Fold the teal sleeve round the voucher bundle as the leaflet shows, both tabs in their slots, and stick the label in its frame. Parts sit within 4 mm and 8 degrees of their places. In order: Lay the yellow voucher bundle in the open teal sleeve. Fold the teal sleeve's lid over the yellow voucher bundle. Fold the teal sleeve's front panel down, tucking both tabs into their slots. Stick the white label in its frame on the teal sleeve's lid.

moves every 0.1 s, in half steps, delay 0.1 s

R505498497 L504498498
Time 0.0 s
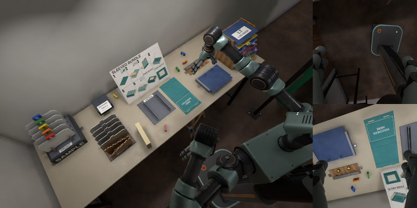C562 R563711422500600500410500456126t500425646i512574647m488574647e622674373 L540711296500600500590500544126t500575645i512426647m488426647e514679226

R499508504496506507500
R491520516490516518500e502550531 L503498500
R487532526486524525500e506560541
R487534529484524526500e512550535 Le499500501
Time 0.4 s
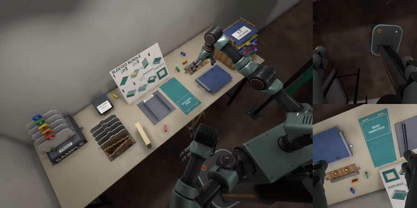C562 R561714424492600496408491463126t500425646i512574647m488574647e623678376 L540711295500600500590500544126t500575645i512426647m488426647e514679226

R489532528483526525500e516546530
R492530527484526524500
R496534526483526522500
R499532526483526522500
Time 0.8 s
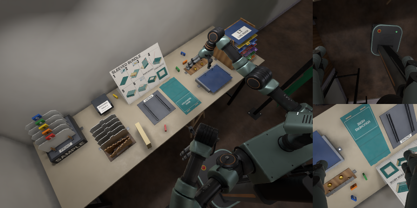C562 R557721431474596487406472483126t500425646i512574647m488574647e625689383 L540711296500600500590500544126t500575645i512426647m488426647e514679226

R503532527483526522500
R506532527481528524500
R510532525481528521500
R514532523480528520500
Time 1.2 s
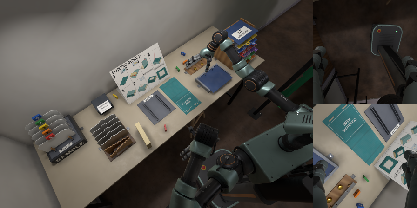C562 R557727436458589482409458503126t500425646i512574647m488574647e629703389 L540711296500600500590500544126t500575645i512426647m488426647e514679226

R518534522480528520500
R522534520480528520500
R525534517480526517500
R529534515478526515500
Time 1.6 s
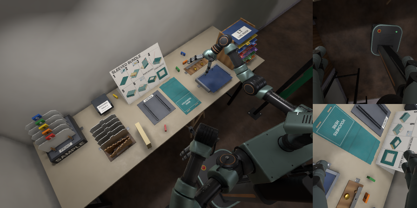C562 R559735441442579480419448528126t500425646i512574647m488574647e635718391 L540711296500600500590500544126t500575645i512426647m488426647e514679226

R533536511477526517500
R537534506477526517500
R541534502477526517500
R547534496475526516500
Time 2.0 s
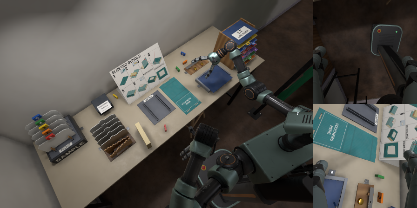C562 R566743444428567481435446554126t500425646i512574647m488574647e642733391 L540711296500600500590500544126t500575645i512426647m488426647e514679226

R549536487473524516500
R551534482473522516500
R555534472471522514500
R559530461470520513500
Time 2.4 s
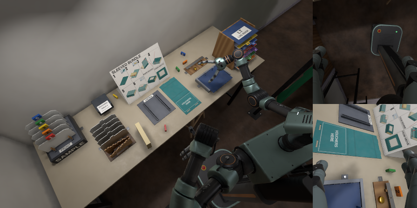C562 R576750441418555483453452574126t500425646i512574647m488574647e653750387 L540711296500600500590500544126t500575645i512426647m488426647e514679226

R561528447468516512500
R562524434468514512500
R561522420467512510500
R556514411465506509500
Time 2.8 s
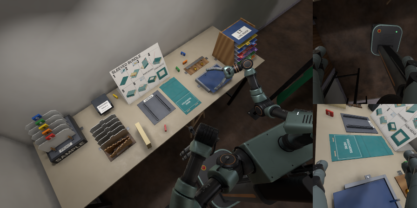C562 R588756429412544483467468589126t500425646i512574647m488574647e669765377 L540711296500600500590500544126t500575645i512426647m488426647e514679226

R551508404465502506500
R546504404466500505500
R539500411470498503500
R531498423476496503500
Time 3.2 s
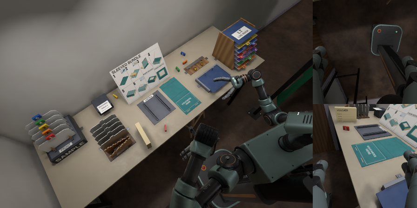C562 R598758411410536477470487595126t500425646i512574647m488574647e685775364 L540711296500600500590500544126t500575645i512426647m488426647e514679226

R520496448485496502500
hold
hold
hold
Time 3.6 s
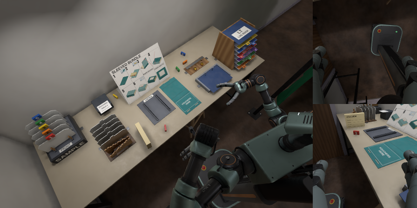C562 R602757400410531471469498595126t500425646i512574647m488574647e692777358 L540711296500600500590500544126t500575645i512426647m488426647e514679226

R501498499500500500500
hold
L506498500501502499500
L511500502500504494500
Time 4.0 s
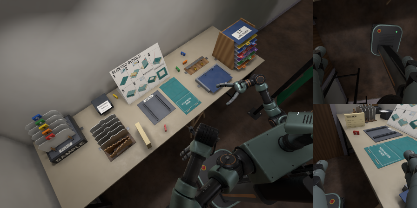C562 R602757400410531471469498595126t500425646i512574647m488574647e692777358 L540711296500600500590500544126t500575645i512426647m488426647e514679226

L519502509501508487500
L528504517500510482500
L535504524501514474500
L541502529505514470500
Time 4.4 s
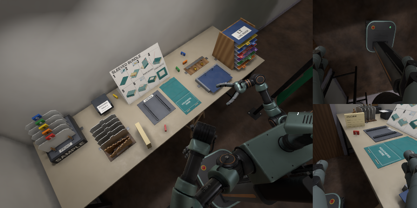C562 R602757400410532471469498595126t500425646i512574647m488574647e692777358 L545712299511599499592490538126t500575645i512426647m488426647e515677226

L547500537509516465500
L549498547511514461500
L550494555513512458500
L550492567518508459500
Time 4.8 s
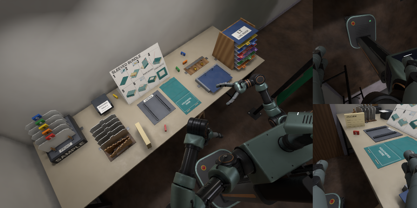C562 R602757400410532471469498595126t500425646i512574647m488574647e692777358 L555712308537593503589464527126t500575645i512426647m488426647e516670229

L542492576522502461500
L533492583525496463500
L519496592527492467500
L507504597527486476500
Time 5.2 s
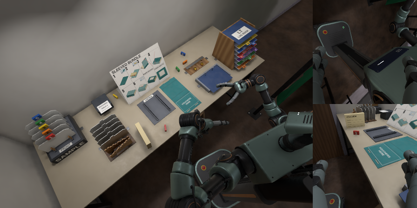C562 R602757400410532471469498595126t500425646i512574647m488574647e692777358 L563711324561578516575437518126t500575645i512426647m488426647e518661235

L497512602527480482500
L483520600526478489500
L468530595524474494500
L459538587520474502500
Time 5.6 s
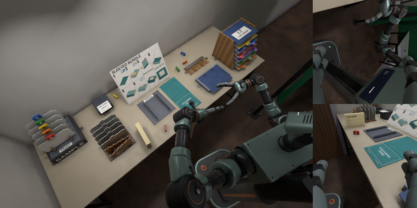C562 R602757400410532471469498595126t500425646i512574647m488574647e692777358 L562713344567566534566426515126t500575645i512426647m488426647e518652247

L455546578515474508500
L453552568512474514500
L455552553509478514500
L455548541505482515500
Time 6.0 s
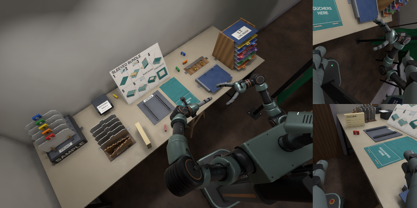C562 R602757400410532471469498595126t500425646i512574647m488574647e692777358 L551725363554564555566428519126t500575645i512426647m488426647e518647260

L458544529502484515500
L467538519501486514500
L478526513502490510500
L486516506500494506500
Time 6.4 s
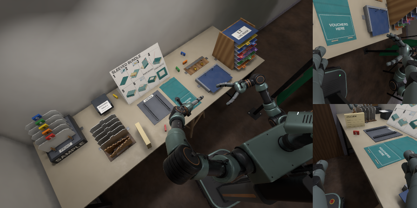C562 R602757400410532471469498595126t500425646i512574647m488574647e692777358 L543733369543567560570433525126t500575645i512426647m488426647e517647269

hold
hold
hold
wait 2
L501496496
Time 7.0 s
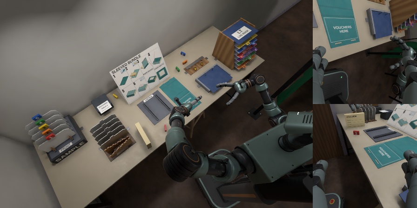C562 R602757400410531471469498595126t500425646i512574647m488574647e692777358 L541735370539568561571435526126t500575645i512426647m488426647e517647271

hold
hold
L493490505502482483500
L486482512502464464500
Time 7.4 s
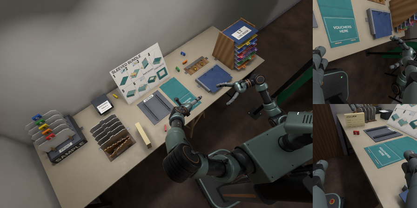C562 R602757400410531471469498595126t500425646i512574647m488574647e692777358 L541735370539568562570434527126t500575645i512426647m488426647e517647270

L480478514500456455500
L478478513502456453500
L480478514502458453500
L481480512502460450500
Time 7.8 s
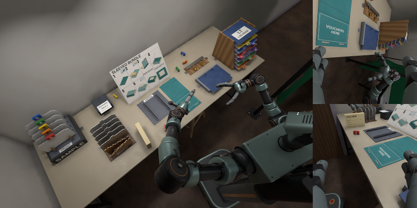C562 R602757400410532471469498595126t500425646i512574647m488574647e692777358 L537731374538554575534416543126t500575645i512426647m488426647e509657262

L479480511501462448500
L479482508501464448500
L479482508501466448500
L481484507501466448500
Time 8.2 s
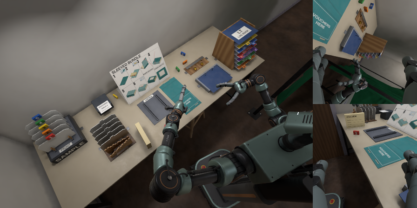C562 R602757400410532471469498595126t500425646i512574647m488574647e692777358 L532727377534540585488412546126t500575645i512426647m488426647e503671255

L481486507501468445500
L479486505501470442500
L478486504503472443500
L479488503503474443500
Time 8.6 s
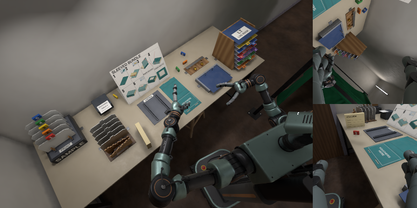C562 R602757400410532471469498595126t500425646i512574647m488574647e692777358 L527724379528528592449423539126t500575645i512426647m488426647e499685250

L482490502503476443500
L482492502504476442500
L482492502504478442500
L482494502504480442500
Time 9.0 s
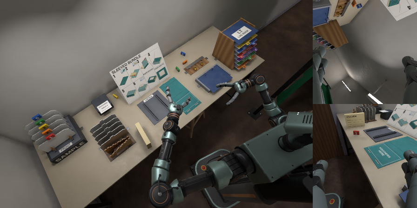C562 R602757400410532471469498595126t500425646i512574647m488574647e692777358 L522722380519514597413457523126t500575645i512426647m488426647e498703246

L482496502504480442500e508572497
L485496502504482445500e511558497
L486496501506484446500e511552499
L486498501507486442500e516556501
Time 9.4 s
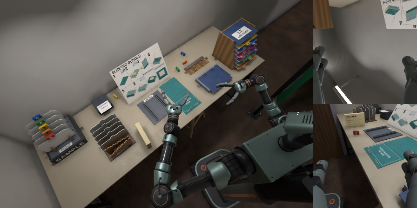C562 R602757400410532471469498595126t500425646i512574647m488574647e692777358 L518721382509506599401496510126t500575645i512426647m488426647e500719245

L486500501507486439500
L486500501507486439500
L489502501507486439500
L490504499509488439500
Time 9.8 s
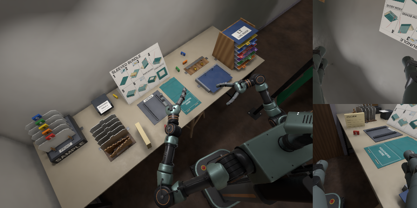C562 R602757400410532471469498595126t500425646i512574647m488574647e692777358 L514721382500499600408540500126t500575645i512426647m488426647e504732246

L492504500509490439500
L492504500509490439500
L493506502511490437500
L494506500511492437500
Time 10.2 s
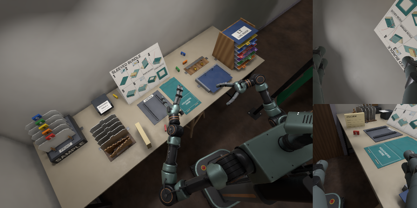C562 R602757400410532471469498595126t500425646i512574647m488574647e692777358 L511723383490494599436576498126t500575645i512426647m488426647e510745248

L497508500512494438500
L499508501512492438500
L499510504512494438500
L502510504514494437500
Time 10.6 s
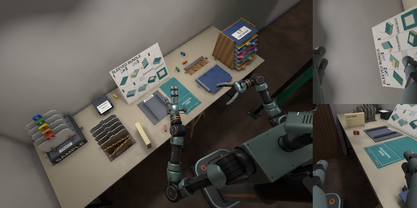C562 R602757400410532471469498595126t500425646i512574647m488574647e692777358 L510725384481492598477597503126t500575645i512426647m488426647e517757252

L502510504512494438500
L504508504512496438500
L506510505514496440500
L507512507515496438500
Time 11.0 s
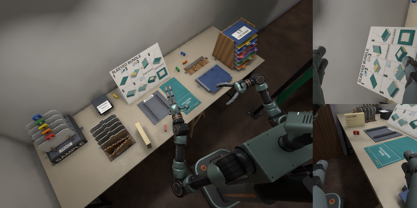C562 R602757400410532471469498595126t500425646i512574647m488574647e692777358 L510727385475493596521597512126t500575645i512426647m488426647e527767258

L510510507515496438500
L510510507514496440500
L507506504510498456500
hold
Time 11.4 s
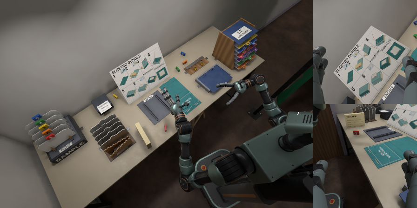C562 R602757400410531471469498595126t500425646i512574647m488574647e692777358 L512730387469496595560576523126t500575645i512426647m488426647e538775265

L501498499
hold
hold
Rt500497499i500503499m500503499
Rt500489493i500511494m500511494
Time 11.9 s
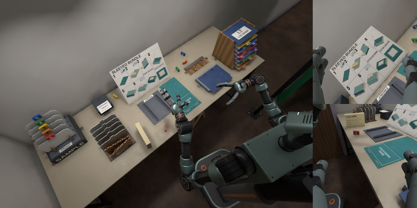C562 R602757400410531471469498595126t500425646i512574647m488574647e692777358 L512730387469496595563574524126t500575645i512426647m488426647e540776266

Rt500480487i500521488m500521488
Rt500477482i500525484m500525484
Rt500482485i500520486m500520486
hold
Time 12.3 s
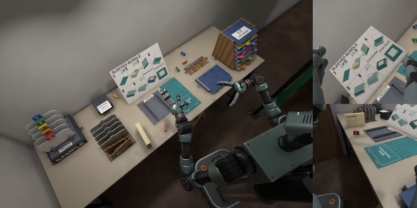C562 R602757400410531471469498595126t500408635i512591637m488591637e692777358 L512730387469496595563574524126t500575645i512426647m488426647e540776266

hold
hold
hold
B500503501
B501510503
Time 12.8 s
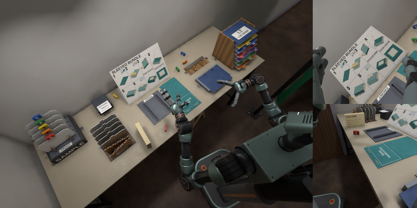C562 R602757400410531471469498595126t500398625i512602629m488602629e692777358 L512730387469496595563574524126t500575645i512426647m488426647e540776266

B503520507
B504530510
B505540513
B506548515
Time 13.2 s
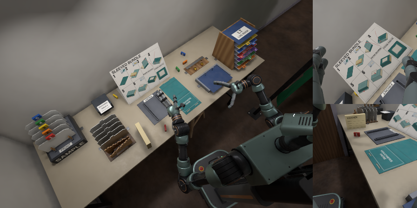C562 R596757398410531470468498595126t500398626i512603628m488603628e684777357 L507730384468496595562574524126t500575645i512426647m488426647e533776262

R498498496 B506554517
B507559519
B507565521
B508568522
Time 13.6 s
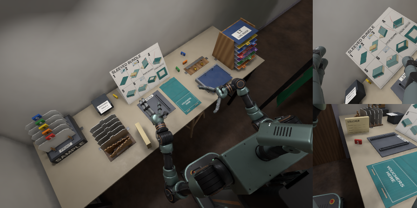C562 R570757389412531466463498593126t500398626i512603628m488603628e659777351 L482730371463496593561574527126t500575645i512426647m488426647e513776249

B507569523
B508572524
B508569522
B508567522
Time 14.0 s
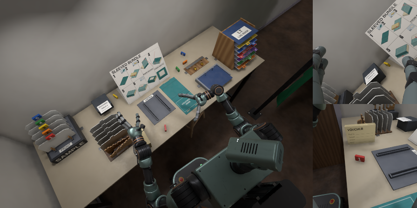C562 R532758372414532459456498590126t500398626i512603628m488603628e627777343 L444730347457496590559574532126t500575645i512426647m488426647e488776231

B507563521
B506557519
B506551516
B506545515
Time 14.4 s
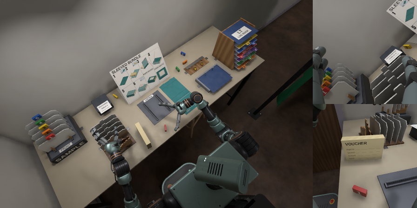C562 R500757356417532454451498587126t500398626i512603628m488603628e598777332 L415731325451496587557574535126t500575645i512426647m488426647e466776212

B505538513
B503529510
B502519506
B501509503
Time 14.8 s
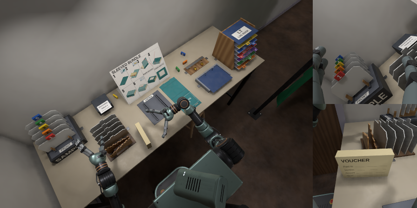C562 R483758346419532451448498585126t500398626i512603628m488603628e580777325 L399731313448496585556574537126t500575645i512426647m488426647e453776200

hold
hold
hold
hold
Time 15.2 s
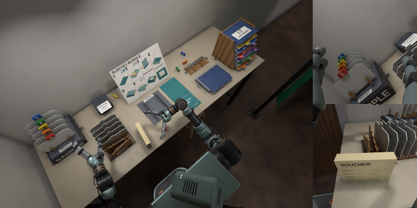C562 R481758344419531450447498585126t500398626i512603628m488603628e578777325 L396730310447496585555574538126t500575645i512426647m488426647e452776199

hold
hold
hold
R501518499
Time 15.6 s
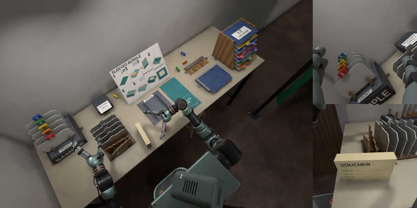C562 R480757344419532450447498585126t500398626i512603628m488603628e578777324 L396730310447496585556574538126t500575645i512426647m488426647e451776199

R500542497
R500562497497500500500
R500570497
R500564497499502499500
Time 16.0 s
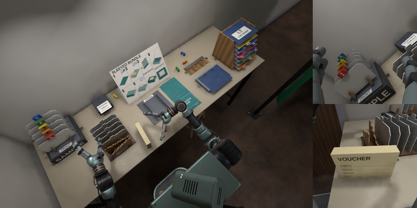C562 R480765344419531450447499585126t500398626i512603628m488603628e578778321 L396730310447496585555574538126t500575645i512426647m488426647e451776199

R501552496
R501530496
hold
hold
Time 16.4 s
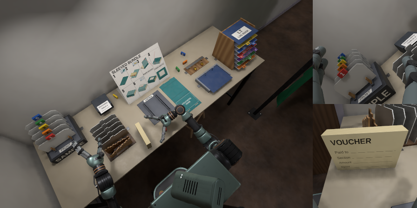C562 R480776343419531450448500585126t500398626i512603628m488603628e579780316 L396730310447496585555574538126t500575645i512426647m488426647e451776199

hold
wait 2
R503496500
R503494500
hold
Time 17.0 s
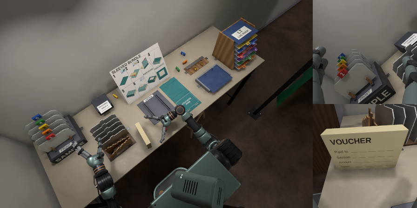C562 R480776343419531450448500585126t500398626i512603628m488603628e579780316 L396730310447496585555574538126t500575645i512426647m488426647e451776199

R501498499
hold
R500500497
R485504489
R468510479
R457512473
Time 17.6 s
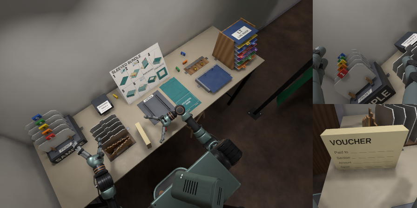C562 R479777342419531450448500585126t500398626i512603628m488603628e578780315 L396730310447496585555574538126t500575645i512426647m488426647e451776199

R456514471
R457514473
R463512475
R478508486
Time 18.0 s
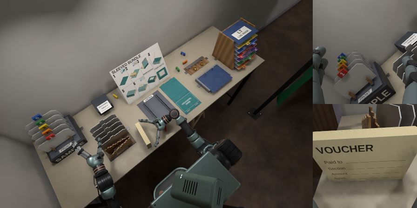C562 R469780337419531450448500585126t500398626i512603628m488603628e567782308 L396730310447496585555574538126t500575645i512426647m488426647e451776199

R494502495
hold
hold
hold
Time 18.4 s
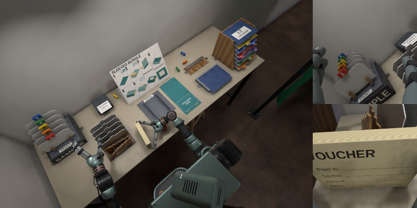C562 R466781335419531450448500585126t500398626i512603628m488603628e563782305 L396730310447496585556574538126t500575645i512426647m488426647e451776199

R501498499
R501500499
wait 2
R503498500
hold
Rt500504504i500495503m500495503
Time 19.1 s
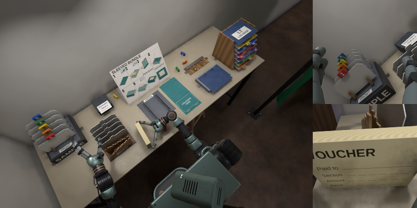C562 R466781335419531450448500585126t500398626i512603628m488603628e563782305 L396730310447496585555574538126t500575645i512426647m488426647e451776199

Rt500512511i500486509m500486509
hold
Rt500513510i500488508m500488508
Rt500503501i500503498m500490506
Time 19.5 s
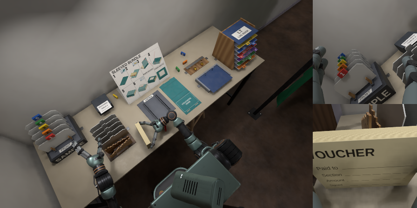C562 R466781335419531450448500585126t500407634i512593635m488591636e564782305 L396730310447496585555574538126t500575645i512426647m488426647e451776199

Rt500508504i500498501m500494503
Rt500518509i500489506m500487506
Rt500529513i500481510m500479509
R501494499t500531513i500480510m500476510
R501476499
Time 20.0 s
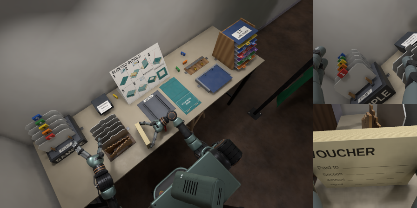C562 R466781335419531450448500585126t500410635i512592635m488590637e564782305 L396730310447496585555574538126t500575645i512426647m488426647e451776199

R500458500t500529512m500475510
R501464499
R504486498t500528511
R504516498
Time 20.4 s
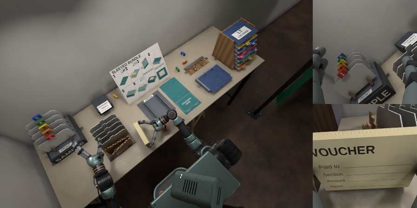C562 R466776335419531451448500585126t500411636i512591636m488590637e563782306 L396730310447496585556574538126t500575645i512426647m488426647e451776199

R503536500
R501530499
hold
hold
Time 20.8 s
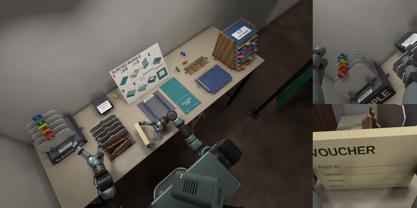C562 R467781335419531450448500585126t500411636i512591635m488590636e564782305 L396730310447496585555574538126t500575645i512426647m488426647e451776198

hold
hold
R501498499 L501492499
R501488499t500527511i500480509m500474511e500484500 L501482499e499484501
R501472499e500470500 L501470499e501470501
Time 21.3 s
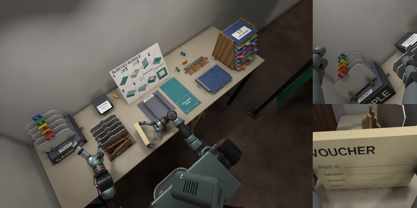C562 R467781335419531450448500585126t500411636i512591635m488590636e564782305 L396729310447496585555574538126t500575645i512426647m488426647e451776199

R501458499e499458501 L503460497e503460500
R503450497e497458503 L503452497e499458501
R503444497e497456503 L504446498e495456506
R503446500e497456506 L503448500e496456504
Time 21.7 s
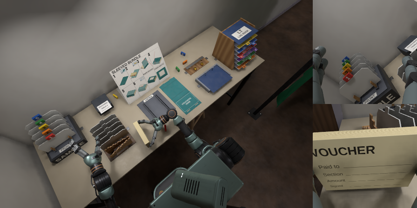C562 R466772335419531450448500585126t500411636i512591635m488590636e564775305 L396721310447496585555574538126t500575645i512426647m488426647e451768199

R503452500e499456504 L501454499e500458503
R503454500e499456504 L501456499e500458500
R501452499e499456501 L503454497e500458503
R501452499t500526511m500473511e497456503 L503452497e500458503
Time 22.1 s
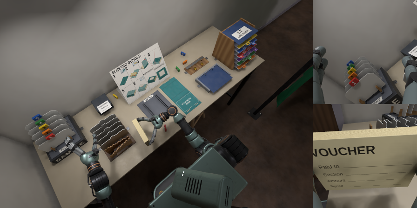C562 R466762335419531450448500585126t500411636i512591635m488590636e564766305 L396711310447496585556574538126t500575645i512426647m488426647e450759199

R501458499e499458501 L503456497e501460501
R503456500e500458503 L503456500e500460503
R504456498e500458503 L503458500e503460503
R504454498e500456503 L503456497e501458501
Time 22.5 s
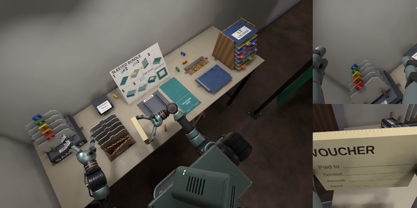C562 R466753335419531450448500585126t500411636i512591636m488589637e563757305 L396702310447496585556574538126t500575645i512426647m488426647e450750199

R503456497e499456501 L503456497e501458501
R501452499e497456503 L503452497e500456503
R501454499e497456503 L501456499e501458501
R503456500e500458503 L503458497e501460501
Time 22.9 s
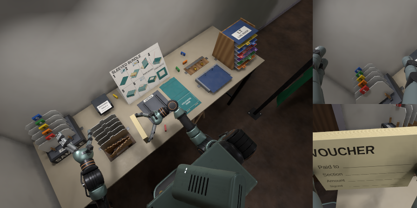C562 R466744335419531450448500585126t500410636i512590636m488589637e563748305 L396693310447496585555574538126t500575645i512426647m488426647e450741199

R503456500e500458503 L504458498e501460501
R503456500e500458503 L504456498e500460503
R501458499e499458501 L501458499e503460503
R503466497e500458500 L501466499e507462501
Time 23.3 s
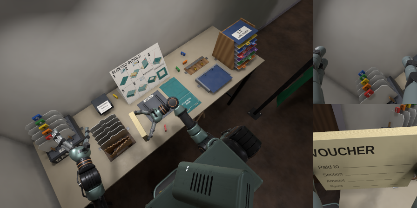C562 R466735335419531450448500585126t500410636i512590636m488589637e564739305 L396684310447496585556574538126t500575645i512426647m488426647e450732199

R503474497e500466500 L503476497e508470500
hold
hold
R503496500
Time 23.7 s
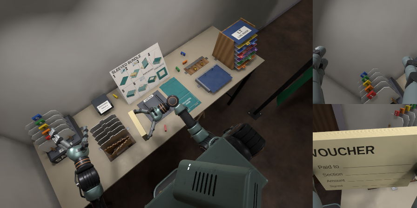C562 R466732335419531450448500585126t500410636i512590636m488589637e564732305 L396681310447496585556574538126t500575645i512426647m488426647e452726198

hold
hold
R521504513498506490500
R541516532496514478500
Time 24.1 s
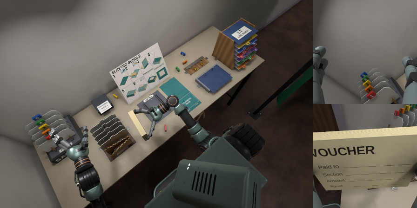C562 R466732335419531450448500585126t500410636i512590636m488589637e564733305 L396681310447496585556574538126t500575645i512426647m488426647e451726198

R561528549495522466500
R573534560494528459500
R580540566492532455500
R583542569492532452500
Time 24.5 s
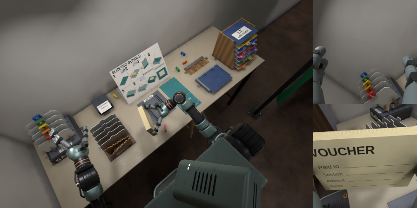C562 R480739347422551463466516593126t500410636i512590636m488589637e575732311 L396680310447496585556574538126t500575645i512426647m488426647e451726198

R585542570492534449500
R583542572492534449500
R585544573491534447500t500526511i500481509m500472511
R583544572493534448500
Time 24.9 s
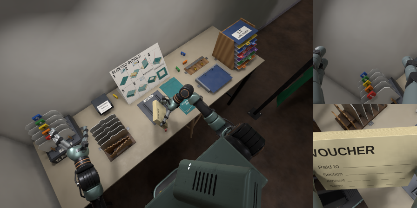C562 R498750363438575476499529596126t500410636i512590636m488589637e587728320 L396680310447496585555574538126t500575645i512426647m488426647e451726198

R580544572493532448500
R580544572492532449500
R582544573493534448500
R582544573493534448500
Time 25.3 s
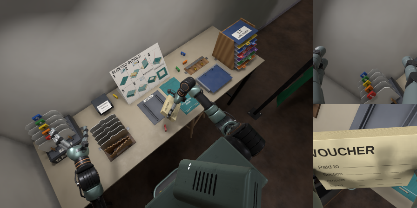C562 R516761379466592483533529590126t500410636i512590636m488589637e587724329 L396680310447496585555574538126t500575645i512426647m488426647e451726198

R580544572493534448500
R580546572492532449500
R576544568493530451500
R568542561493528454500
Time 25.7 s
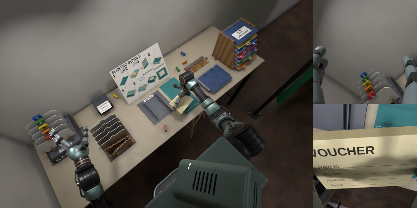C562 R534772395497598481563517576126t500410636i512590636m488589637e579720337 L396680310447496585555574538126t500575645i512426647m488426647e451726198

R557540551495524463500
R545538540497518470500
R527540521498510482500
R510544507 L501496496
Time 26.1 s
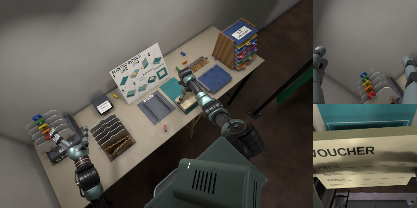C562 R544780405516596476576503565126t500410636i512590636m488589637e568712346 L396681310447496585555574538126t500575645i512426647m488426647e451726198

R503532497
R498510496503498500500
hold
hold
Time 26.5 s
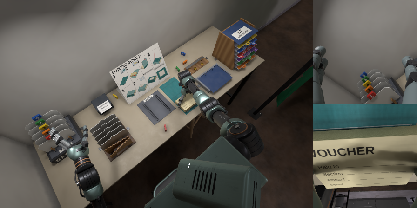C562 R546787406519595476577501564126t500410636i512590636m488589637e563709349 L396680310447496585555574538126t500575645i512426647m488426647e451726198

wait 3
R497492497
hold
Rt500525511i500480510
hold
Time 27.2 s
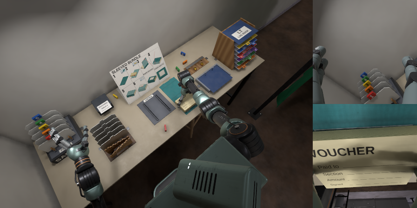C562 R545787406519595476577501564126t500410636i512590636m488589637e563709348 L396680310447496585555574538126t500575645i512426647m488426647e451726198

hold
R500502497504500501500
R499508499509500502500
R498510496
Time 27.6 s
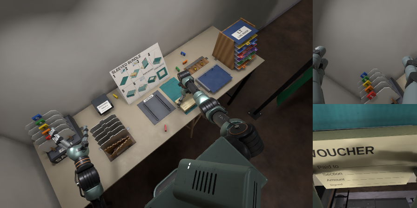C562 R545787406519595477577500564126t500410635i512590636m488588638e564710348 L396680310447496585555574538126t500575645i512426647m488426647e451726198

R499506499
R500502497
hold
Ri500481508m500474510
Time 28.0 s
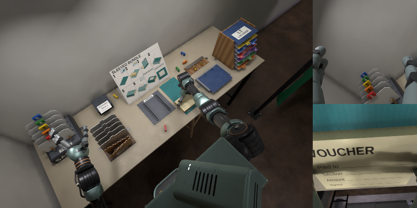C562 R545789406519596480577498564126t500410635i512590636m488588638e564711347 L396680310447496585555574538126t500575645i512426647m488426647e451726198

hold
R501496499500500500500
hold
hold
hold
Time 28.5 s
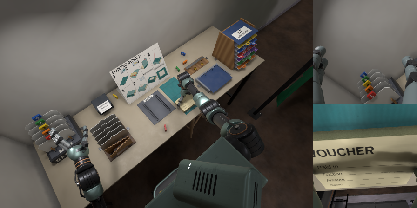C562 R545789406519596480577498564126t500409635i512589636m488588638e564711347 L396680310447496585555574538126t500575645i512426647m488426647e451726198

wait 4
Rt500525511i500483508m500476510
Rt500512506i500492504m500489505
Rt500499500i500501500m500501500
Rt500498499i500502499m500502499
Rt500497498i500503499m500503498
Rt500497497i500504498m500503497
Rt500493493i500509495m500509494
Rt500494494i500506496
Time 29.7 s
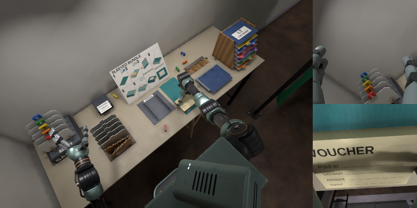C562 R545789406519596480577498564126t500406633i512593634m488591636e564711347 L396680310447496585555574538126t500575645i512426647m488426647e451726198

Rt500496496i500504497m500507496
hold
hold
R499488499
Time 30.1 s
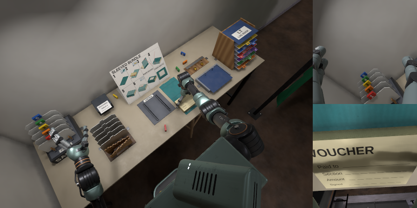C562 R545789406519596480577498564126t500400627i512599630m488600630e564711347 L396680310447496585555574538126t500575645i512426647m488426647e451726198

R496474502
R493458507499500501500
R491448510
R492456509
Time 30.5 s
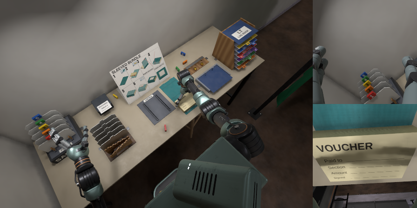C562 R544784407519596480577499564126t500400627i512599631m488600630e564710347 L396680310447496585555574538126t500575645i512426647m488426647e451726198

R497478500
hold
hold
hold
hold
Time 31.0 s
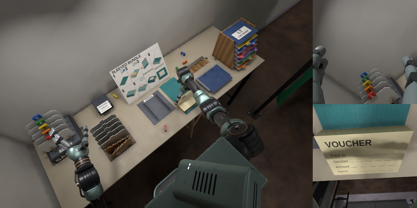C562 R543779408518596479577499564126t500400627i512599631m488600630e564710348 L396680310447496585555574538126t500575645i512426647m488426647e451726198

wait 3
R504484496496516510500t500505504i500494503m500495503 L508514512498498482500
R507468495491534522500t500512510i500487508m500487508 L513532528494498465500
R513464498489542528500i500487508 L522542541492498452500
R514466496489544528500t500510508i500488508m500489507 L525546547490498445500
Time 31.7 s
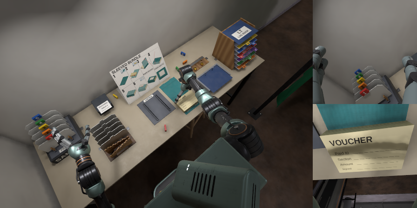C562 R543776407509596475584507554126t500404631i512594634m488596633e569709349 L397684313447504584564567537126t500575645i512426647m488426647e456730207

R514470494487544529500t500511508i500488508m500489507 L524550548491498441500
R509472492489544530500t500511507i500489507m500488508 L520552547491498441500
R508474491489544530500t500511507i500489506m500489507 L518552546490498440500
R508476491487544529500t500510505i500489504m500489505 L518552546490498440500
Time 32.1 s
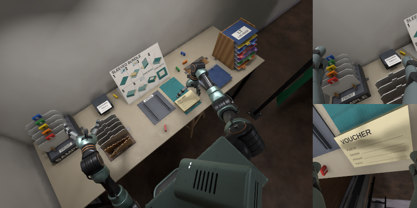C562 R545770407484594469592526528126t500416640i512582642m488584641e583708350 L401694322451528583583543535126t500575645i512426647m488426647e465731228

R508478491486546531500t500509503i500489502m500487503 L520552547490496442500
R507482493488546532500t500507501i500487501m500488501 L520554547490496442500
R508486491489544530500t500506500i500488500m500488500 L518552546490498442500
R507488490489544530500t500505499i500489499m500489499 L517554544490498440500
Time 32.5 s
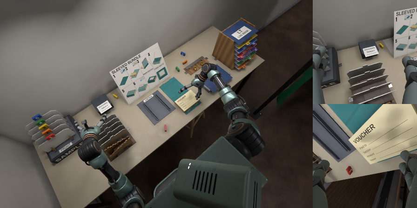C562 R546766406451583473587548491120t500429646i512566647m488567647e598707346 L406707334469554578593502535126t500575645i512426647m488426647e464727242

R507490490489544530500t500509500i500489500m500489500 L515552543491498441500
R507494490487544529500t500509500i500489500m500489500 L515554546491496441500
R507498490487544529500t500509500i500488500m500488500 L515554546490496442500
R504500490489544530500t500508500i500488500m500488500 L517554544490498442500
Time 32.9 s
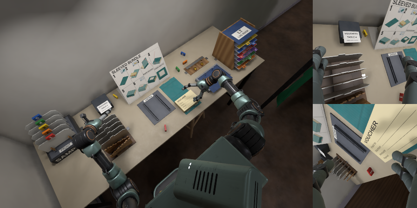C562 R547764405430570484570561464101t500436646i512554647m488555647e613705339 L410718343492566574587469538126t500575645i512426647m488426647e457722249

R505504488489544530500t500508500i500488500m500488500 L515548540493498448500
R507504490490540529500t500509500i500490500m500488500 L512538532495498458500
R504504493494526519500t500510500i500495500m500495500 L507522517497498476500
R501500496t500510500i500496500m500495500
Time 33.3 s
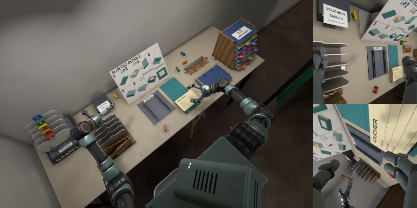C562 R548765404414551506537569438075t500448646i512539647m488540647e623703331 L414730354520569569566438543126t500575645i512426647m488426647e451716255

R498496496500502500500t500510499 L500500497500500500500
Rt500509500
Rt500502500i500496500m500496500
Rt500510498i500490498m500490498
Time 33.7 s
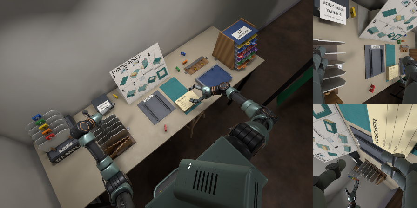C562 R548765403413549510532570436059t500460646i512536647m488536647e624703330 L415731354522569569563436543126t500575645i512426647m488426647e450715255

Rt500503500i500498500m500498500
Ri500503500m500502500 L498498496
hold
hold
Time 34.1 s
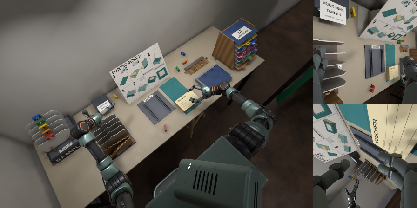C562 R548765403413549509532570436050t500465645i512531646m488531646e624703330 L415731354522569569564436543126t500575645i512426647m488426647e450715255

hold
R500496497m500501500
hold
R498496496
R494498495 B501499499
R491498492500498500500 B502498497
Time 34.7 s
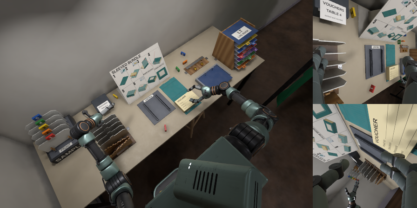C562 R547765403413549509532570436054t500464646i512535646m488535646e624703330 L415731354522569569564436543126t500575645i512426647m488426647e450715255

R488498492 B502498495
R485498489500498500500 B503497493
R479496487500496500500 B504496492
R476496484 B505495490
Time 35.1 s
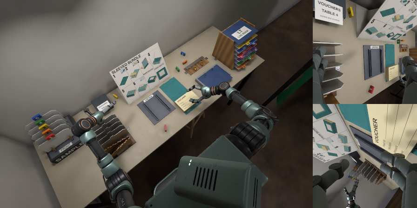C562 R547765403413549510532569436054t500464646i512535646m488535646e625704329 L417731358523569569564436542126t500575645i512426647m488426647e450715258

R474498484500496500500 B505495489
R472498480500494500500 B506494488
R466496478501494501500 L500498497 B507493486
R463498478500494500500 B508492484
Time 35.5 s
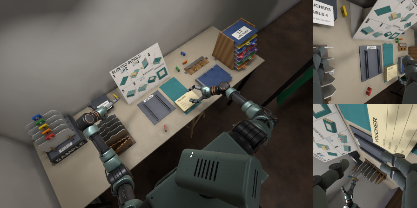C562 R547765403413549509532570436054t500464646i512535646m488535646e626706329 L421731365525569568566436540126t500575645i512426647m488426647e451715264

R459498477500492500500 B508491483
R456498477500492500500 B508491482
R455498473500492500500 B509491481
R453498469500492500500 B510490480
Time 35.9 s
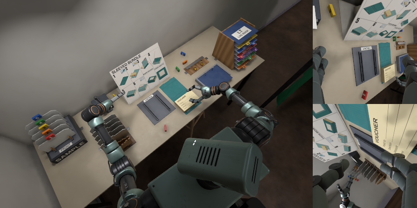C562 R547765403413549509532570436054t500464646i512535646m488535646e628710328 L427732375528569567567436537126t500575645i512426647m488426647e453715273

R449496470500492500500 B510489479
R447496472500492500500 B510489478
R447498469500490500500 B511489477
R446498468500490500500 B511489477
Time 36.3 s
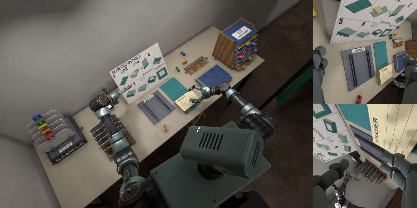C562 R547765403413549510532570436054t500464646i512535646m488535646e629715327 L436732388532569565570436533126t500575645i512426647m488426647e456715284

R443498468500490500500 B511488476
R443498468500490500500 B512488476
R443496465500490500500 B512488476
R442498466500490500500 B512488475
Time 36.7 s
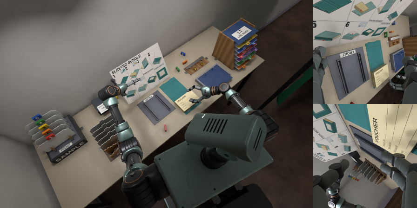C562 R547765403413549509532570436054t500464646i512535646m488535646e628721326 L449731403537569562572436527126t500575645i512426647m488426647e460715297

R439498467500490500500 B512487475
R440498465500490500500 B512487475
R442498466500490500500 B512487475
R441498464500488500500 B512488474
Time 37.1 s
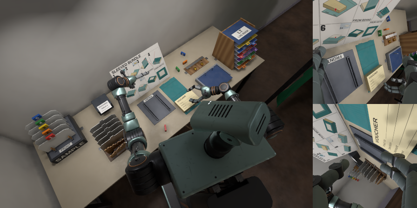C562 R547765403413549509532569435054t500464646i512535646m488535646e626726324 L463732417542569559574436522126t500575645i512426647m488426647e466715310

R443496465500488500500 B512488475
R442498466500490500500 B511488476
R444498469500492500500 B511488477
R447498469501492501500 B511489477
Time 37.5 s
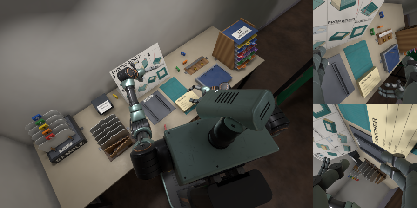C562 R547765403413549509532569435054t500464646i512535646m488535646e623730322 L477732429546569556575436516126t500575645i512426647m488426647e472715322

R447496469501490501500 B511489478
R449498470500490500500 B510489478
R449498473500492500500 B510489479
R453498474500492500500 B510490480
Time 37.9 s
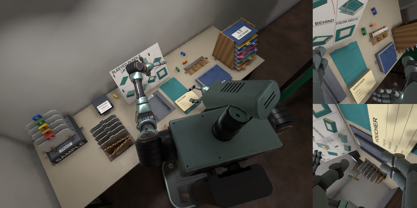C562 R548765403413548510532570436054t500464646i512535646m488535646e619733321 L490732439550569553576436511126t500575645i512426647m488426647e478715333

R456498474500492500500 B509491481
R458498475501492499500 B508491482
R460498475500494500500 B508492484
R463498478500494500500 B508493485
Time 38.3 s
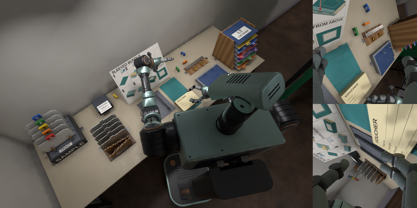C562 R548765404413549510532570436054t500464646i512535646m488535646e614734320 L502732447553569550577436507126t500575645i512426647m488426647e485715342

R468498482500494500500 B507493486
R471498485500494500500 B506494488
R476498484500496500500 B505495490
R481498485500496500500 B504496491
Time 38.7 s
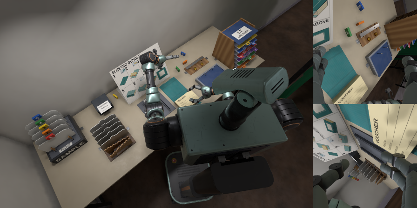C562 R548765404413548509532570436054t500464646i512535646m488535646e611734319 L510732452555569548577436504126t500575645i512426647m488426647e489715348

R481498488 B503496492
R485498489500498500500 B503497494
R490498493 B502498496
R493498496 B502498497
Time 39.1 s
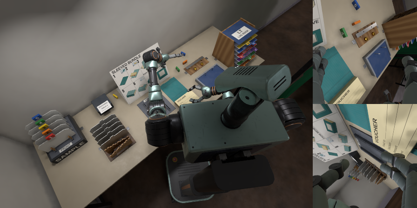C562 R548765403413548510531570436054t500464646i512535646m488535646e609734319 L515731454556569547577436503126t500575645i512426647m488426647e492715351

hold
hold
hold
hold
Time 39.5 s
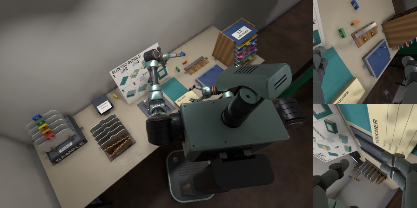C562 R548765404413548510531570436054t500464646i512535646m488535646e609734319 L516732455556569546577436502126t500575645i512426647m488426647e493715352

R500504497 L500518497
R500510497 L500542497
R500514497 L500564497
R500514497 L498576496
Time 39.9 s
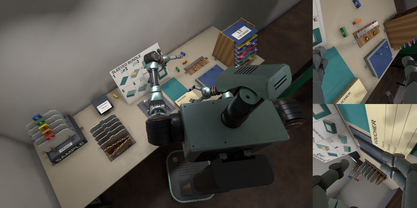C562 R548766404413548510531570436054t500464646i512535646m488535646e609734319 L516736455556569546577436502126t500575645i512426647m488426647e493716351

R500516497 L498590496
R498516496 L498596496
R498512496500498500500 L498590496
R500512497 L498578496
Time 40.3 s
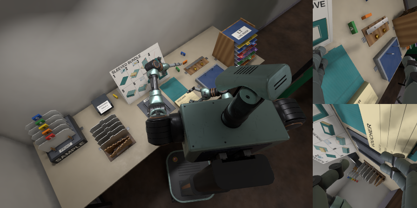C562 R547770403413548510531570436054t500464646i512535646m488535646e609734319 L515757455556569546577436502126t500575645i512426647m488426647e493718349

R501506499 L500562497
L500544497
L500522497
R500498497 L500506497
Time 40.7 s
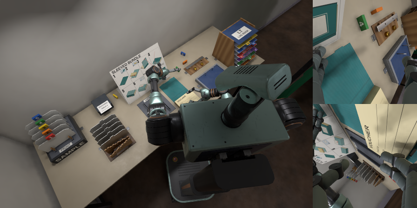C562 R547771403413548509532570436054t500464646i512535646m488535646e609734319 L515769454556569546577436502126t500575645i512426647m488426647e492718349

hold
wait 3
R501498499 L504496498
R503500500
hold
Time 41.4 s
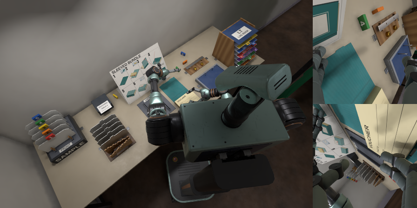C562 R547771403413548509532570436054t500464646i512535646m488535646e609734319 L515770455556569546577436502126t500575645i512426647m488426647e493718349

hold
hold
R500512497 L500514497504500501500
R501524496499502499500 L500532494510500504500
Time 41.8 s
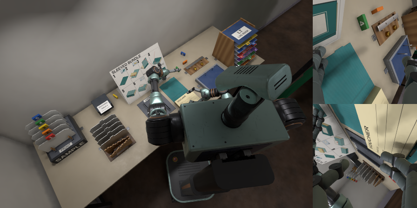C562 R548771403413548509532570436054t500464646i512535646m488535646e609734320 L516770455556569546577436502126t500575645i512426647m488426647e493718349

R501526496 L501536493510500504500
R501522496 L500528494
R503516497 L500520497503498500500
R503520497501500499500 L499518499
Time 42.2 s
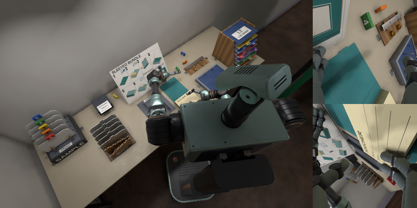C562 R548776403413549509532569435053t500464646i512533646m488535646e610734320 L516776454555567550578437499126t500575645i512426647m488426647e493719347

R500520500 L500512500500500500500
Ri500508501
Ri500511502
Ri500513502
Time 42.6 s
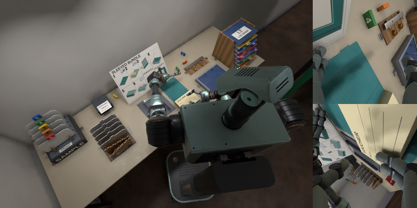C562 R548777402414550509532568434050t500464646i512527645m488535646e610734320 L515778454554567551578437499126t500575645i512427647m488426647e493719348

Ri500515502
Ri500516502
Ri500517501 L500502503
Ri500518501 L499504504
Ri500518501
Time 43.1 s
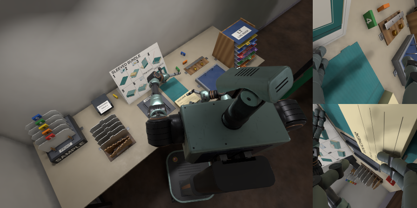C562 R548777403414550509532568434051t500464646i512529646m488535646e609734320 L515778454554567551578438499126t500575645i512426647m488427647e493719348

Ri500519501 L500504503
Ri500519500 Lm500498499
Ri500520500
Ri500521500 L501504501499500499500m500497499
Ri500521500 L506502503491500495500
Ri500522500 L508502500487500494500
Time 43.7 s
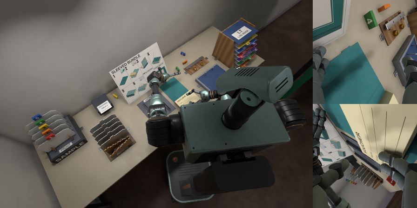C562 R548777403414550509532568434052t500464646i512531646m488535646e609734320 L515779454554567551578438499126t500575646i512426647m488427647e493718349

Ri500522500 L511502497m500497499
Ri500523500 L511500494
L508490494
Ri500523500 L507476493497500497500
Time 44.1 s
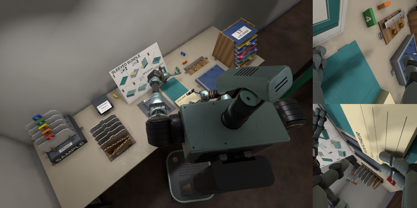C562 R548776403414550509532568434052t500464646i512532646m488535646e609734320 L517778454555568548577436502126t500575646i512426647m488423646e493717350

Ri500524500 L507466493m500502501
L508458491
L507448493m500503501
Ri500525500 L511446491
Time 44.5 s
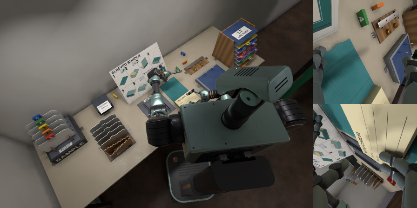C562 R548776403414550510532568434052t500464646i512532646m488535646e609734320 L518770452556569547577436503126t500575645i512426647m488424646e494719348

L516442485
Ri500526499 L520440478
L524442473
Ri500527499 L527448470
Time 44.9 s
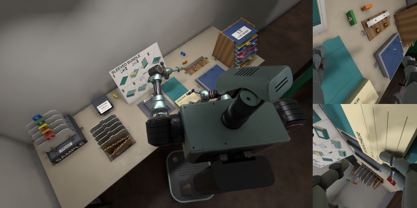C562 R548776403414550510532568434053t500464646i512532646m488535646e609734320 L521759449556569547577436503126t500575645i512426647m488426647e497722343

L528454469
L524464473
Ri500527499 L515480486
Ri500528499 L505494497
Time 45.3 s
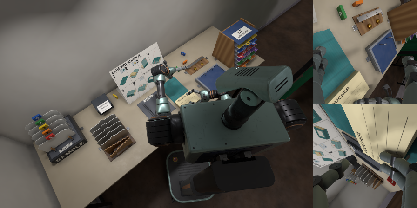C562 R548776403414550510532568434053t500464646i512533646m488535646e609734320 L526749442556569547577436503126t500575645i512426647m488426647e502725338

hold
hold
Ri500528499 L485516516
Ri500529499 L473532533
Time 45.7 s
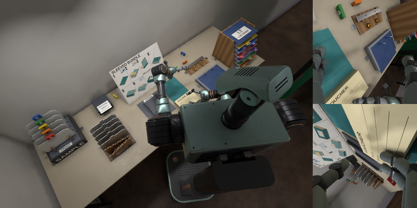C562 R548776403414550510532568434053t500464646i512533646m488535646e609734320 L527749442556568547576436503126t500575645i512426647m488426647e503725338

L461542543
L460546545
L465550539
Ri500530499 L476550530
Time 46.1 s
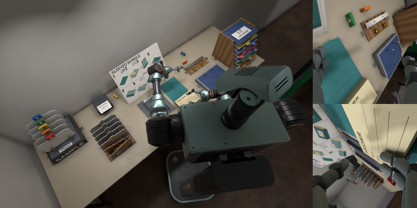C562 R548776403414550510532568434053t500464646i512534646m488535646e609734320 L520757449556568546576435503126t500575645i512426647m488426647e496722344

L483550522
L488550516
L491552510
Ri500530499 L495548506
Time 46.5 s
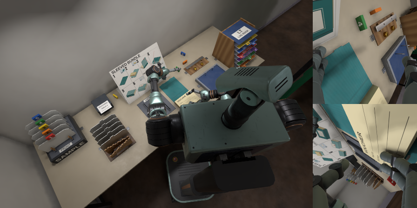C562 R548776403414549510532568434053t500464646i512534647m488535646e609734320 L515769455556568547576435503126t500575645i512426647m488426647e492718349

Ri500531499 L499540501
L501532501
L501524501
L503520500
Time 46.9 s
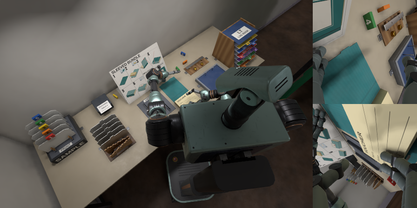C562 R548776403414549510532569434053t500464646i512534647m488535646e609734320 L515777455556568547576435503126t500575645i512426647m488426647e492716352

L501512501
hold
Ri500531499
hold
L501504499
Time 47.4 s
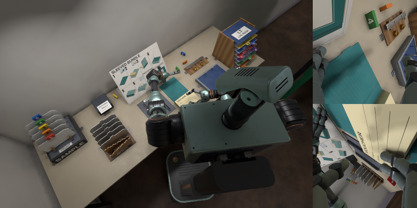C562 R548776403413549510532569435053t500464646i512534647m488535646e609734321 L515778455555569547577436503126t500575645i512427647m488427647e492715353

Ri500532498 L507504495
L511502491m500498500
L514502491
L511502491
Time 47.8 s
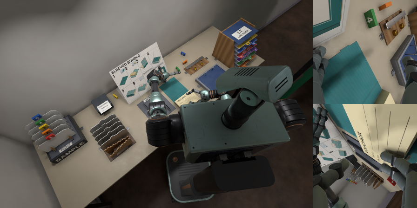C562 R548776403413549510532569435054t500464646i512534647m488535646e609734320 L516778454555569547577436503126t500575645i512426647m488426647e493716352

L508504494m500499499
hold
Lm500501500
Lm500502501
hold
L507504493m500503501
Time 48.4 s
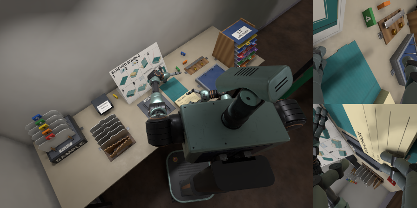C562 R548776403413549510532569435054t500464646i512534647m488535646e609734320 L517778454555568547577436502126t500575645i512426647m488424646e493717351

L508504491
Ri500532498 Lm500504501
Lm500505502
Lm500506502
Ri500533498 Lm500507503
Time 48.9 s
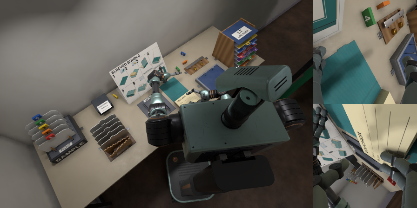C562 R548776403414549509532568434054t500464646i512534647m488535646e609734320 L517778454555568548577437501126t500575645i512426647m488423645e494717350

hold
L507496493m500508503
L508486491494498497500m500509503
L508478491
L509472490m500509504
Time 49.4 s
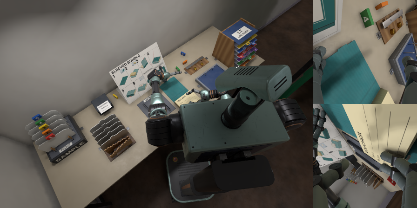C562 R548776403414549509532568434054t500464646i512534647m488535646e609734320 L517776454555568547578437501126t500575645i512426647m488423645e494718349

L511466488m500510504
L513464485
L516460482m500510504
L520454478m500511504
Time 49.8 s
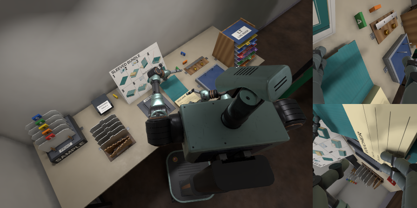C562 R548776403414549509532568434054t500464646i512534647m488535646e609734320 L517769453555569548578437500126t500575645i512426647m488424646e494720347

L524452473
L527454470m500511504
L531458466m500512504
Ri500534498 L533462463
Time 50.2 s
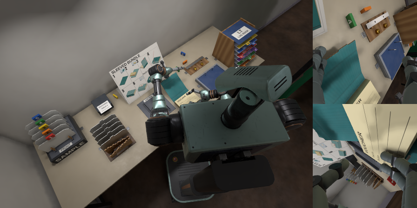C562 R548776403414549509532569435054t500464646i512534647m488535646e609734320 L521757449555569548578438500126t500575645i512426647m488425646e497722343

L536468460
L532474464
L524488476m500511503
hold
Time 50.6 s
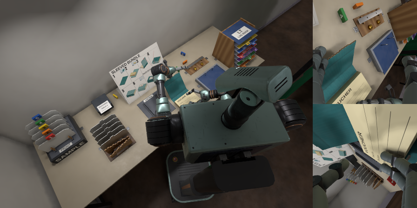C562 R548776403414549510532569435054t500464646i512534647m488535646e609734321 L526748442554569548578438501126t500575645i512426647m488427647e502725338

Lm500510503
Lm500509503
L507508498t500496500i500504500m500509501
L498506511t500488500i500512500m500513500
L484504526t500488500m500511500
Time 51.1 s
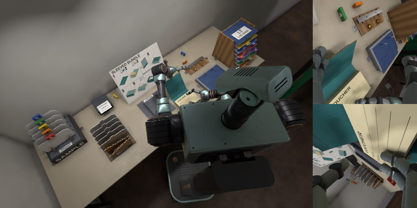C562 R548776403414549510532569435054t500464646i512535647m488535646e609734321 L526748442554570547578438501126t500575646i512426647m488428647e503725338

Ri500534497 L472508534503498500500t500490500i500511500m500509499
L470520527506498505500t500493499i500510499m500510499
L473530524509496508500t500494500i500511500m500510500
L474534523509496508500t500494500i500511500m500511500
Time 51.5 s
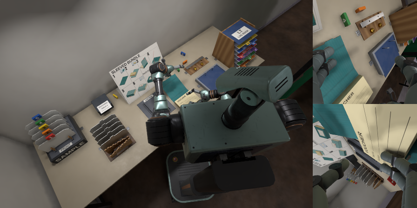C562 R548776403413549510532569435054t500464646i512535647m488535646e609734320 L522750447554569548578437502104t500562646i512440647m488442647e499723342

L476536521508498509500t500493500i500512500m500512500
L476536521508498509500t500492500i500512500m500511500
L480538517510496509500t500492500i500511500m500505500
L484540512510496509500t500491500i500505500m500505500
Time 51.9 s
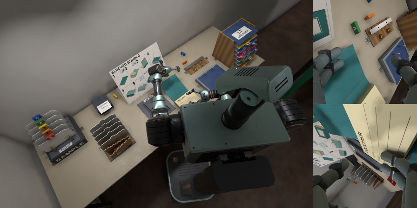C562 R548776403413549510532569435054t500464646i512535647m488535646e609734321 L516758452549569553582443499080t500553646i512455647m488457647e497723343

L486540509509496511500t500491500i500504500
L488540508509496511500t500491500
L489540506508496509500t500499500i500505500m500503500
L488540505507496507500t500490499i500510499m500511499
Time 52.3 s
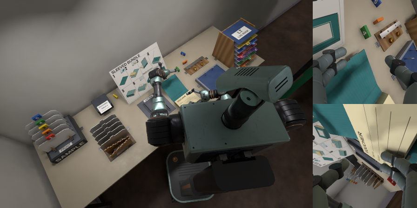C562 R548776403413549510532569435054t500464646i512535647m488535646e609734321 L513766454542569559586449498065t500543646i512461647m488461647e497723341

L487538502504498504500t500497500i500502500m500502500
L487536499t500498500i500497500m500498500
L489532501m500495500
L492530500
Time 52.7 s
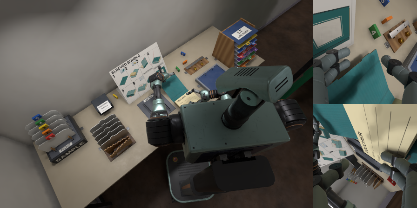C562 R548776403413549510532569435054t500464646i512535647m488535646e609734321 L510775455539568562588452497055t500538646i512466647m488465647e496724341

L494520500
hold
hold
hold
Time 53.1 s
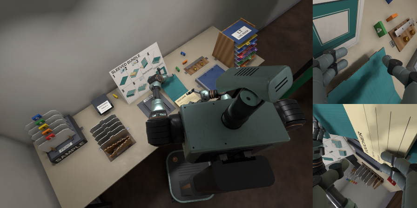C562 R548776403413549510532569435054t500464646i512535647m488535646e609734321 L508779455539568562588452497060t500539646i512462647m488462646e495723341

hold
L509496490
L517490481
L519472476498502496500
L511452475495504490500
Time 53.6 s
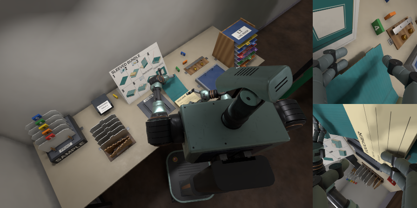C562 R548776403413549510532569435054t500464646i512535647m488535646e609734321 L510778453539568562588452497060t500539646i512462647m488462646e496725339

L505442467492508485500
L502438456490508481500
L503436446490508478500
L507438439492510476500
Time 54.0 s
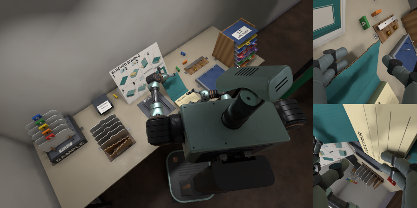C562 R548776403413549510532569435054t500464646i512535647m488535646e609734321 L512764444550566556582442496060t500539646i512462647m488462646e494727334

L510444431490510475500
L514454427489508477500
L521466422490506481500
L528474418495506485500m500501500
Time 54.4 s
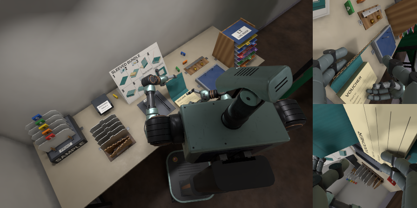C562 R548776403413549510532569435054t500464646i512535647m488535646e609734321 L514754431562561549572431495060t500539646i512462647m488461646e489730325

L541488421
L544498432m500502500
L520506475
L484514521
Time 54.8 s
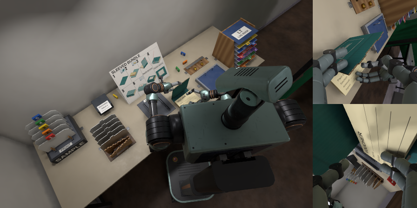C562 R548776403413549510532569435054t500464646i512535647m488535646e609734321 L523751413567558547567426495060t500539646i512462647m488462647e492734310

L463528547
L460546550
L476560530
L496570507
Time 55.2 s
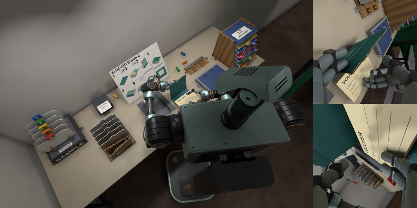C562 R547776403413549510532569435054t500464646i512535647m488535646e609734321 L517756421567558546567426495060t500539646i512462647m488462647e487732316

L511564491
L515554484
L516548482
L516542482
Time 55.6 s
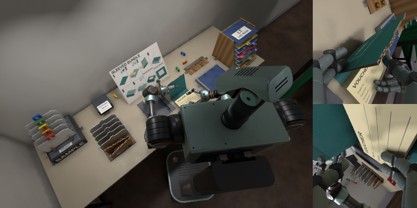C562 R548776403413549510532569435054t500464646i512535647m488535646e609734321 L517770420567558546567426495060t500539646i512462647m488462647e489733315

L512526489
hold
hold
hold
L508498491
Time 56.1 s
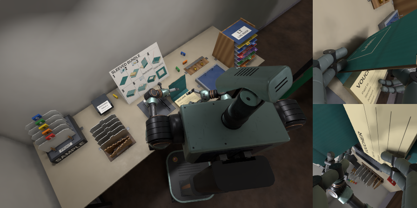C562 R548776403413549510532569435054t500464646i512535647m488535646e609734321 L519775418567558547567426495060t500539646i512462647m488462647e491733313

L515492484
L515484484
L511476488
L509474490
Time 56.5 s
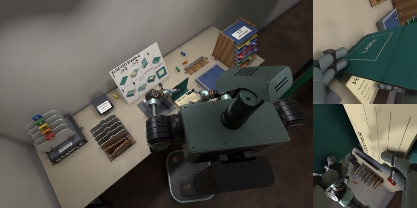C562 R548776403413549510532569435054t500464646i512535647m488535646e609734321 L521773415567558547567426495061t500539646i512462647m488460647e492734310

L511472488m500504500
L515474486m500506500
Ri500533498 L515478484t500499500i500501500m500502500
L516480482t500495499i500503499m500504499
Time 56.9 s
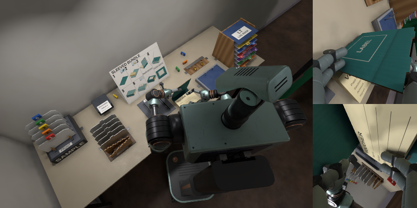C562 R547776403413549510532569435054t500464646i512535647m488535646e609734321 L523768413567558547568426494063t500539646i512462647m488456647e494734308

L519482479t500492499i500506499m500507499
L520488478t500492498i500506499m500509499
L521494476t500493499i500505500m500511499
L520498475t500497500i500501501m500511500
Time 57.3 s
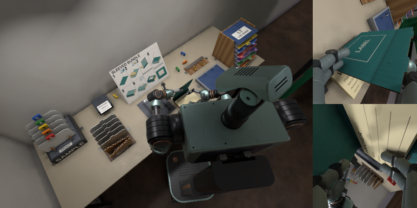C562 R548776403413549509532569435054t500464646i512535647m488535646e609734321 L525764410567558548568427493058t500535645i512467646m488454647e497734304

L519502476t500499500i500498500m500510500
L515504484t500501500i500497500m500508500
Li500497500
L505508494t500501500i500497500m500506500
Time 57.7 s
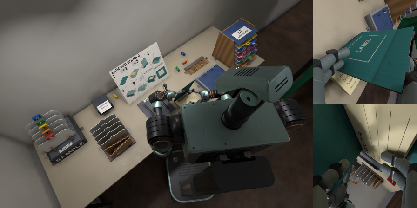C562 R548776403413549510532569435054t500464646i512535647m488535646e609734321 L528763407566558548569428492059t500537645i512466646m488455646e500734301

hold
hold
Lt500498500
Lt500496500i500501500m500507500
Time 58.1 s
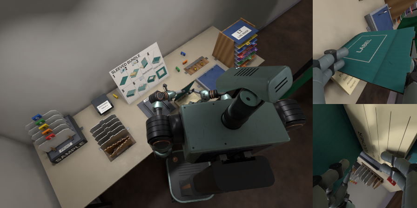C562 R548776403413549510532569435054t500464646i512535647m488535646e609734321 L528763407566558548568427493061t500538645i512464646m488456646e500734301

L504506498t500495500i500502500m500508500
L496500507t500497500i500501500m500507500
L487492521t500502500i500497500m500504500
L484476526t500505500i500493500m500502500
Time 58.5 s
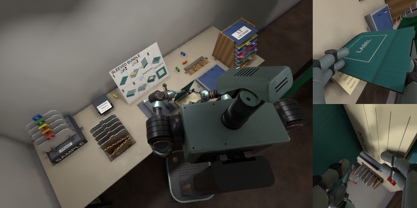C562 R548776403413549510532569435054t500464646i512535647m488535646e609734321 L528763407567558547568427493059t500537645i512465646m488456646e499734302

L486456525t500507500
L489442515t500506500
L495438509t500503500
L503454500491498492500
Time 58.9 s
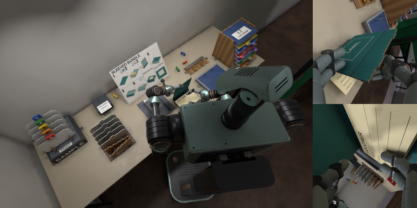C562 R548776403413549510532569435054t500464646i512535647m488535646e609734321 L525753412567558547567426495068t500543645i512459646m488457646e495734307

L510476495483498482500
L514498494478496477500t500499500
L515510495476496473500m500501501
L515518495474494472500
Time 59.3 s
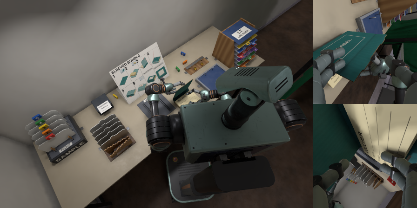C562 R548776403413549510532569435054t500464646i512535647m488535646e609734321 L527749410573554541557418506068t500543645i512459646m488458646e494734309

L514524496474494472500
L510518501483496480500
L504508501494498492500
Ri500532498 L501502501
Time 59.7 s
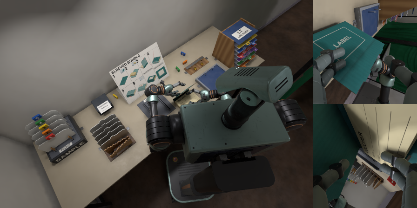C562 R548776403413549510532569435054t500464646i512535647m488535646e609734321 L529753410581547537542412520067t500543645i512459646m488459647e492734310

hold
R503522494t500503499i500520500m500498500 Lt500497500i500503500m500503499
R505510491t500511500i500495501m500489500 Lt500495500i500504500
R508492485503498500500t500512500i500490500m500488500 Lt500486499i500510500m500510499
R521486468504494498500t500512500i500488500m500488500 Lt500478496i500517498m500517498
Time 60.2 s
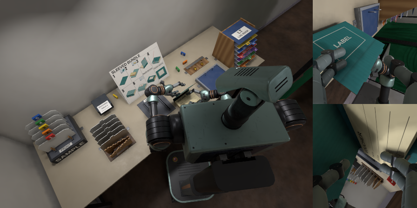C562 R548776403414550510532569435049t500467645i512533647m488532646e609734320 L529753410580547537543412520063t500541645i512460646m488461646e492734310

R537488447507490495500i500487499m500490500 Lt500501500i500500501m500499500
R548498428507486493500t500505500i500494499m500495500 L508512491i500495501m500494501
R552500423508486491500t500504500i500494500m500495500 L512534489t500513502m500489501
R546500434509484490500t500505499i500496499m500497499 L514546494m500491501
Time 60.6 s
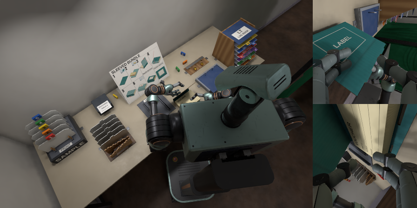C562 R555775393415553506539569439024t500479645i512521647m488519647e615734311 L530754410580547537543412520049t500533645i512466647m488467646e493734310

R537500447511480488500t500502500i500499500m500499500 L513550498
R521500471508484491500t500505499i500496499m500496499 L513546501m500495500
R508500488t500500501i500499500m500500501 L513542504
L511536502
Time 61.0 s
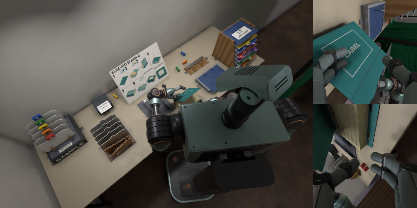C562 R562775383419558500550570449018t500482645i512518646m488517646e621733304 L532763409580547537543412520060t500539645i512463647m488461647e496734309

L511530502
Rt500499500 L510526504
L507522504
L503520505
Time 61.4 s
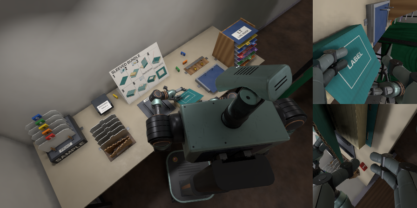C562 R563775382419559499551570450017t500482646i512517646m488517647e621733304 L535770410580547537542412520060t500539645i512463647m488462646e498734311

L502518507m500496501
L500512506
hold
hold
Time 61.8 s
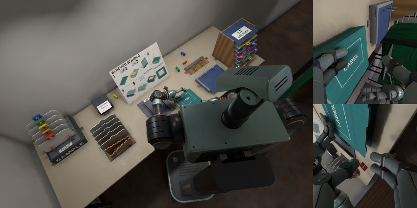C562 R563775382419559499551570450018t500482646i512517646m488517647e621733304 L535773411580547536543412520060t500539645i512463647m488462647e498734312

L501502499
hold
R492500509
R481500521 Li500499499
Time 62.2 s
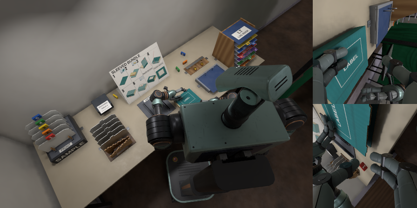C562 R563775382419559499551570450018t500482646i512517646m488517647e621733304 L535773412580548536543412520060t500539645i512463647m488462647e498734312

R475502531
R476504532
R483512522 Li500498500m500497499
R491518510
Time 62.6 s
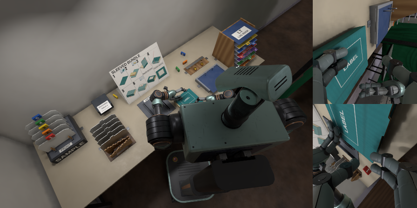C562 R558776388419559499551570450018t500482646i512517646m488517647e616734310 L535774412580548536543412520060t500539645i512463646m488462647e498734312

R497514503 L498490511
L495478530500502500500m500497500
R501500499 L496480555499508504500m500499500
Ri500501501 L498494574496514510500i500500501m500502500
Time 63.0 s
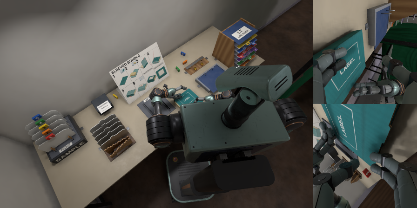C562 R557778389419559499551570450018t500482646i512516646m488517647e614734312 L534771416580548535544412520062t500539645i512461646m488459646e498733315

L500514559496512510500
L499532531i500501500
Ri500502501 L504534501
L509518487
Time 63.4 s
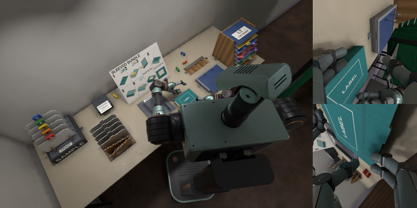C562 R557779390419559499551570450018t500482646i512516647m488517647e614734311 L534775426580553529549415519061t500539645i512461647m488461646e497728332

R501506496 L511504485
R503516497 L505500491
R501522499
R499522501i500504501 Lm500501500
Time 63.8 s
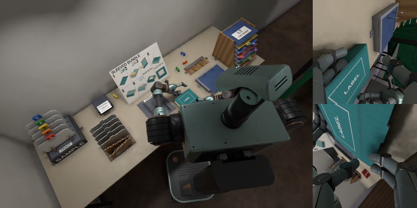C562 R557780389419559499551570450017t500482646i512515646m488517647e615734311 L536777425580553529550415518060t500539645i512462646m488461646e498729330

R495518506i500506502 L501500499
R492516509i500508502
R491510513i500509503 L503500497
R491508513i500510504 Lm500501501
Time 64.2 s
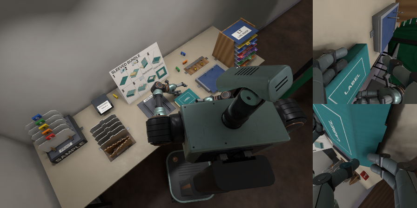C562 R557783389419559499551570450016t500482646i512512644m488517647e614734313 L536777424580553529550415518060t500539645i512462646m488462646e498729330

R491506510i500510504 L505500494
L508498491
Ri500508503 L511498485
R497500500 L512498484
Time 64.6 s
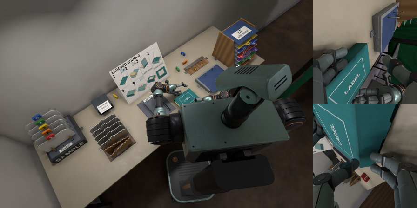C562 R555784391419559499551569450018t500482646i512517646m488517647e613734314 L536777424579553529550415518060t500539645i512462646m488462647e498729330

L513500482m500502500
Ri500505502 L515502481
hold
Ri500503502 Lm500504500
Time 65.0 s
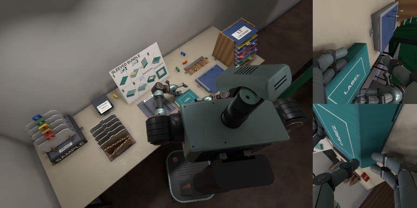C562 R556784391419559499552569449019t500482646i512520647m488517647e613734314 L537777423579553530551416517061t500539645i512462646m488460647e499730328

hold
Ri500502502 Lm500504500
hold
Ri500502502 L512502487m500505500
Ri500501502 L515502484
L516502482
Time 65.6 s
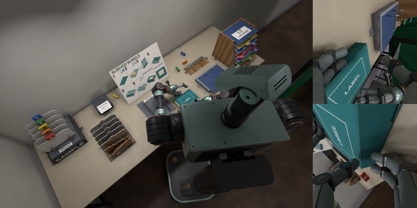C562 R556784391420559499552569449019t500482646i512519647m488517647e613734314 L537777423579554530551416516061t500539645i512462646m488461647e499730327

L516502482
Ri500501502 Lm500506499
Ri500500502 L515504484
hold
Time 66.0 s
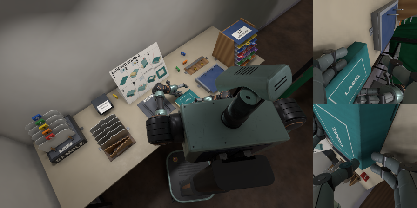C562 R556784390420560499552569449019t500482646i512519647m488517647e613734314 L538777422579554531552416516061t500539645i512462646m488460647e500730327

Lm500507500
Ri500499501
hold
Ri500499501 Lm500508500
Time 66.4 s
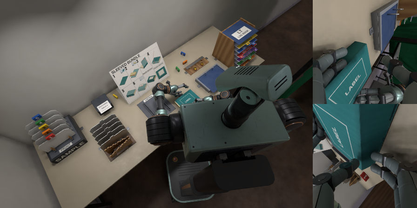C562 R556784390420560498552569449019t500482646i512519647m488517647e614734314 L538777422578554531552416516061t500539645i512462646m488460646e500730326

hold
R492500509i500498501
R491498510 Lm500509500
R489498512
R489498512i500497500
R488498513i500495500
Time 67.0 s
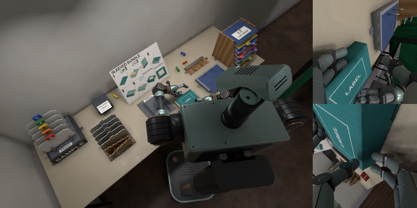C562 R556783390420560498552568449020t500482646i512520647m488517647e613734314 L538777422578554531552416516060t500539645i512462646m488461647e500730326

R487498515
R487498515i500493499 Lm500509499
R489498512i500492499
R491496508i500490498
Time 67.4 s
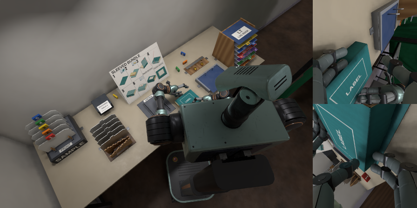C562 R555783392420560498552568449021t500482646i512522649m488517647e612734315 L538777422579554530551416516060t500539645i512462646m488463647e500730326

R491496508i500488497
R491496510i500486496
R489496512i500485496
Ri500483495
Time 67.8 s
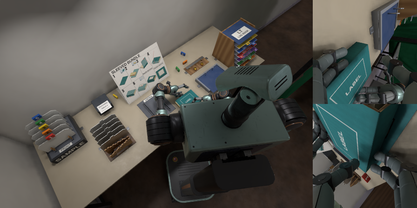C562 R555783392420560498552568449021t500482646i512524649m488517647e612734316 L538777421579554530551416517059t500539645i512462646m488463647e500730326

Ri500482495
R491496510i500481494 Lm500506499
R491496510i500480494 Lm500506500
Ri500479493 Lm500505500
Ri500478493
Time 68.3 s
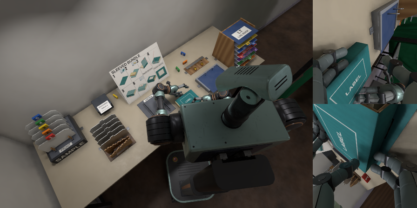C562 R554784392420560498552568448021t500482646i512523648m488517647e612734316 L538777422579554530551416516059t500539645i512462646m488463647e500730326

Ri500477492
R496492504i500477492 L501500496
R505490494i500476492 L492500506
R511480485507498504500i500476491 L487492515
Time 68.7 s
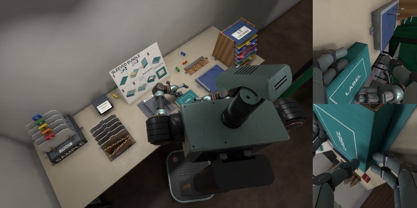C562 R554784392420560498552568448020t500482646i512521648m488517647e612734316 L538777422579554530551416517059t500539645i512462646m488463647e500730327

R516468479 L485478516m500504499
R519460476504498504500i500493497 L484464515m500499499
R519458476504500504500i500511505 L485456514m500496500
R513470482i500517507 L492464509m500495500
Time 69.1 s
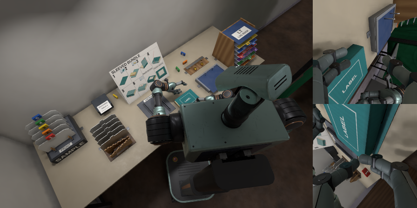C562 R558777388419558500551571451009t500482646i512498639m488517647e615734311 L535772426580553529550415518057t500539645i512462646m488467646e497729330

R505486491i500517506
L500496500
hold
hold
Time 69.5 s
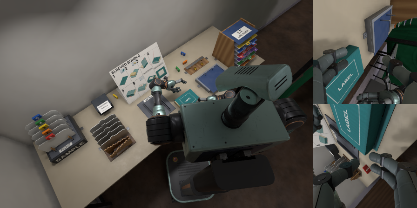C562 R559774387418558500551572452017t500482646i512516646m488517647e617734308 L534769427580553529550415519059t500539645i512462646m488463646e497728331

hold
L501496496
L500496494
L500496494
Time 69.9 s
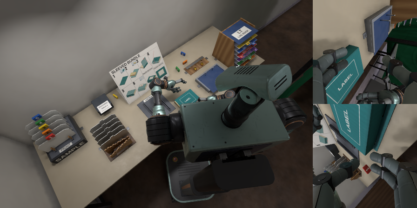C562 R559774387418558500551572452018t500482646i512517646m488517647e617734308 L534769427580553529550415519059t500539645i512462646m488463646e497728331

hold
hold
R501494499 L475498489501504514500t500497500i500503500m500503500
R501488499 L446498479500508530500t500488500i500512500m500511500
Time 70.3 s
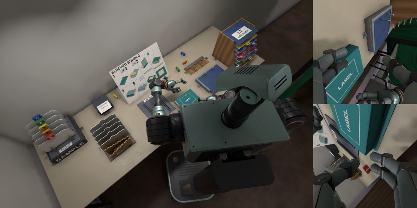C562 R559774387418558500551572452018t500482646i512517646m488517647e617734308 L534769426579554529550416518059t500539645i512462646m488463646e497729331

R500484497 L420498469500512545500m500512500
R498482496 L404498463499514555500t500488500i500512500m500512500
R499482499 L396498460499516561500t500488500i500512500m500511500
R501482499 L392500459501516565500t500496499i500503499m500502499
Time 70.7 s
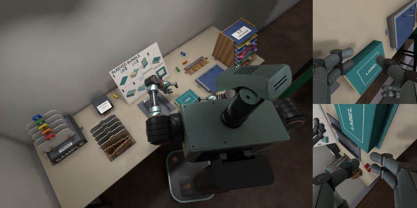C562 R559771387418558500551572452018t500482646i512517646m488517647e617734308 L515769419559578523577438513035t500526645i512474647m488475646e493729328

R501482499 L394502459499516564500t500487496i500510497m500509498
R500486497 L391502456498516565500t500499500i500501500m500501500
R500492497 L393502458498516565500t500490497i500508498m500508498
L393502458499516564500t500502502i500499501m500500501
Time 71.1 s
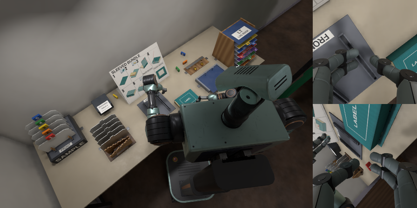C562 R559769387418558500551572452018t500482646i512517646m488517647e617734307 L494770412525595518596474504019t500517643i512482645m488481645e490731324

L391504456499516567500t500496500i500503500m500503500
L391504456499516567500t500489496i500509498m500509498
L396504458499516564500t500500501i500500501m500500501
L391506456499518567500t500506502i500497501
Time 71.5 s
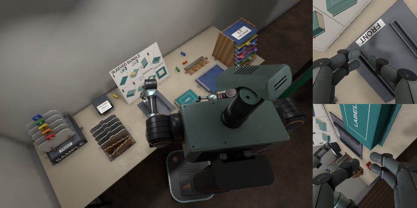C562 R559768386418558500551572452018t500482646i512517646m488517647e617734307 L468771402476596518596525492007t500510642i512487645m488486645e491733316

L391508456499518567500
L390508455499516567500i500497501
L390508455499516567500
L390510455498516565500
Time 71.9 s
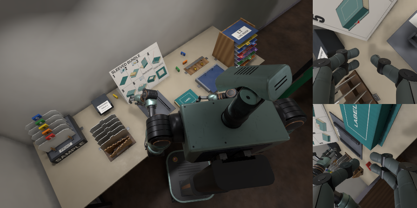C562 R559768386418558500551572452018t500482646i512517646m488517647e617734307 L443772393438575522573566481019t500519645i512482646m488483646e490734303

L396510458499516564500
L397512459499516561500
L415510466500514551500
L435506474501510538500
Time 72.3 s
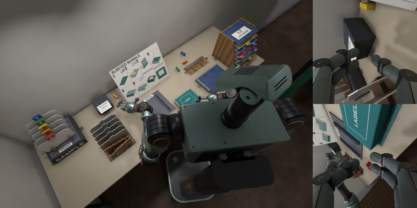C562 R559768386418558500551572452018t500482646i512517646m488517647e617734308 L423773386416545529539589475020t500519645i512482646m488483646e483732291

L464502484501506523500
hold
hold
hold
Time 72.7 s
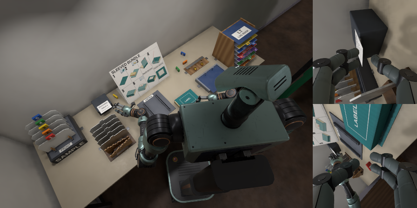C562 R559768387418558500551572452018t500482646i512517646m488517647e617734308 L414774382410529533521594473020t500519645i512482646m488483646e479731289

hold
L482500505
L462504512
L460502515
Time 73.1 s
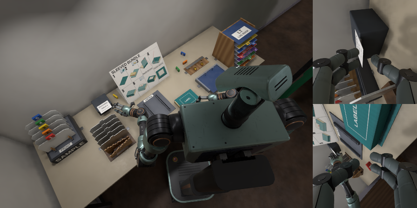C562 R559768386418558500551572452018t500482646i512517646m488517647e617734308 L413774383410529533521594473020t500519645i512482646m488483646e478731289

L467500513
L471498512
L474496509
L483496504
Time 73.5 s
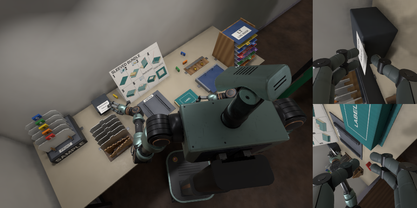C562 R559768387418558500551572452018t500482646i512517646m488517647e617734308 L404775387410529533521594473020t500519645i512482646m488483646e473730294

L494498500
hold
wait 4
L503498500
hold
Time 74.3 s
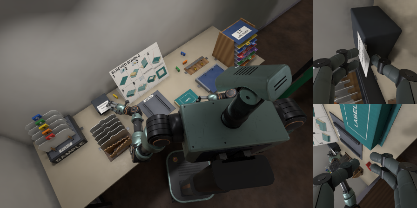C562 R559768386418558500551572452018t500482646i512517646m488517647e617734308 L402775387410530533521594473020t500519645i512482646m488483646e471729295

hold
hold
L501496496
L503496494
hold
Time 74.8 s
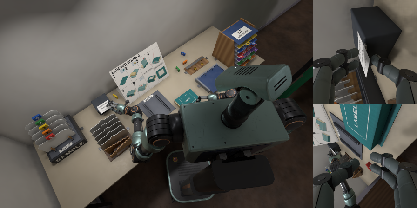C562 R559768387418558500551572452018t500482646i512517646m488517647e617734308 L403775387410530533521594473020t500519645i512482646m488483646e471730295

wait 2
Lt500495500i500505500m500504500
hold
Lt500495500m500505500
Lt500495500i500505500m500505500
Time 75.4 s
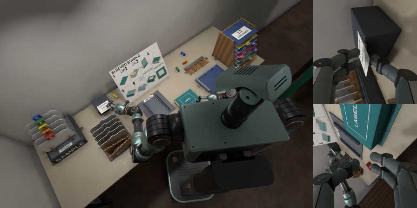C562 R559768387418558500551572452018t500482646i512517646m488517647e617734308 L403775387410530533521594473016t500517645i512484647m488484646e471729294

Lt500495500i500505500m500505500
Lt500495500i500505500m500505500
Lt500495500i500505500m500505500
Lt500495500i500505500m500505500
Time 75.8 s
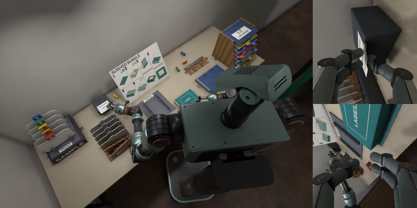C562 R559768387418558500551572452018t500482646i512517646m488517647e617734308 L403775387410530533521594473005t500511645i512489647m488489647e471729294

L500496497508500488500t500499500i500501500m500501500
L497490495522500469500t500497498i500503498m500502498
L495486493536500454500t500494496i500505497m500504497
L494486492541500448500i500504498
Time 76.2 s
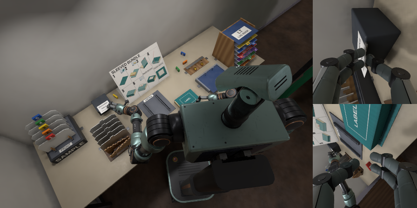C562 R559768387418558500551572452018t500482646i512517646m488517647e617734308 L403774387412533535527594477000t500509646i512492647m488492647e468728292

L495486493541500448500m500505499
L497488492540500450500t500494498
L495488490541500448500
L494486492538500448500
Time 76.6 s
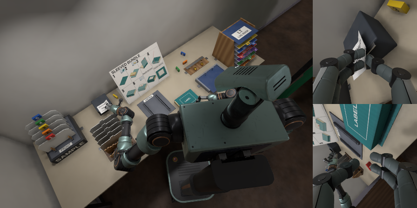C562 R559768386418558500551572452018t500482646i512517646m488517647e617734307 L401772386431553549563577506000t500508645i512493646m488493646e452717282

L495482493518502468500m500504498
L503476497482506502500i500504499
L510466501453510528500t500493497i500503499m500505498
L513456501441512539500
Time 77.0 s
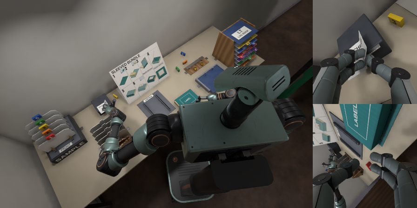C562 R558768386418558500551572452018t500482646i512517646m488517647e617734308 L400770385443560556578561513000t500508645i512494646m488493646e440705278

L511452497441512539500
L509446492441510539500
L511446491441510539500
L514448491443512537500
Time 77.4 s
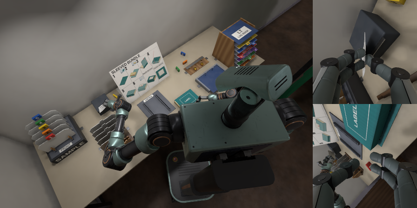C562 R559768387418558500551572452018t500482646i512517646m488517647e617734308 L402760384430562535558578476000t500507645i512493646m488494646e444711285

L512460492455510529500
L507478495477504517500
L503494497
hold
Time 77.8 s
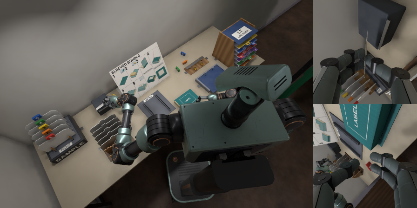C562 R559768387418558500551572452018t500482646i512517646m488517647e617734307 L404753383420556521540576449000t500507645i512493646m488494646e451718291

hold
hold
B500499499
B497495492
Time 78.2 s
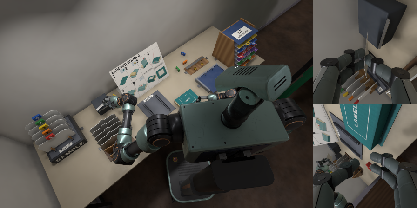C562 R559768386418558500551572452018t500482646i512517646m488517647e617734307 L404753382420556521540576449000t500507645i512493646m488494646e452719291

B490487480
B483478465
B476470452
B470464442
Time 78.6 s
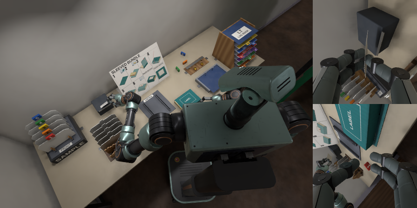C562 R568769384419558505548571449018t500482646i512517646m488517647e624734301 L413754389421556525537576447000t500507645i512493646m488494646e457719294

B465458433
B463455427
B463455426
B462455424
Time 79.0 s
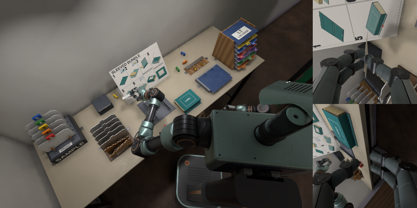C562 R600768370420558518539572442018t500482646i512517646m488517647e642734277 L448753400426556538528576442000t500507645i512493646m488494646e477719300

B463457428
B467461435
B473467446
B479474457
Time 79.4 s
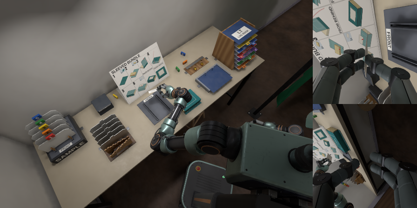C562 R640768342427557536524572435018t500482646i512517646m488517647e657734246 L499752407437556554513577437000t500507645i512493646m488494646e501719304

B486482470
B494492486
hold
hold
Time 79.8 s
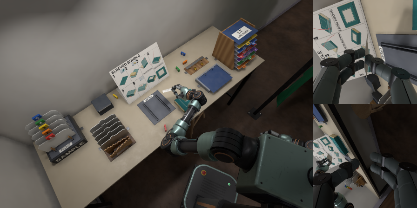C562 R654768329430557543518572433018t500482646i512517646m488517647e661734232 L519752407442555560507577436000t500507645i512493646m488494646e512719304

hold
hold
hold
hold
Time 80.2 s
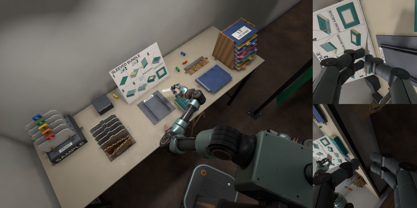C562 R652768330431558543518572433018t500482646i512517646m488517647e661734232 L518753408443556560508576436000t500507645i512493646m488494646e511719304

hold
hold
L518508500499492499500
L540516498496482499500
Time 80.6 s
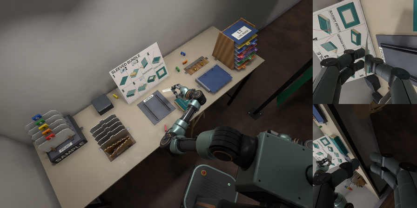C562 R653768330431558543518572433018t500482646i512517646m488517647e661734232 L518753407442556560507576436000t500507645i512493646m488494646e511719304

L564522498494474497500
L578528500494468497500
L591534501493462496500
L594538501490460496500
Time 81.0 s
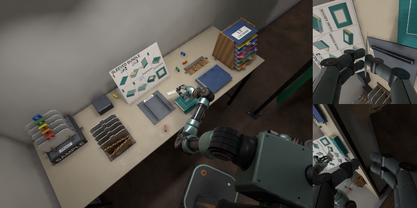C562 R653768330431558543518572433018t500482646i512517646m488517647e661734232 L529758408434559547520574435000t500507645i512493646m488494646e534729308

L589536499490462496500
L582534501493466496500
L567528501494472497500
L548520497494478497500
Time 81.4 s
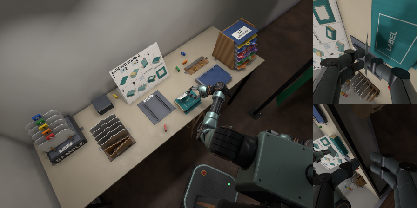C562 R653768330431558543518572433018t500482646i512517646m488517647e661734232 L548766408426563523540569439000t500507645i512493646m488494646e562728320

L527510497
hold
L497500497501500499500
L497498497
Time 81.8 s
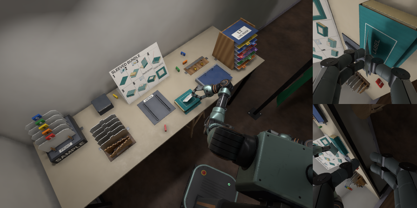C562 R653768330431558543518572433018t500482646i512517646m488517647e661734232 L555769407425564514546567442000t500507645i512493646m488494646e569724326

hold
hold
hold
L499498499
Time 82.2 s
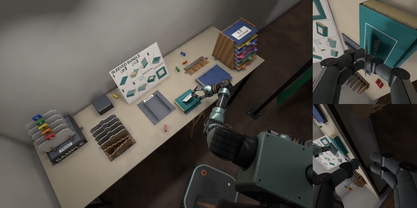C562 R653768330431558543518572433018t500482646i512517646m488517647e661734232 L555769407425564514547567442000t500507645i512493646m488494646e568724326

hold
hold
L499498499
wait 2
L497510500488500492500
L496522502479500484500
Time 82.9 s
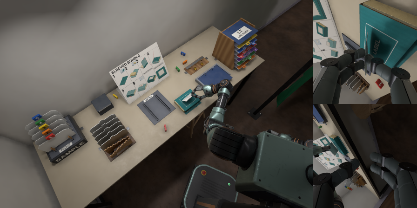C562 R653768330431558543518572433018t500482646i512517646m488517647e661734232 L555769408425565514547567442000t500507645i512493646m488494646e568724326

L496524504475500480500
L495524503473500479500
L497522503475500477500
L497520500475500477500
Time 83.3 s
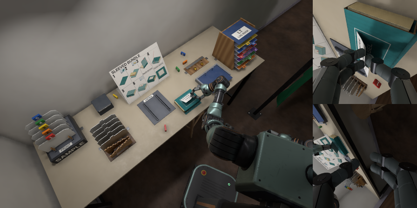C562 R653768330431558543518572433018t500482646i512517646m488517647e661734232 L554775408434575502554549432000t500507645i512493646m488494646e566720333

L499516499475500477500
L499514499476500481500
L501508499485500487500
hold
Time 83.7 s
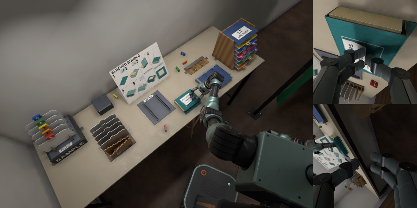C562 R653768330431558543518572433018t500482646i512517646m488517647e661734232 L554779408446583487560527425000t500507645i512493646m488494646e564715341

Lt500494497i500502500m500503499
Li500501500
Lt500495498
hold
hold
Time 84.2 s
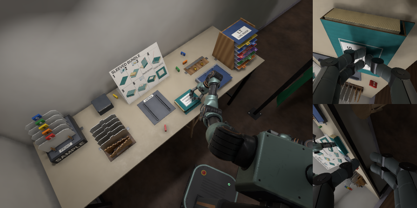C562 R653768330431558543518572433018t500482646i512517646m488517647e661734232 L554780408448584485561524424000t500507645i512493646m488493647e563714342

L501496499
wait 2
L503498497
L503500497
L503504497
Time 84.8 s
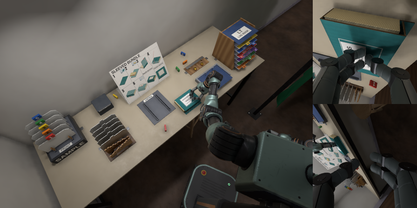C562 R653768330431558543518572433018t500482646i512517646m488517647e661734232 L554780408448584485561524424000t500507646i512493647m488493647e564714342

L501508499
Lt500494497i500503499m500505498
L501508499t500493497
hold
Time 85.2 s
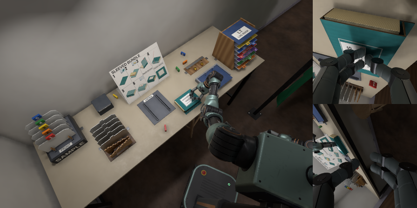C562 R653768329431558543518572433018t500482646i512517646m488517647e661734232 L554780408448584486561525424000t500507645i512492646m488493647e564713342

hold
L499500499491500495500t500495498m500504498
L499494499487500488500t500498499i500501500m500501499
L499490499485500481500t500501500i500499500m500499500
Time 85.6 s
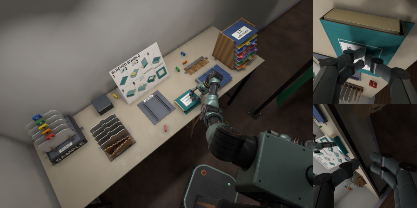C562 R653768330431558543518572433018t500482646i512517646m488517647e661734232 L554780408449585484561523424000t500507645i512492646m488493647e564712343

L500490494487500475500t500502500i500498500m500498500
L498490490490500469500t500503500i500496500m500496500
L499490486491500465500t500504499i500495500m500495500
L499492486498500463500t500513499i500488500m500488500
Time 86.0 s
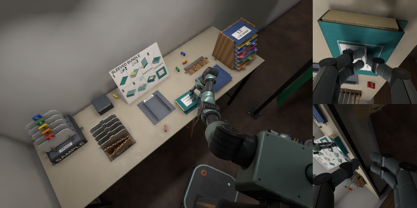C562 R653768330431558543518572433018t500482646i512517646m488517647e661734232 L555780408461589477563507423000t500509646i512491646m488492647e559711345

L495494485505498461500t500516498i500488500m500487500
L483498480512498465500t500516498
L472498475518496471500t500511498
L461500468521496473500i500497501
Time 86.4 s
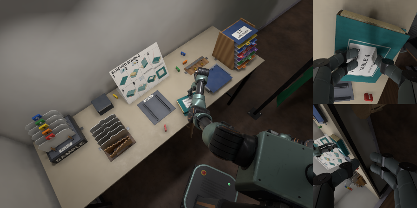C562 R653768330431558543518572433018t500482646i512517646m488517647e661734232 L555779405487596477563490423026t500524646i512481646m488481647e545715339

L460498467521496473500t500498500i500501500m500503500
L475498477513498482500t500491500i500504499m500506499
L490496491t500490500i500505499
Lt500492499i500504499m500504499
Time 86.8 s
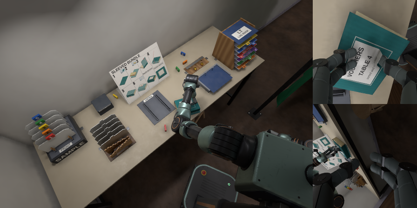C562 R653768330431558543518572433018t500482646i512517646m488517647e661734232 L547780400506599492562490422033t500529645i512479646m488479646e525717327

Lt500494498i500503499m500503499
Lt500499501i500495501m500495501
Lt500500501m500494501
L497496495
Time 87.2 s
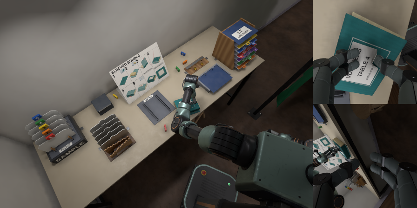C562 R653768330431558543518572433018t500482646i512517646m488517647e661734232 L548780400507599492562489422024t500524645i512482645m488483645e525717327

L501500490
L502502486
L503504484
L503506484
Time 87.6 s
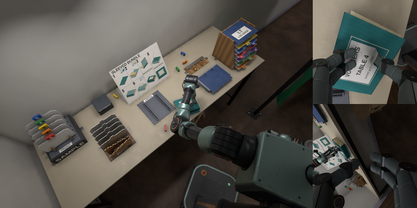C562 R653768330431558543518572433018t500482646i512517646m488517647e661734232 L548779399507599492562489423030t500524646i512477646m488477646e525717326

L502508486
L502508491
L501508493
L501512493
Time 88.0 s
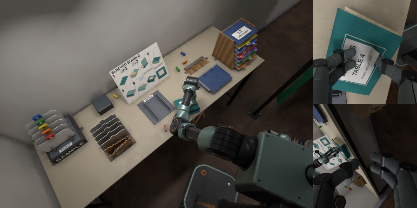C562 R653768330431558543518572433018t500482646i512517646m488517647e661734232 L548780397507599492562490422030t500524646i512477646m488477646e524718325

hold
hold
Li500499501m500499501
hold
L500498500500500500500
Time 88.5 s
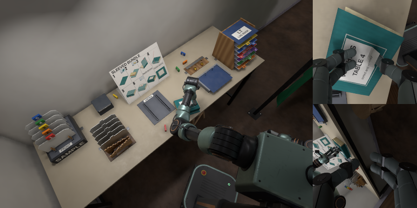C562 R653768330431558543518572433018t500482646i512517646m488517647e661734232 L548781397506600493562491422029t500524646i512478646m488478646e524718325

Li500499502
hold
Li500499501m500499501
hold
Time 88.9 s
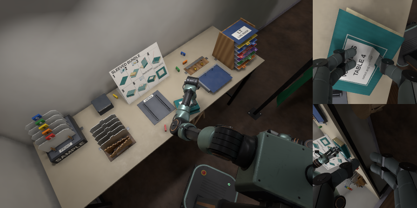C562 R653768330431558543518572433018t500482646i512517646m488517647e661734232 L548780397506600493562491422030t500524646i512478647m488477647e524718325

L500498497500500500500
hold
Li500499500
Lm500500499
Lt500503500i500495500m500496500
Lt500512500i500485499m500487499
L501498499t500514500i500481499m500486500
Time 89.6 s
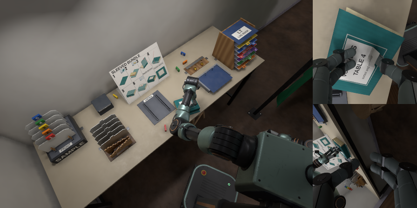C562 R653768330431558543518572433018t500482646i512517646m488517647e661734232 L548780397506600493562491422032t500525646i512476647m488476647e524718324

Li500481499m500487500
Li500486499m500491500
Lm500493500
Li500502500m500494500
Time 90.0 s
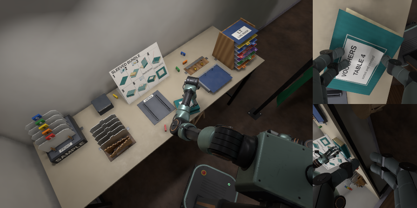C562 R653768330431558543518572433018t500482646i512517646m488517647e661734232 L548780397506600493562491422061t500538646i512456646m488464646e524718325

L506506500499500499500i500507501
L511514502
L517514508497500497500i500506501
L523514513i500505501m500497501
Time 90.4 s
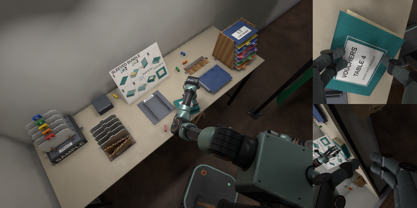C562 R653768329431558543518572433018t500482646i512517646m488517647e661734232 L549780398505600494563492423061t500538646i512459646m488462645e525718325

L526514516i500505501
L522512512i500504501m500498502
L516512506
Li500501501m500499502
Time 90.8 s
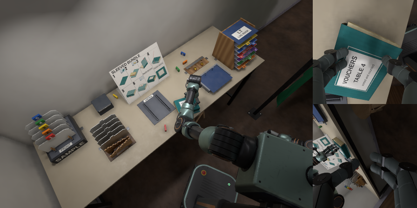C562 R653768330431558543518572433018t500482646i512517646m488517647e661734232 L552780401505600493563492423058t500538646i512465646m488461646e530719328

hold
Li500499501m500500502
Lt500496500i500505501m500503501
L504500498t500488500i500511501m500512501
L504488496497504497500t500488500i500511500
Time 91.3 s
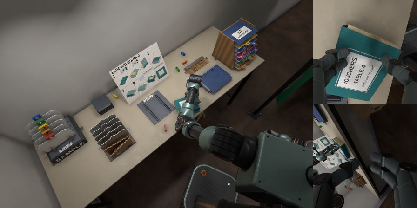C562 R653768329431558543518572433018t500482646i512517646m488517647e661734232 L553780401505600493563492423057t500538646i512466647m488462646e531719329

L500486494501514499500t500489500i500506500m500501500
L494490489506524503500i500504499m500495499
L491494486507530504500t500494498i500507498m500506498
L491498486509532505500t500499500i500502500m500505500
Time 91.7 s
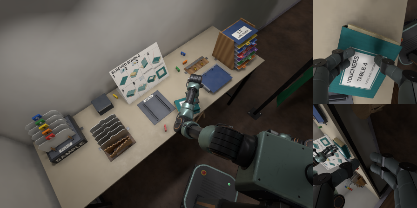C562 R653768330431558543518572433018t500482646i512517646m488517647e661734232 L552779401503600495553494415037t500524646i512476647m488465647e529719327

L491498489509530505500t500498500i500501500m500501500
L490500491509528505500t500492498i500505499m500503499
L493502493506518503500t500501500i500499500m500503500
L494506495501508501500m500505500
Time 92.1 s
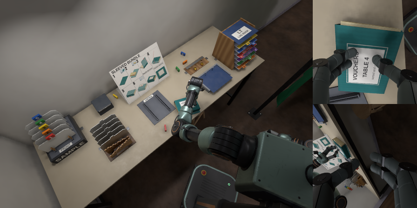C562 R653768330431558543518572433018t500482646i512517646m488517647e661734232 L550779399500600500536500407030t500521645i512479646m488470646e526720323

L498516496
L500524497m500501500
L501516499m500503500
L500512497m500500501
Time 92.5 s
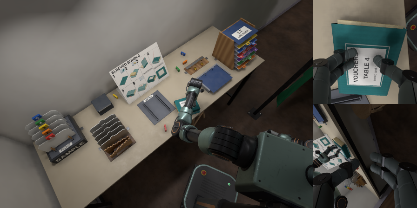C562 R653768330431558543518572433018t500482646i512517646m488517647e661734232 L549781399499600501532501405030t500523645i512479646m488475646e526720322

L496500496t500497500i500502500m500503500
L490490493t500493498i500505499m500506499
L471488487t500491497i500507498m500508498
L457492483t500503501i500497501m500501501
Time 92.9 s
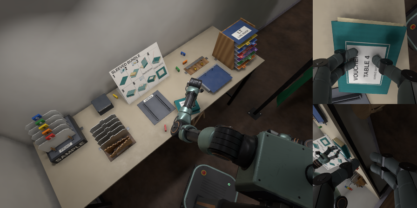C562 R653769330431558543518572433018t500482646i512517646m488517647e661734232 L548780398499600500533501405023t500519644i512481646m488478646e525720322

L467506483m500498501
L488510492
hold
hold
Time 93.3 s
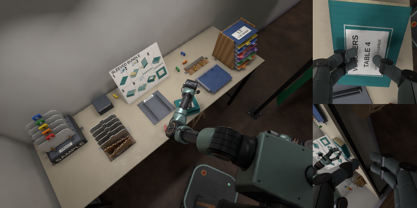C562 R653768329431558543518572433018t500482646i512517646m488517647e661734232 L542781396499600501533501405026t500522645i512479646m488478646e519718320

L501498499t500503501
L501498499i500497501m500498501
Lt500503501
Li500497500m500499500
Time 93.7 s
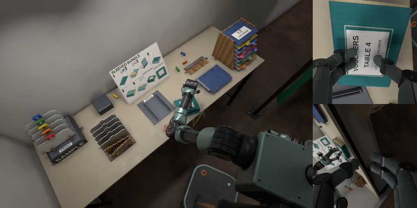C562 R653768330431558543518572433018t500482646i512517646m488517647e661734232 L542781396499600501533501406029t500524645i512478647m488477647e519718320

hold
L500502497
L501510496i500501500
L500512494501500499500m500501500
L495502493
L485492492i500502500
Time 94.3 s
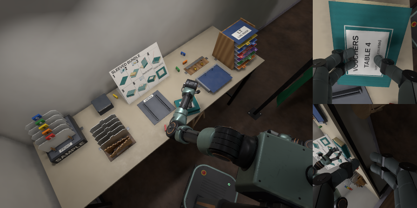C562 R653768329431558543518572433018t500482646i512517646m488517647e661734232 L543781396500600501533501405031t500524645i512476647m488476647e519718320

L467492486
L458498484t500501500
L472512486t500499500
L490518493
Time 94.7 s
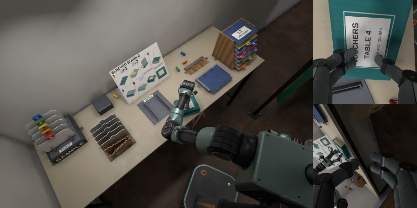C562 R653768330431558543518572433018t500482646i512517646m488517647e661734232 L537781394500600501533501406031t500526646i512477647m488477647e512715318

Lt500499500
L498514496
L503502494497500500500
L509492490491500498500
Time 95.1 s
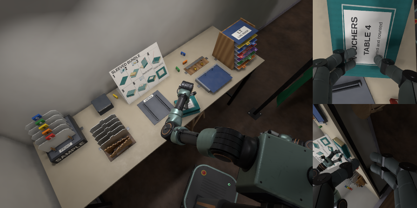C562 R653768329430558543518572433018t500482646i512517646m488517647e661734232 L536781393500600501533501406030t500524645i512477647m488476647e512714318

L524490479486500495500
L534494474484500494500
L524508479490500496500
L508516491496500499500
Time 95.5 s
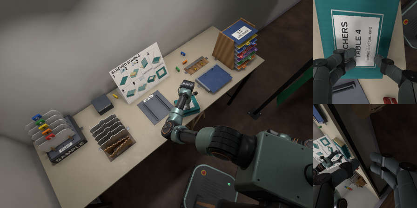C562 R653768330431558543518572433018t500482646i512517646m488517647e661734232 L540780390503600492533492406030t500524645i512477647m488477647e514715319

L501516496i500499500
Li500499501m500499501
hold
Li500498502
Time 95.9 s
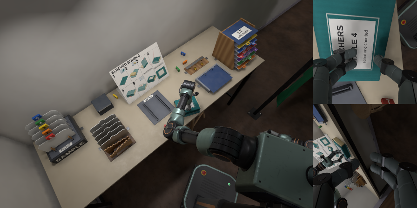C562 R653768329431558543518572433018t500482646i512517646m488517647e661734232 L541781390503600492533492406028t500524645i512479645m488479645e516716319

Li500497502m500497502
hold
L503510494i500496502m500496502
L503500497500500500500i500496503m500496503
L505494507506500503500
L510492528513500504500i500496502m500496502
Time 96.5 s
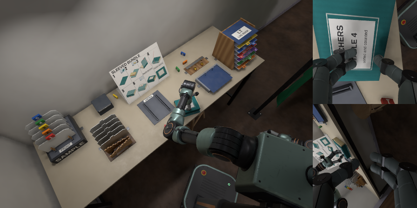C562 R653768330431558543518572433018t500482646i512517646m488517647e661734232 L541781389502600492533492406029t500524645i512478646m488478646e515716319

R500498497 L512498540516500503500
L510512525510500504500i500501499m500501499
L503520505
L501518496i500501499m500501499
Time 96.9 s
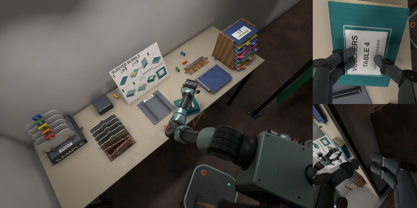C562 R653768330431558543518572433018t500482646i512517646m488517647e661734232 L543781396500600501533501406031t500524645i512476647m488476647e518718320

hold
L500518497
Li500502500
hold
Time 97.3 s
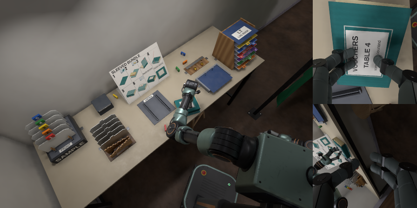C562 R653768329431558543518572433018t500482646i512517646m488517647e661734232 L543781396499600501533502406030t500524645i512476646m488476646e519718320

hold
L500494494t500509501i500494500m500493500
L502474491t500519501i500484500m500483500
L509454481m500484500
L519446461t500509500i500490500m500490500
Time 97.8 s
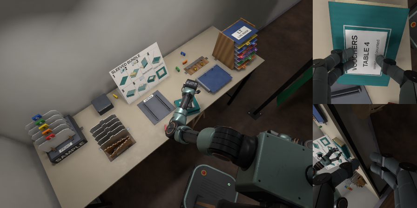C562 R653768330431558543518572433018t500482646i512517646m488517647e661734232 L543779396499600501533501406043t500531646i512471647m488471646e518717320

L529446440m500497500
L537448429t500498499
L540452428
L539454430t500499500
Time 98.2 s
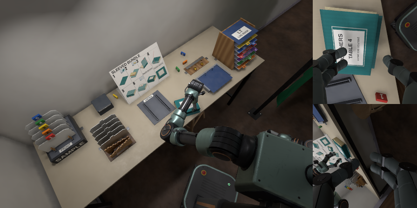C562 R653768330431558543518572433018t500482646i512517646m488517647e661734232 L549769385499600501533502406061t500540646i512462646m488462646e511715315

L533460439
L526468450
L515482471
L505494488
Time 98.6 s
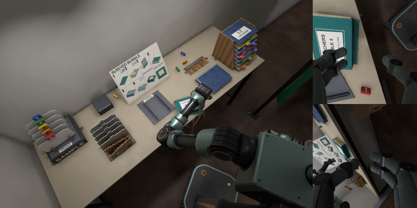C562 R653768330431558543518572433018t500482646i512517646m488517647e661734232 L556760373499600501533502406060t500539646i512462647m488462646e507714310

hold
hold
hold
hold
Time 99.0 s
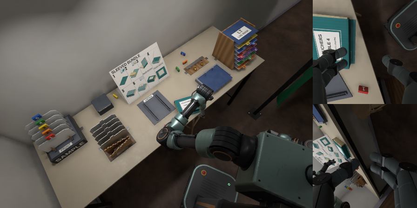C562 R653768330431558543518572433018t500482646i512517646m488517647e661734232 L556760371499600501533501406060t500539646i512462647m488462646e507714310

hold
hold
hold
hold
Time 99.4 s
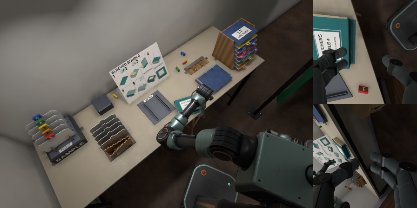C562 R653768330431558543518572433018t500482646i512517646m488517647e661734232 L556760371499600501533501406060t500539646i512462647m488462646e507714310

hold
hold
hold
hold
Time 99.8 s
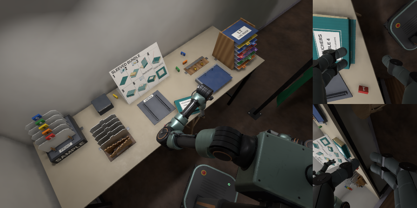C562 R653768330431558543518572433018t500482646i512517646m488517647e661734232 L556760371499600501533501406060t500539646i512462647m488462646e507714310

done
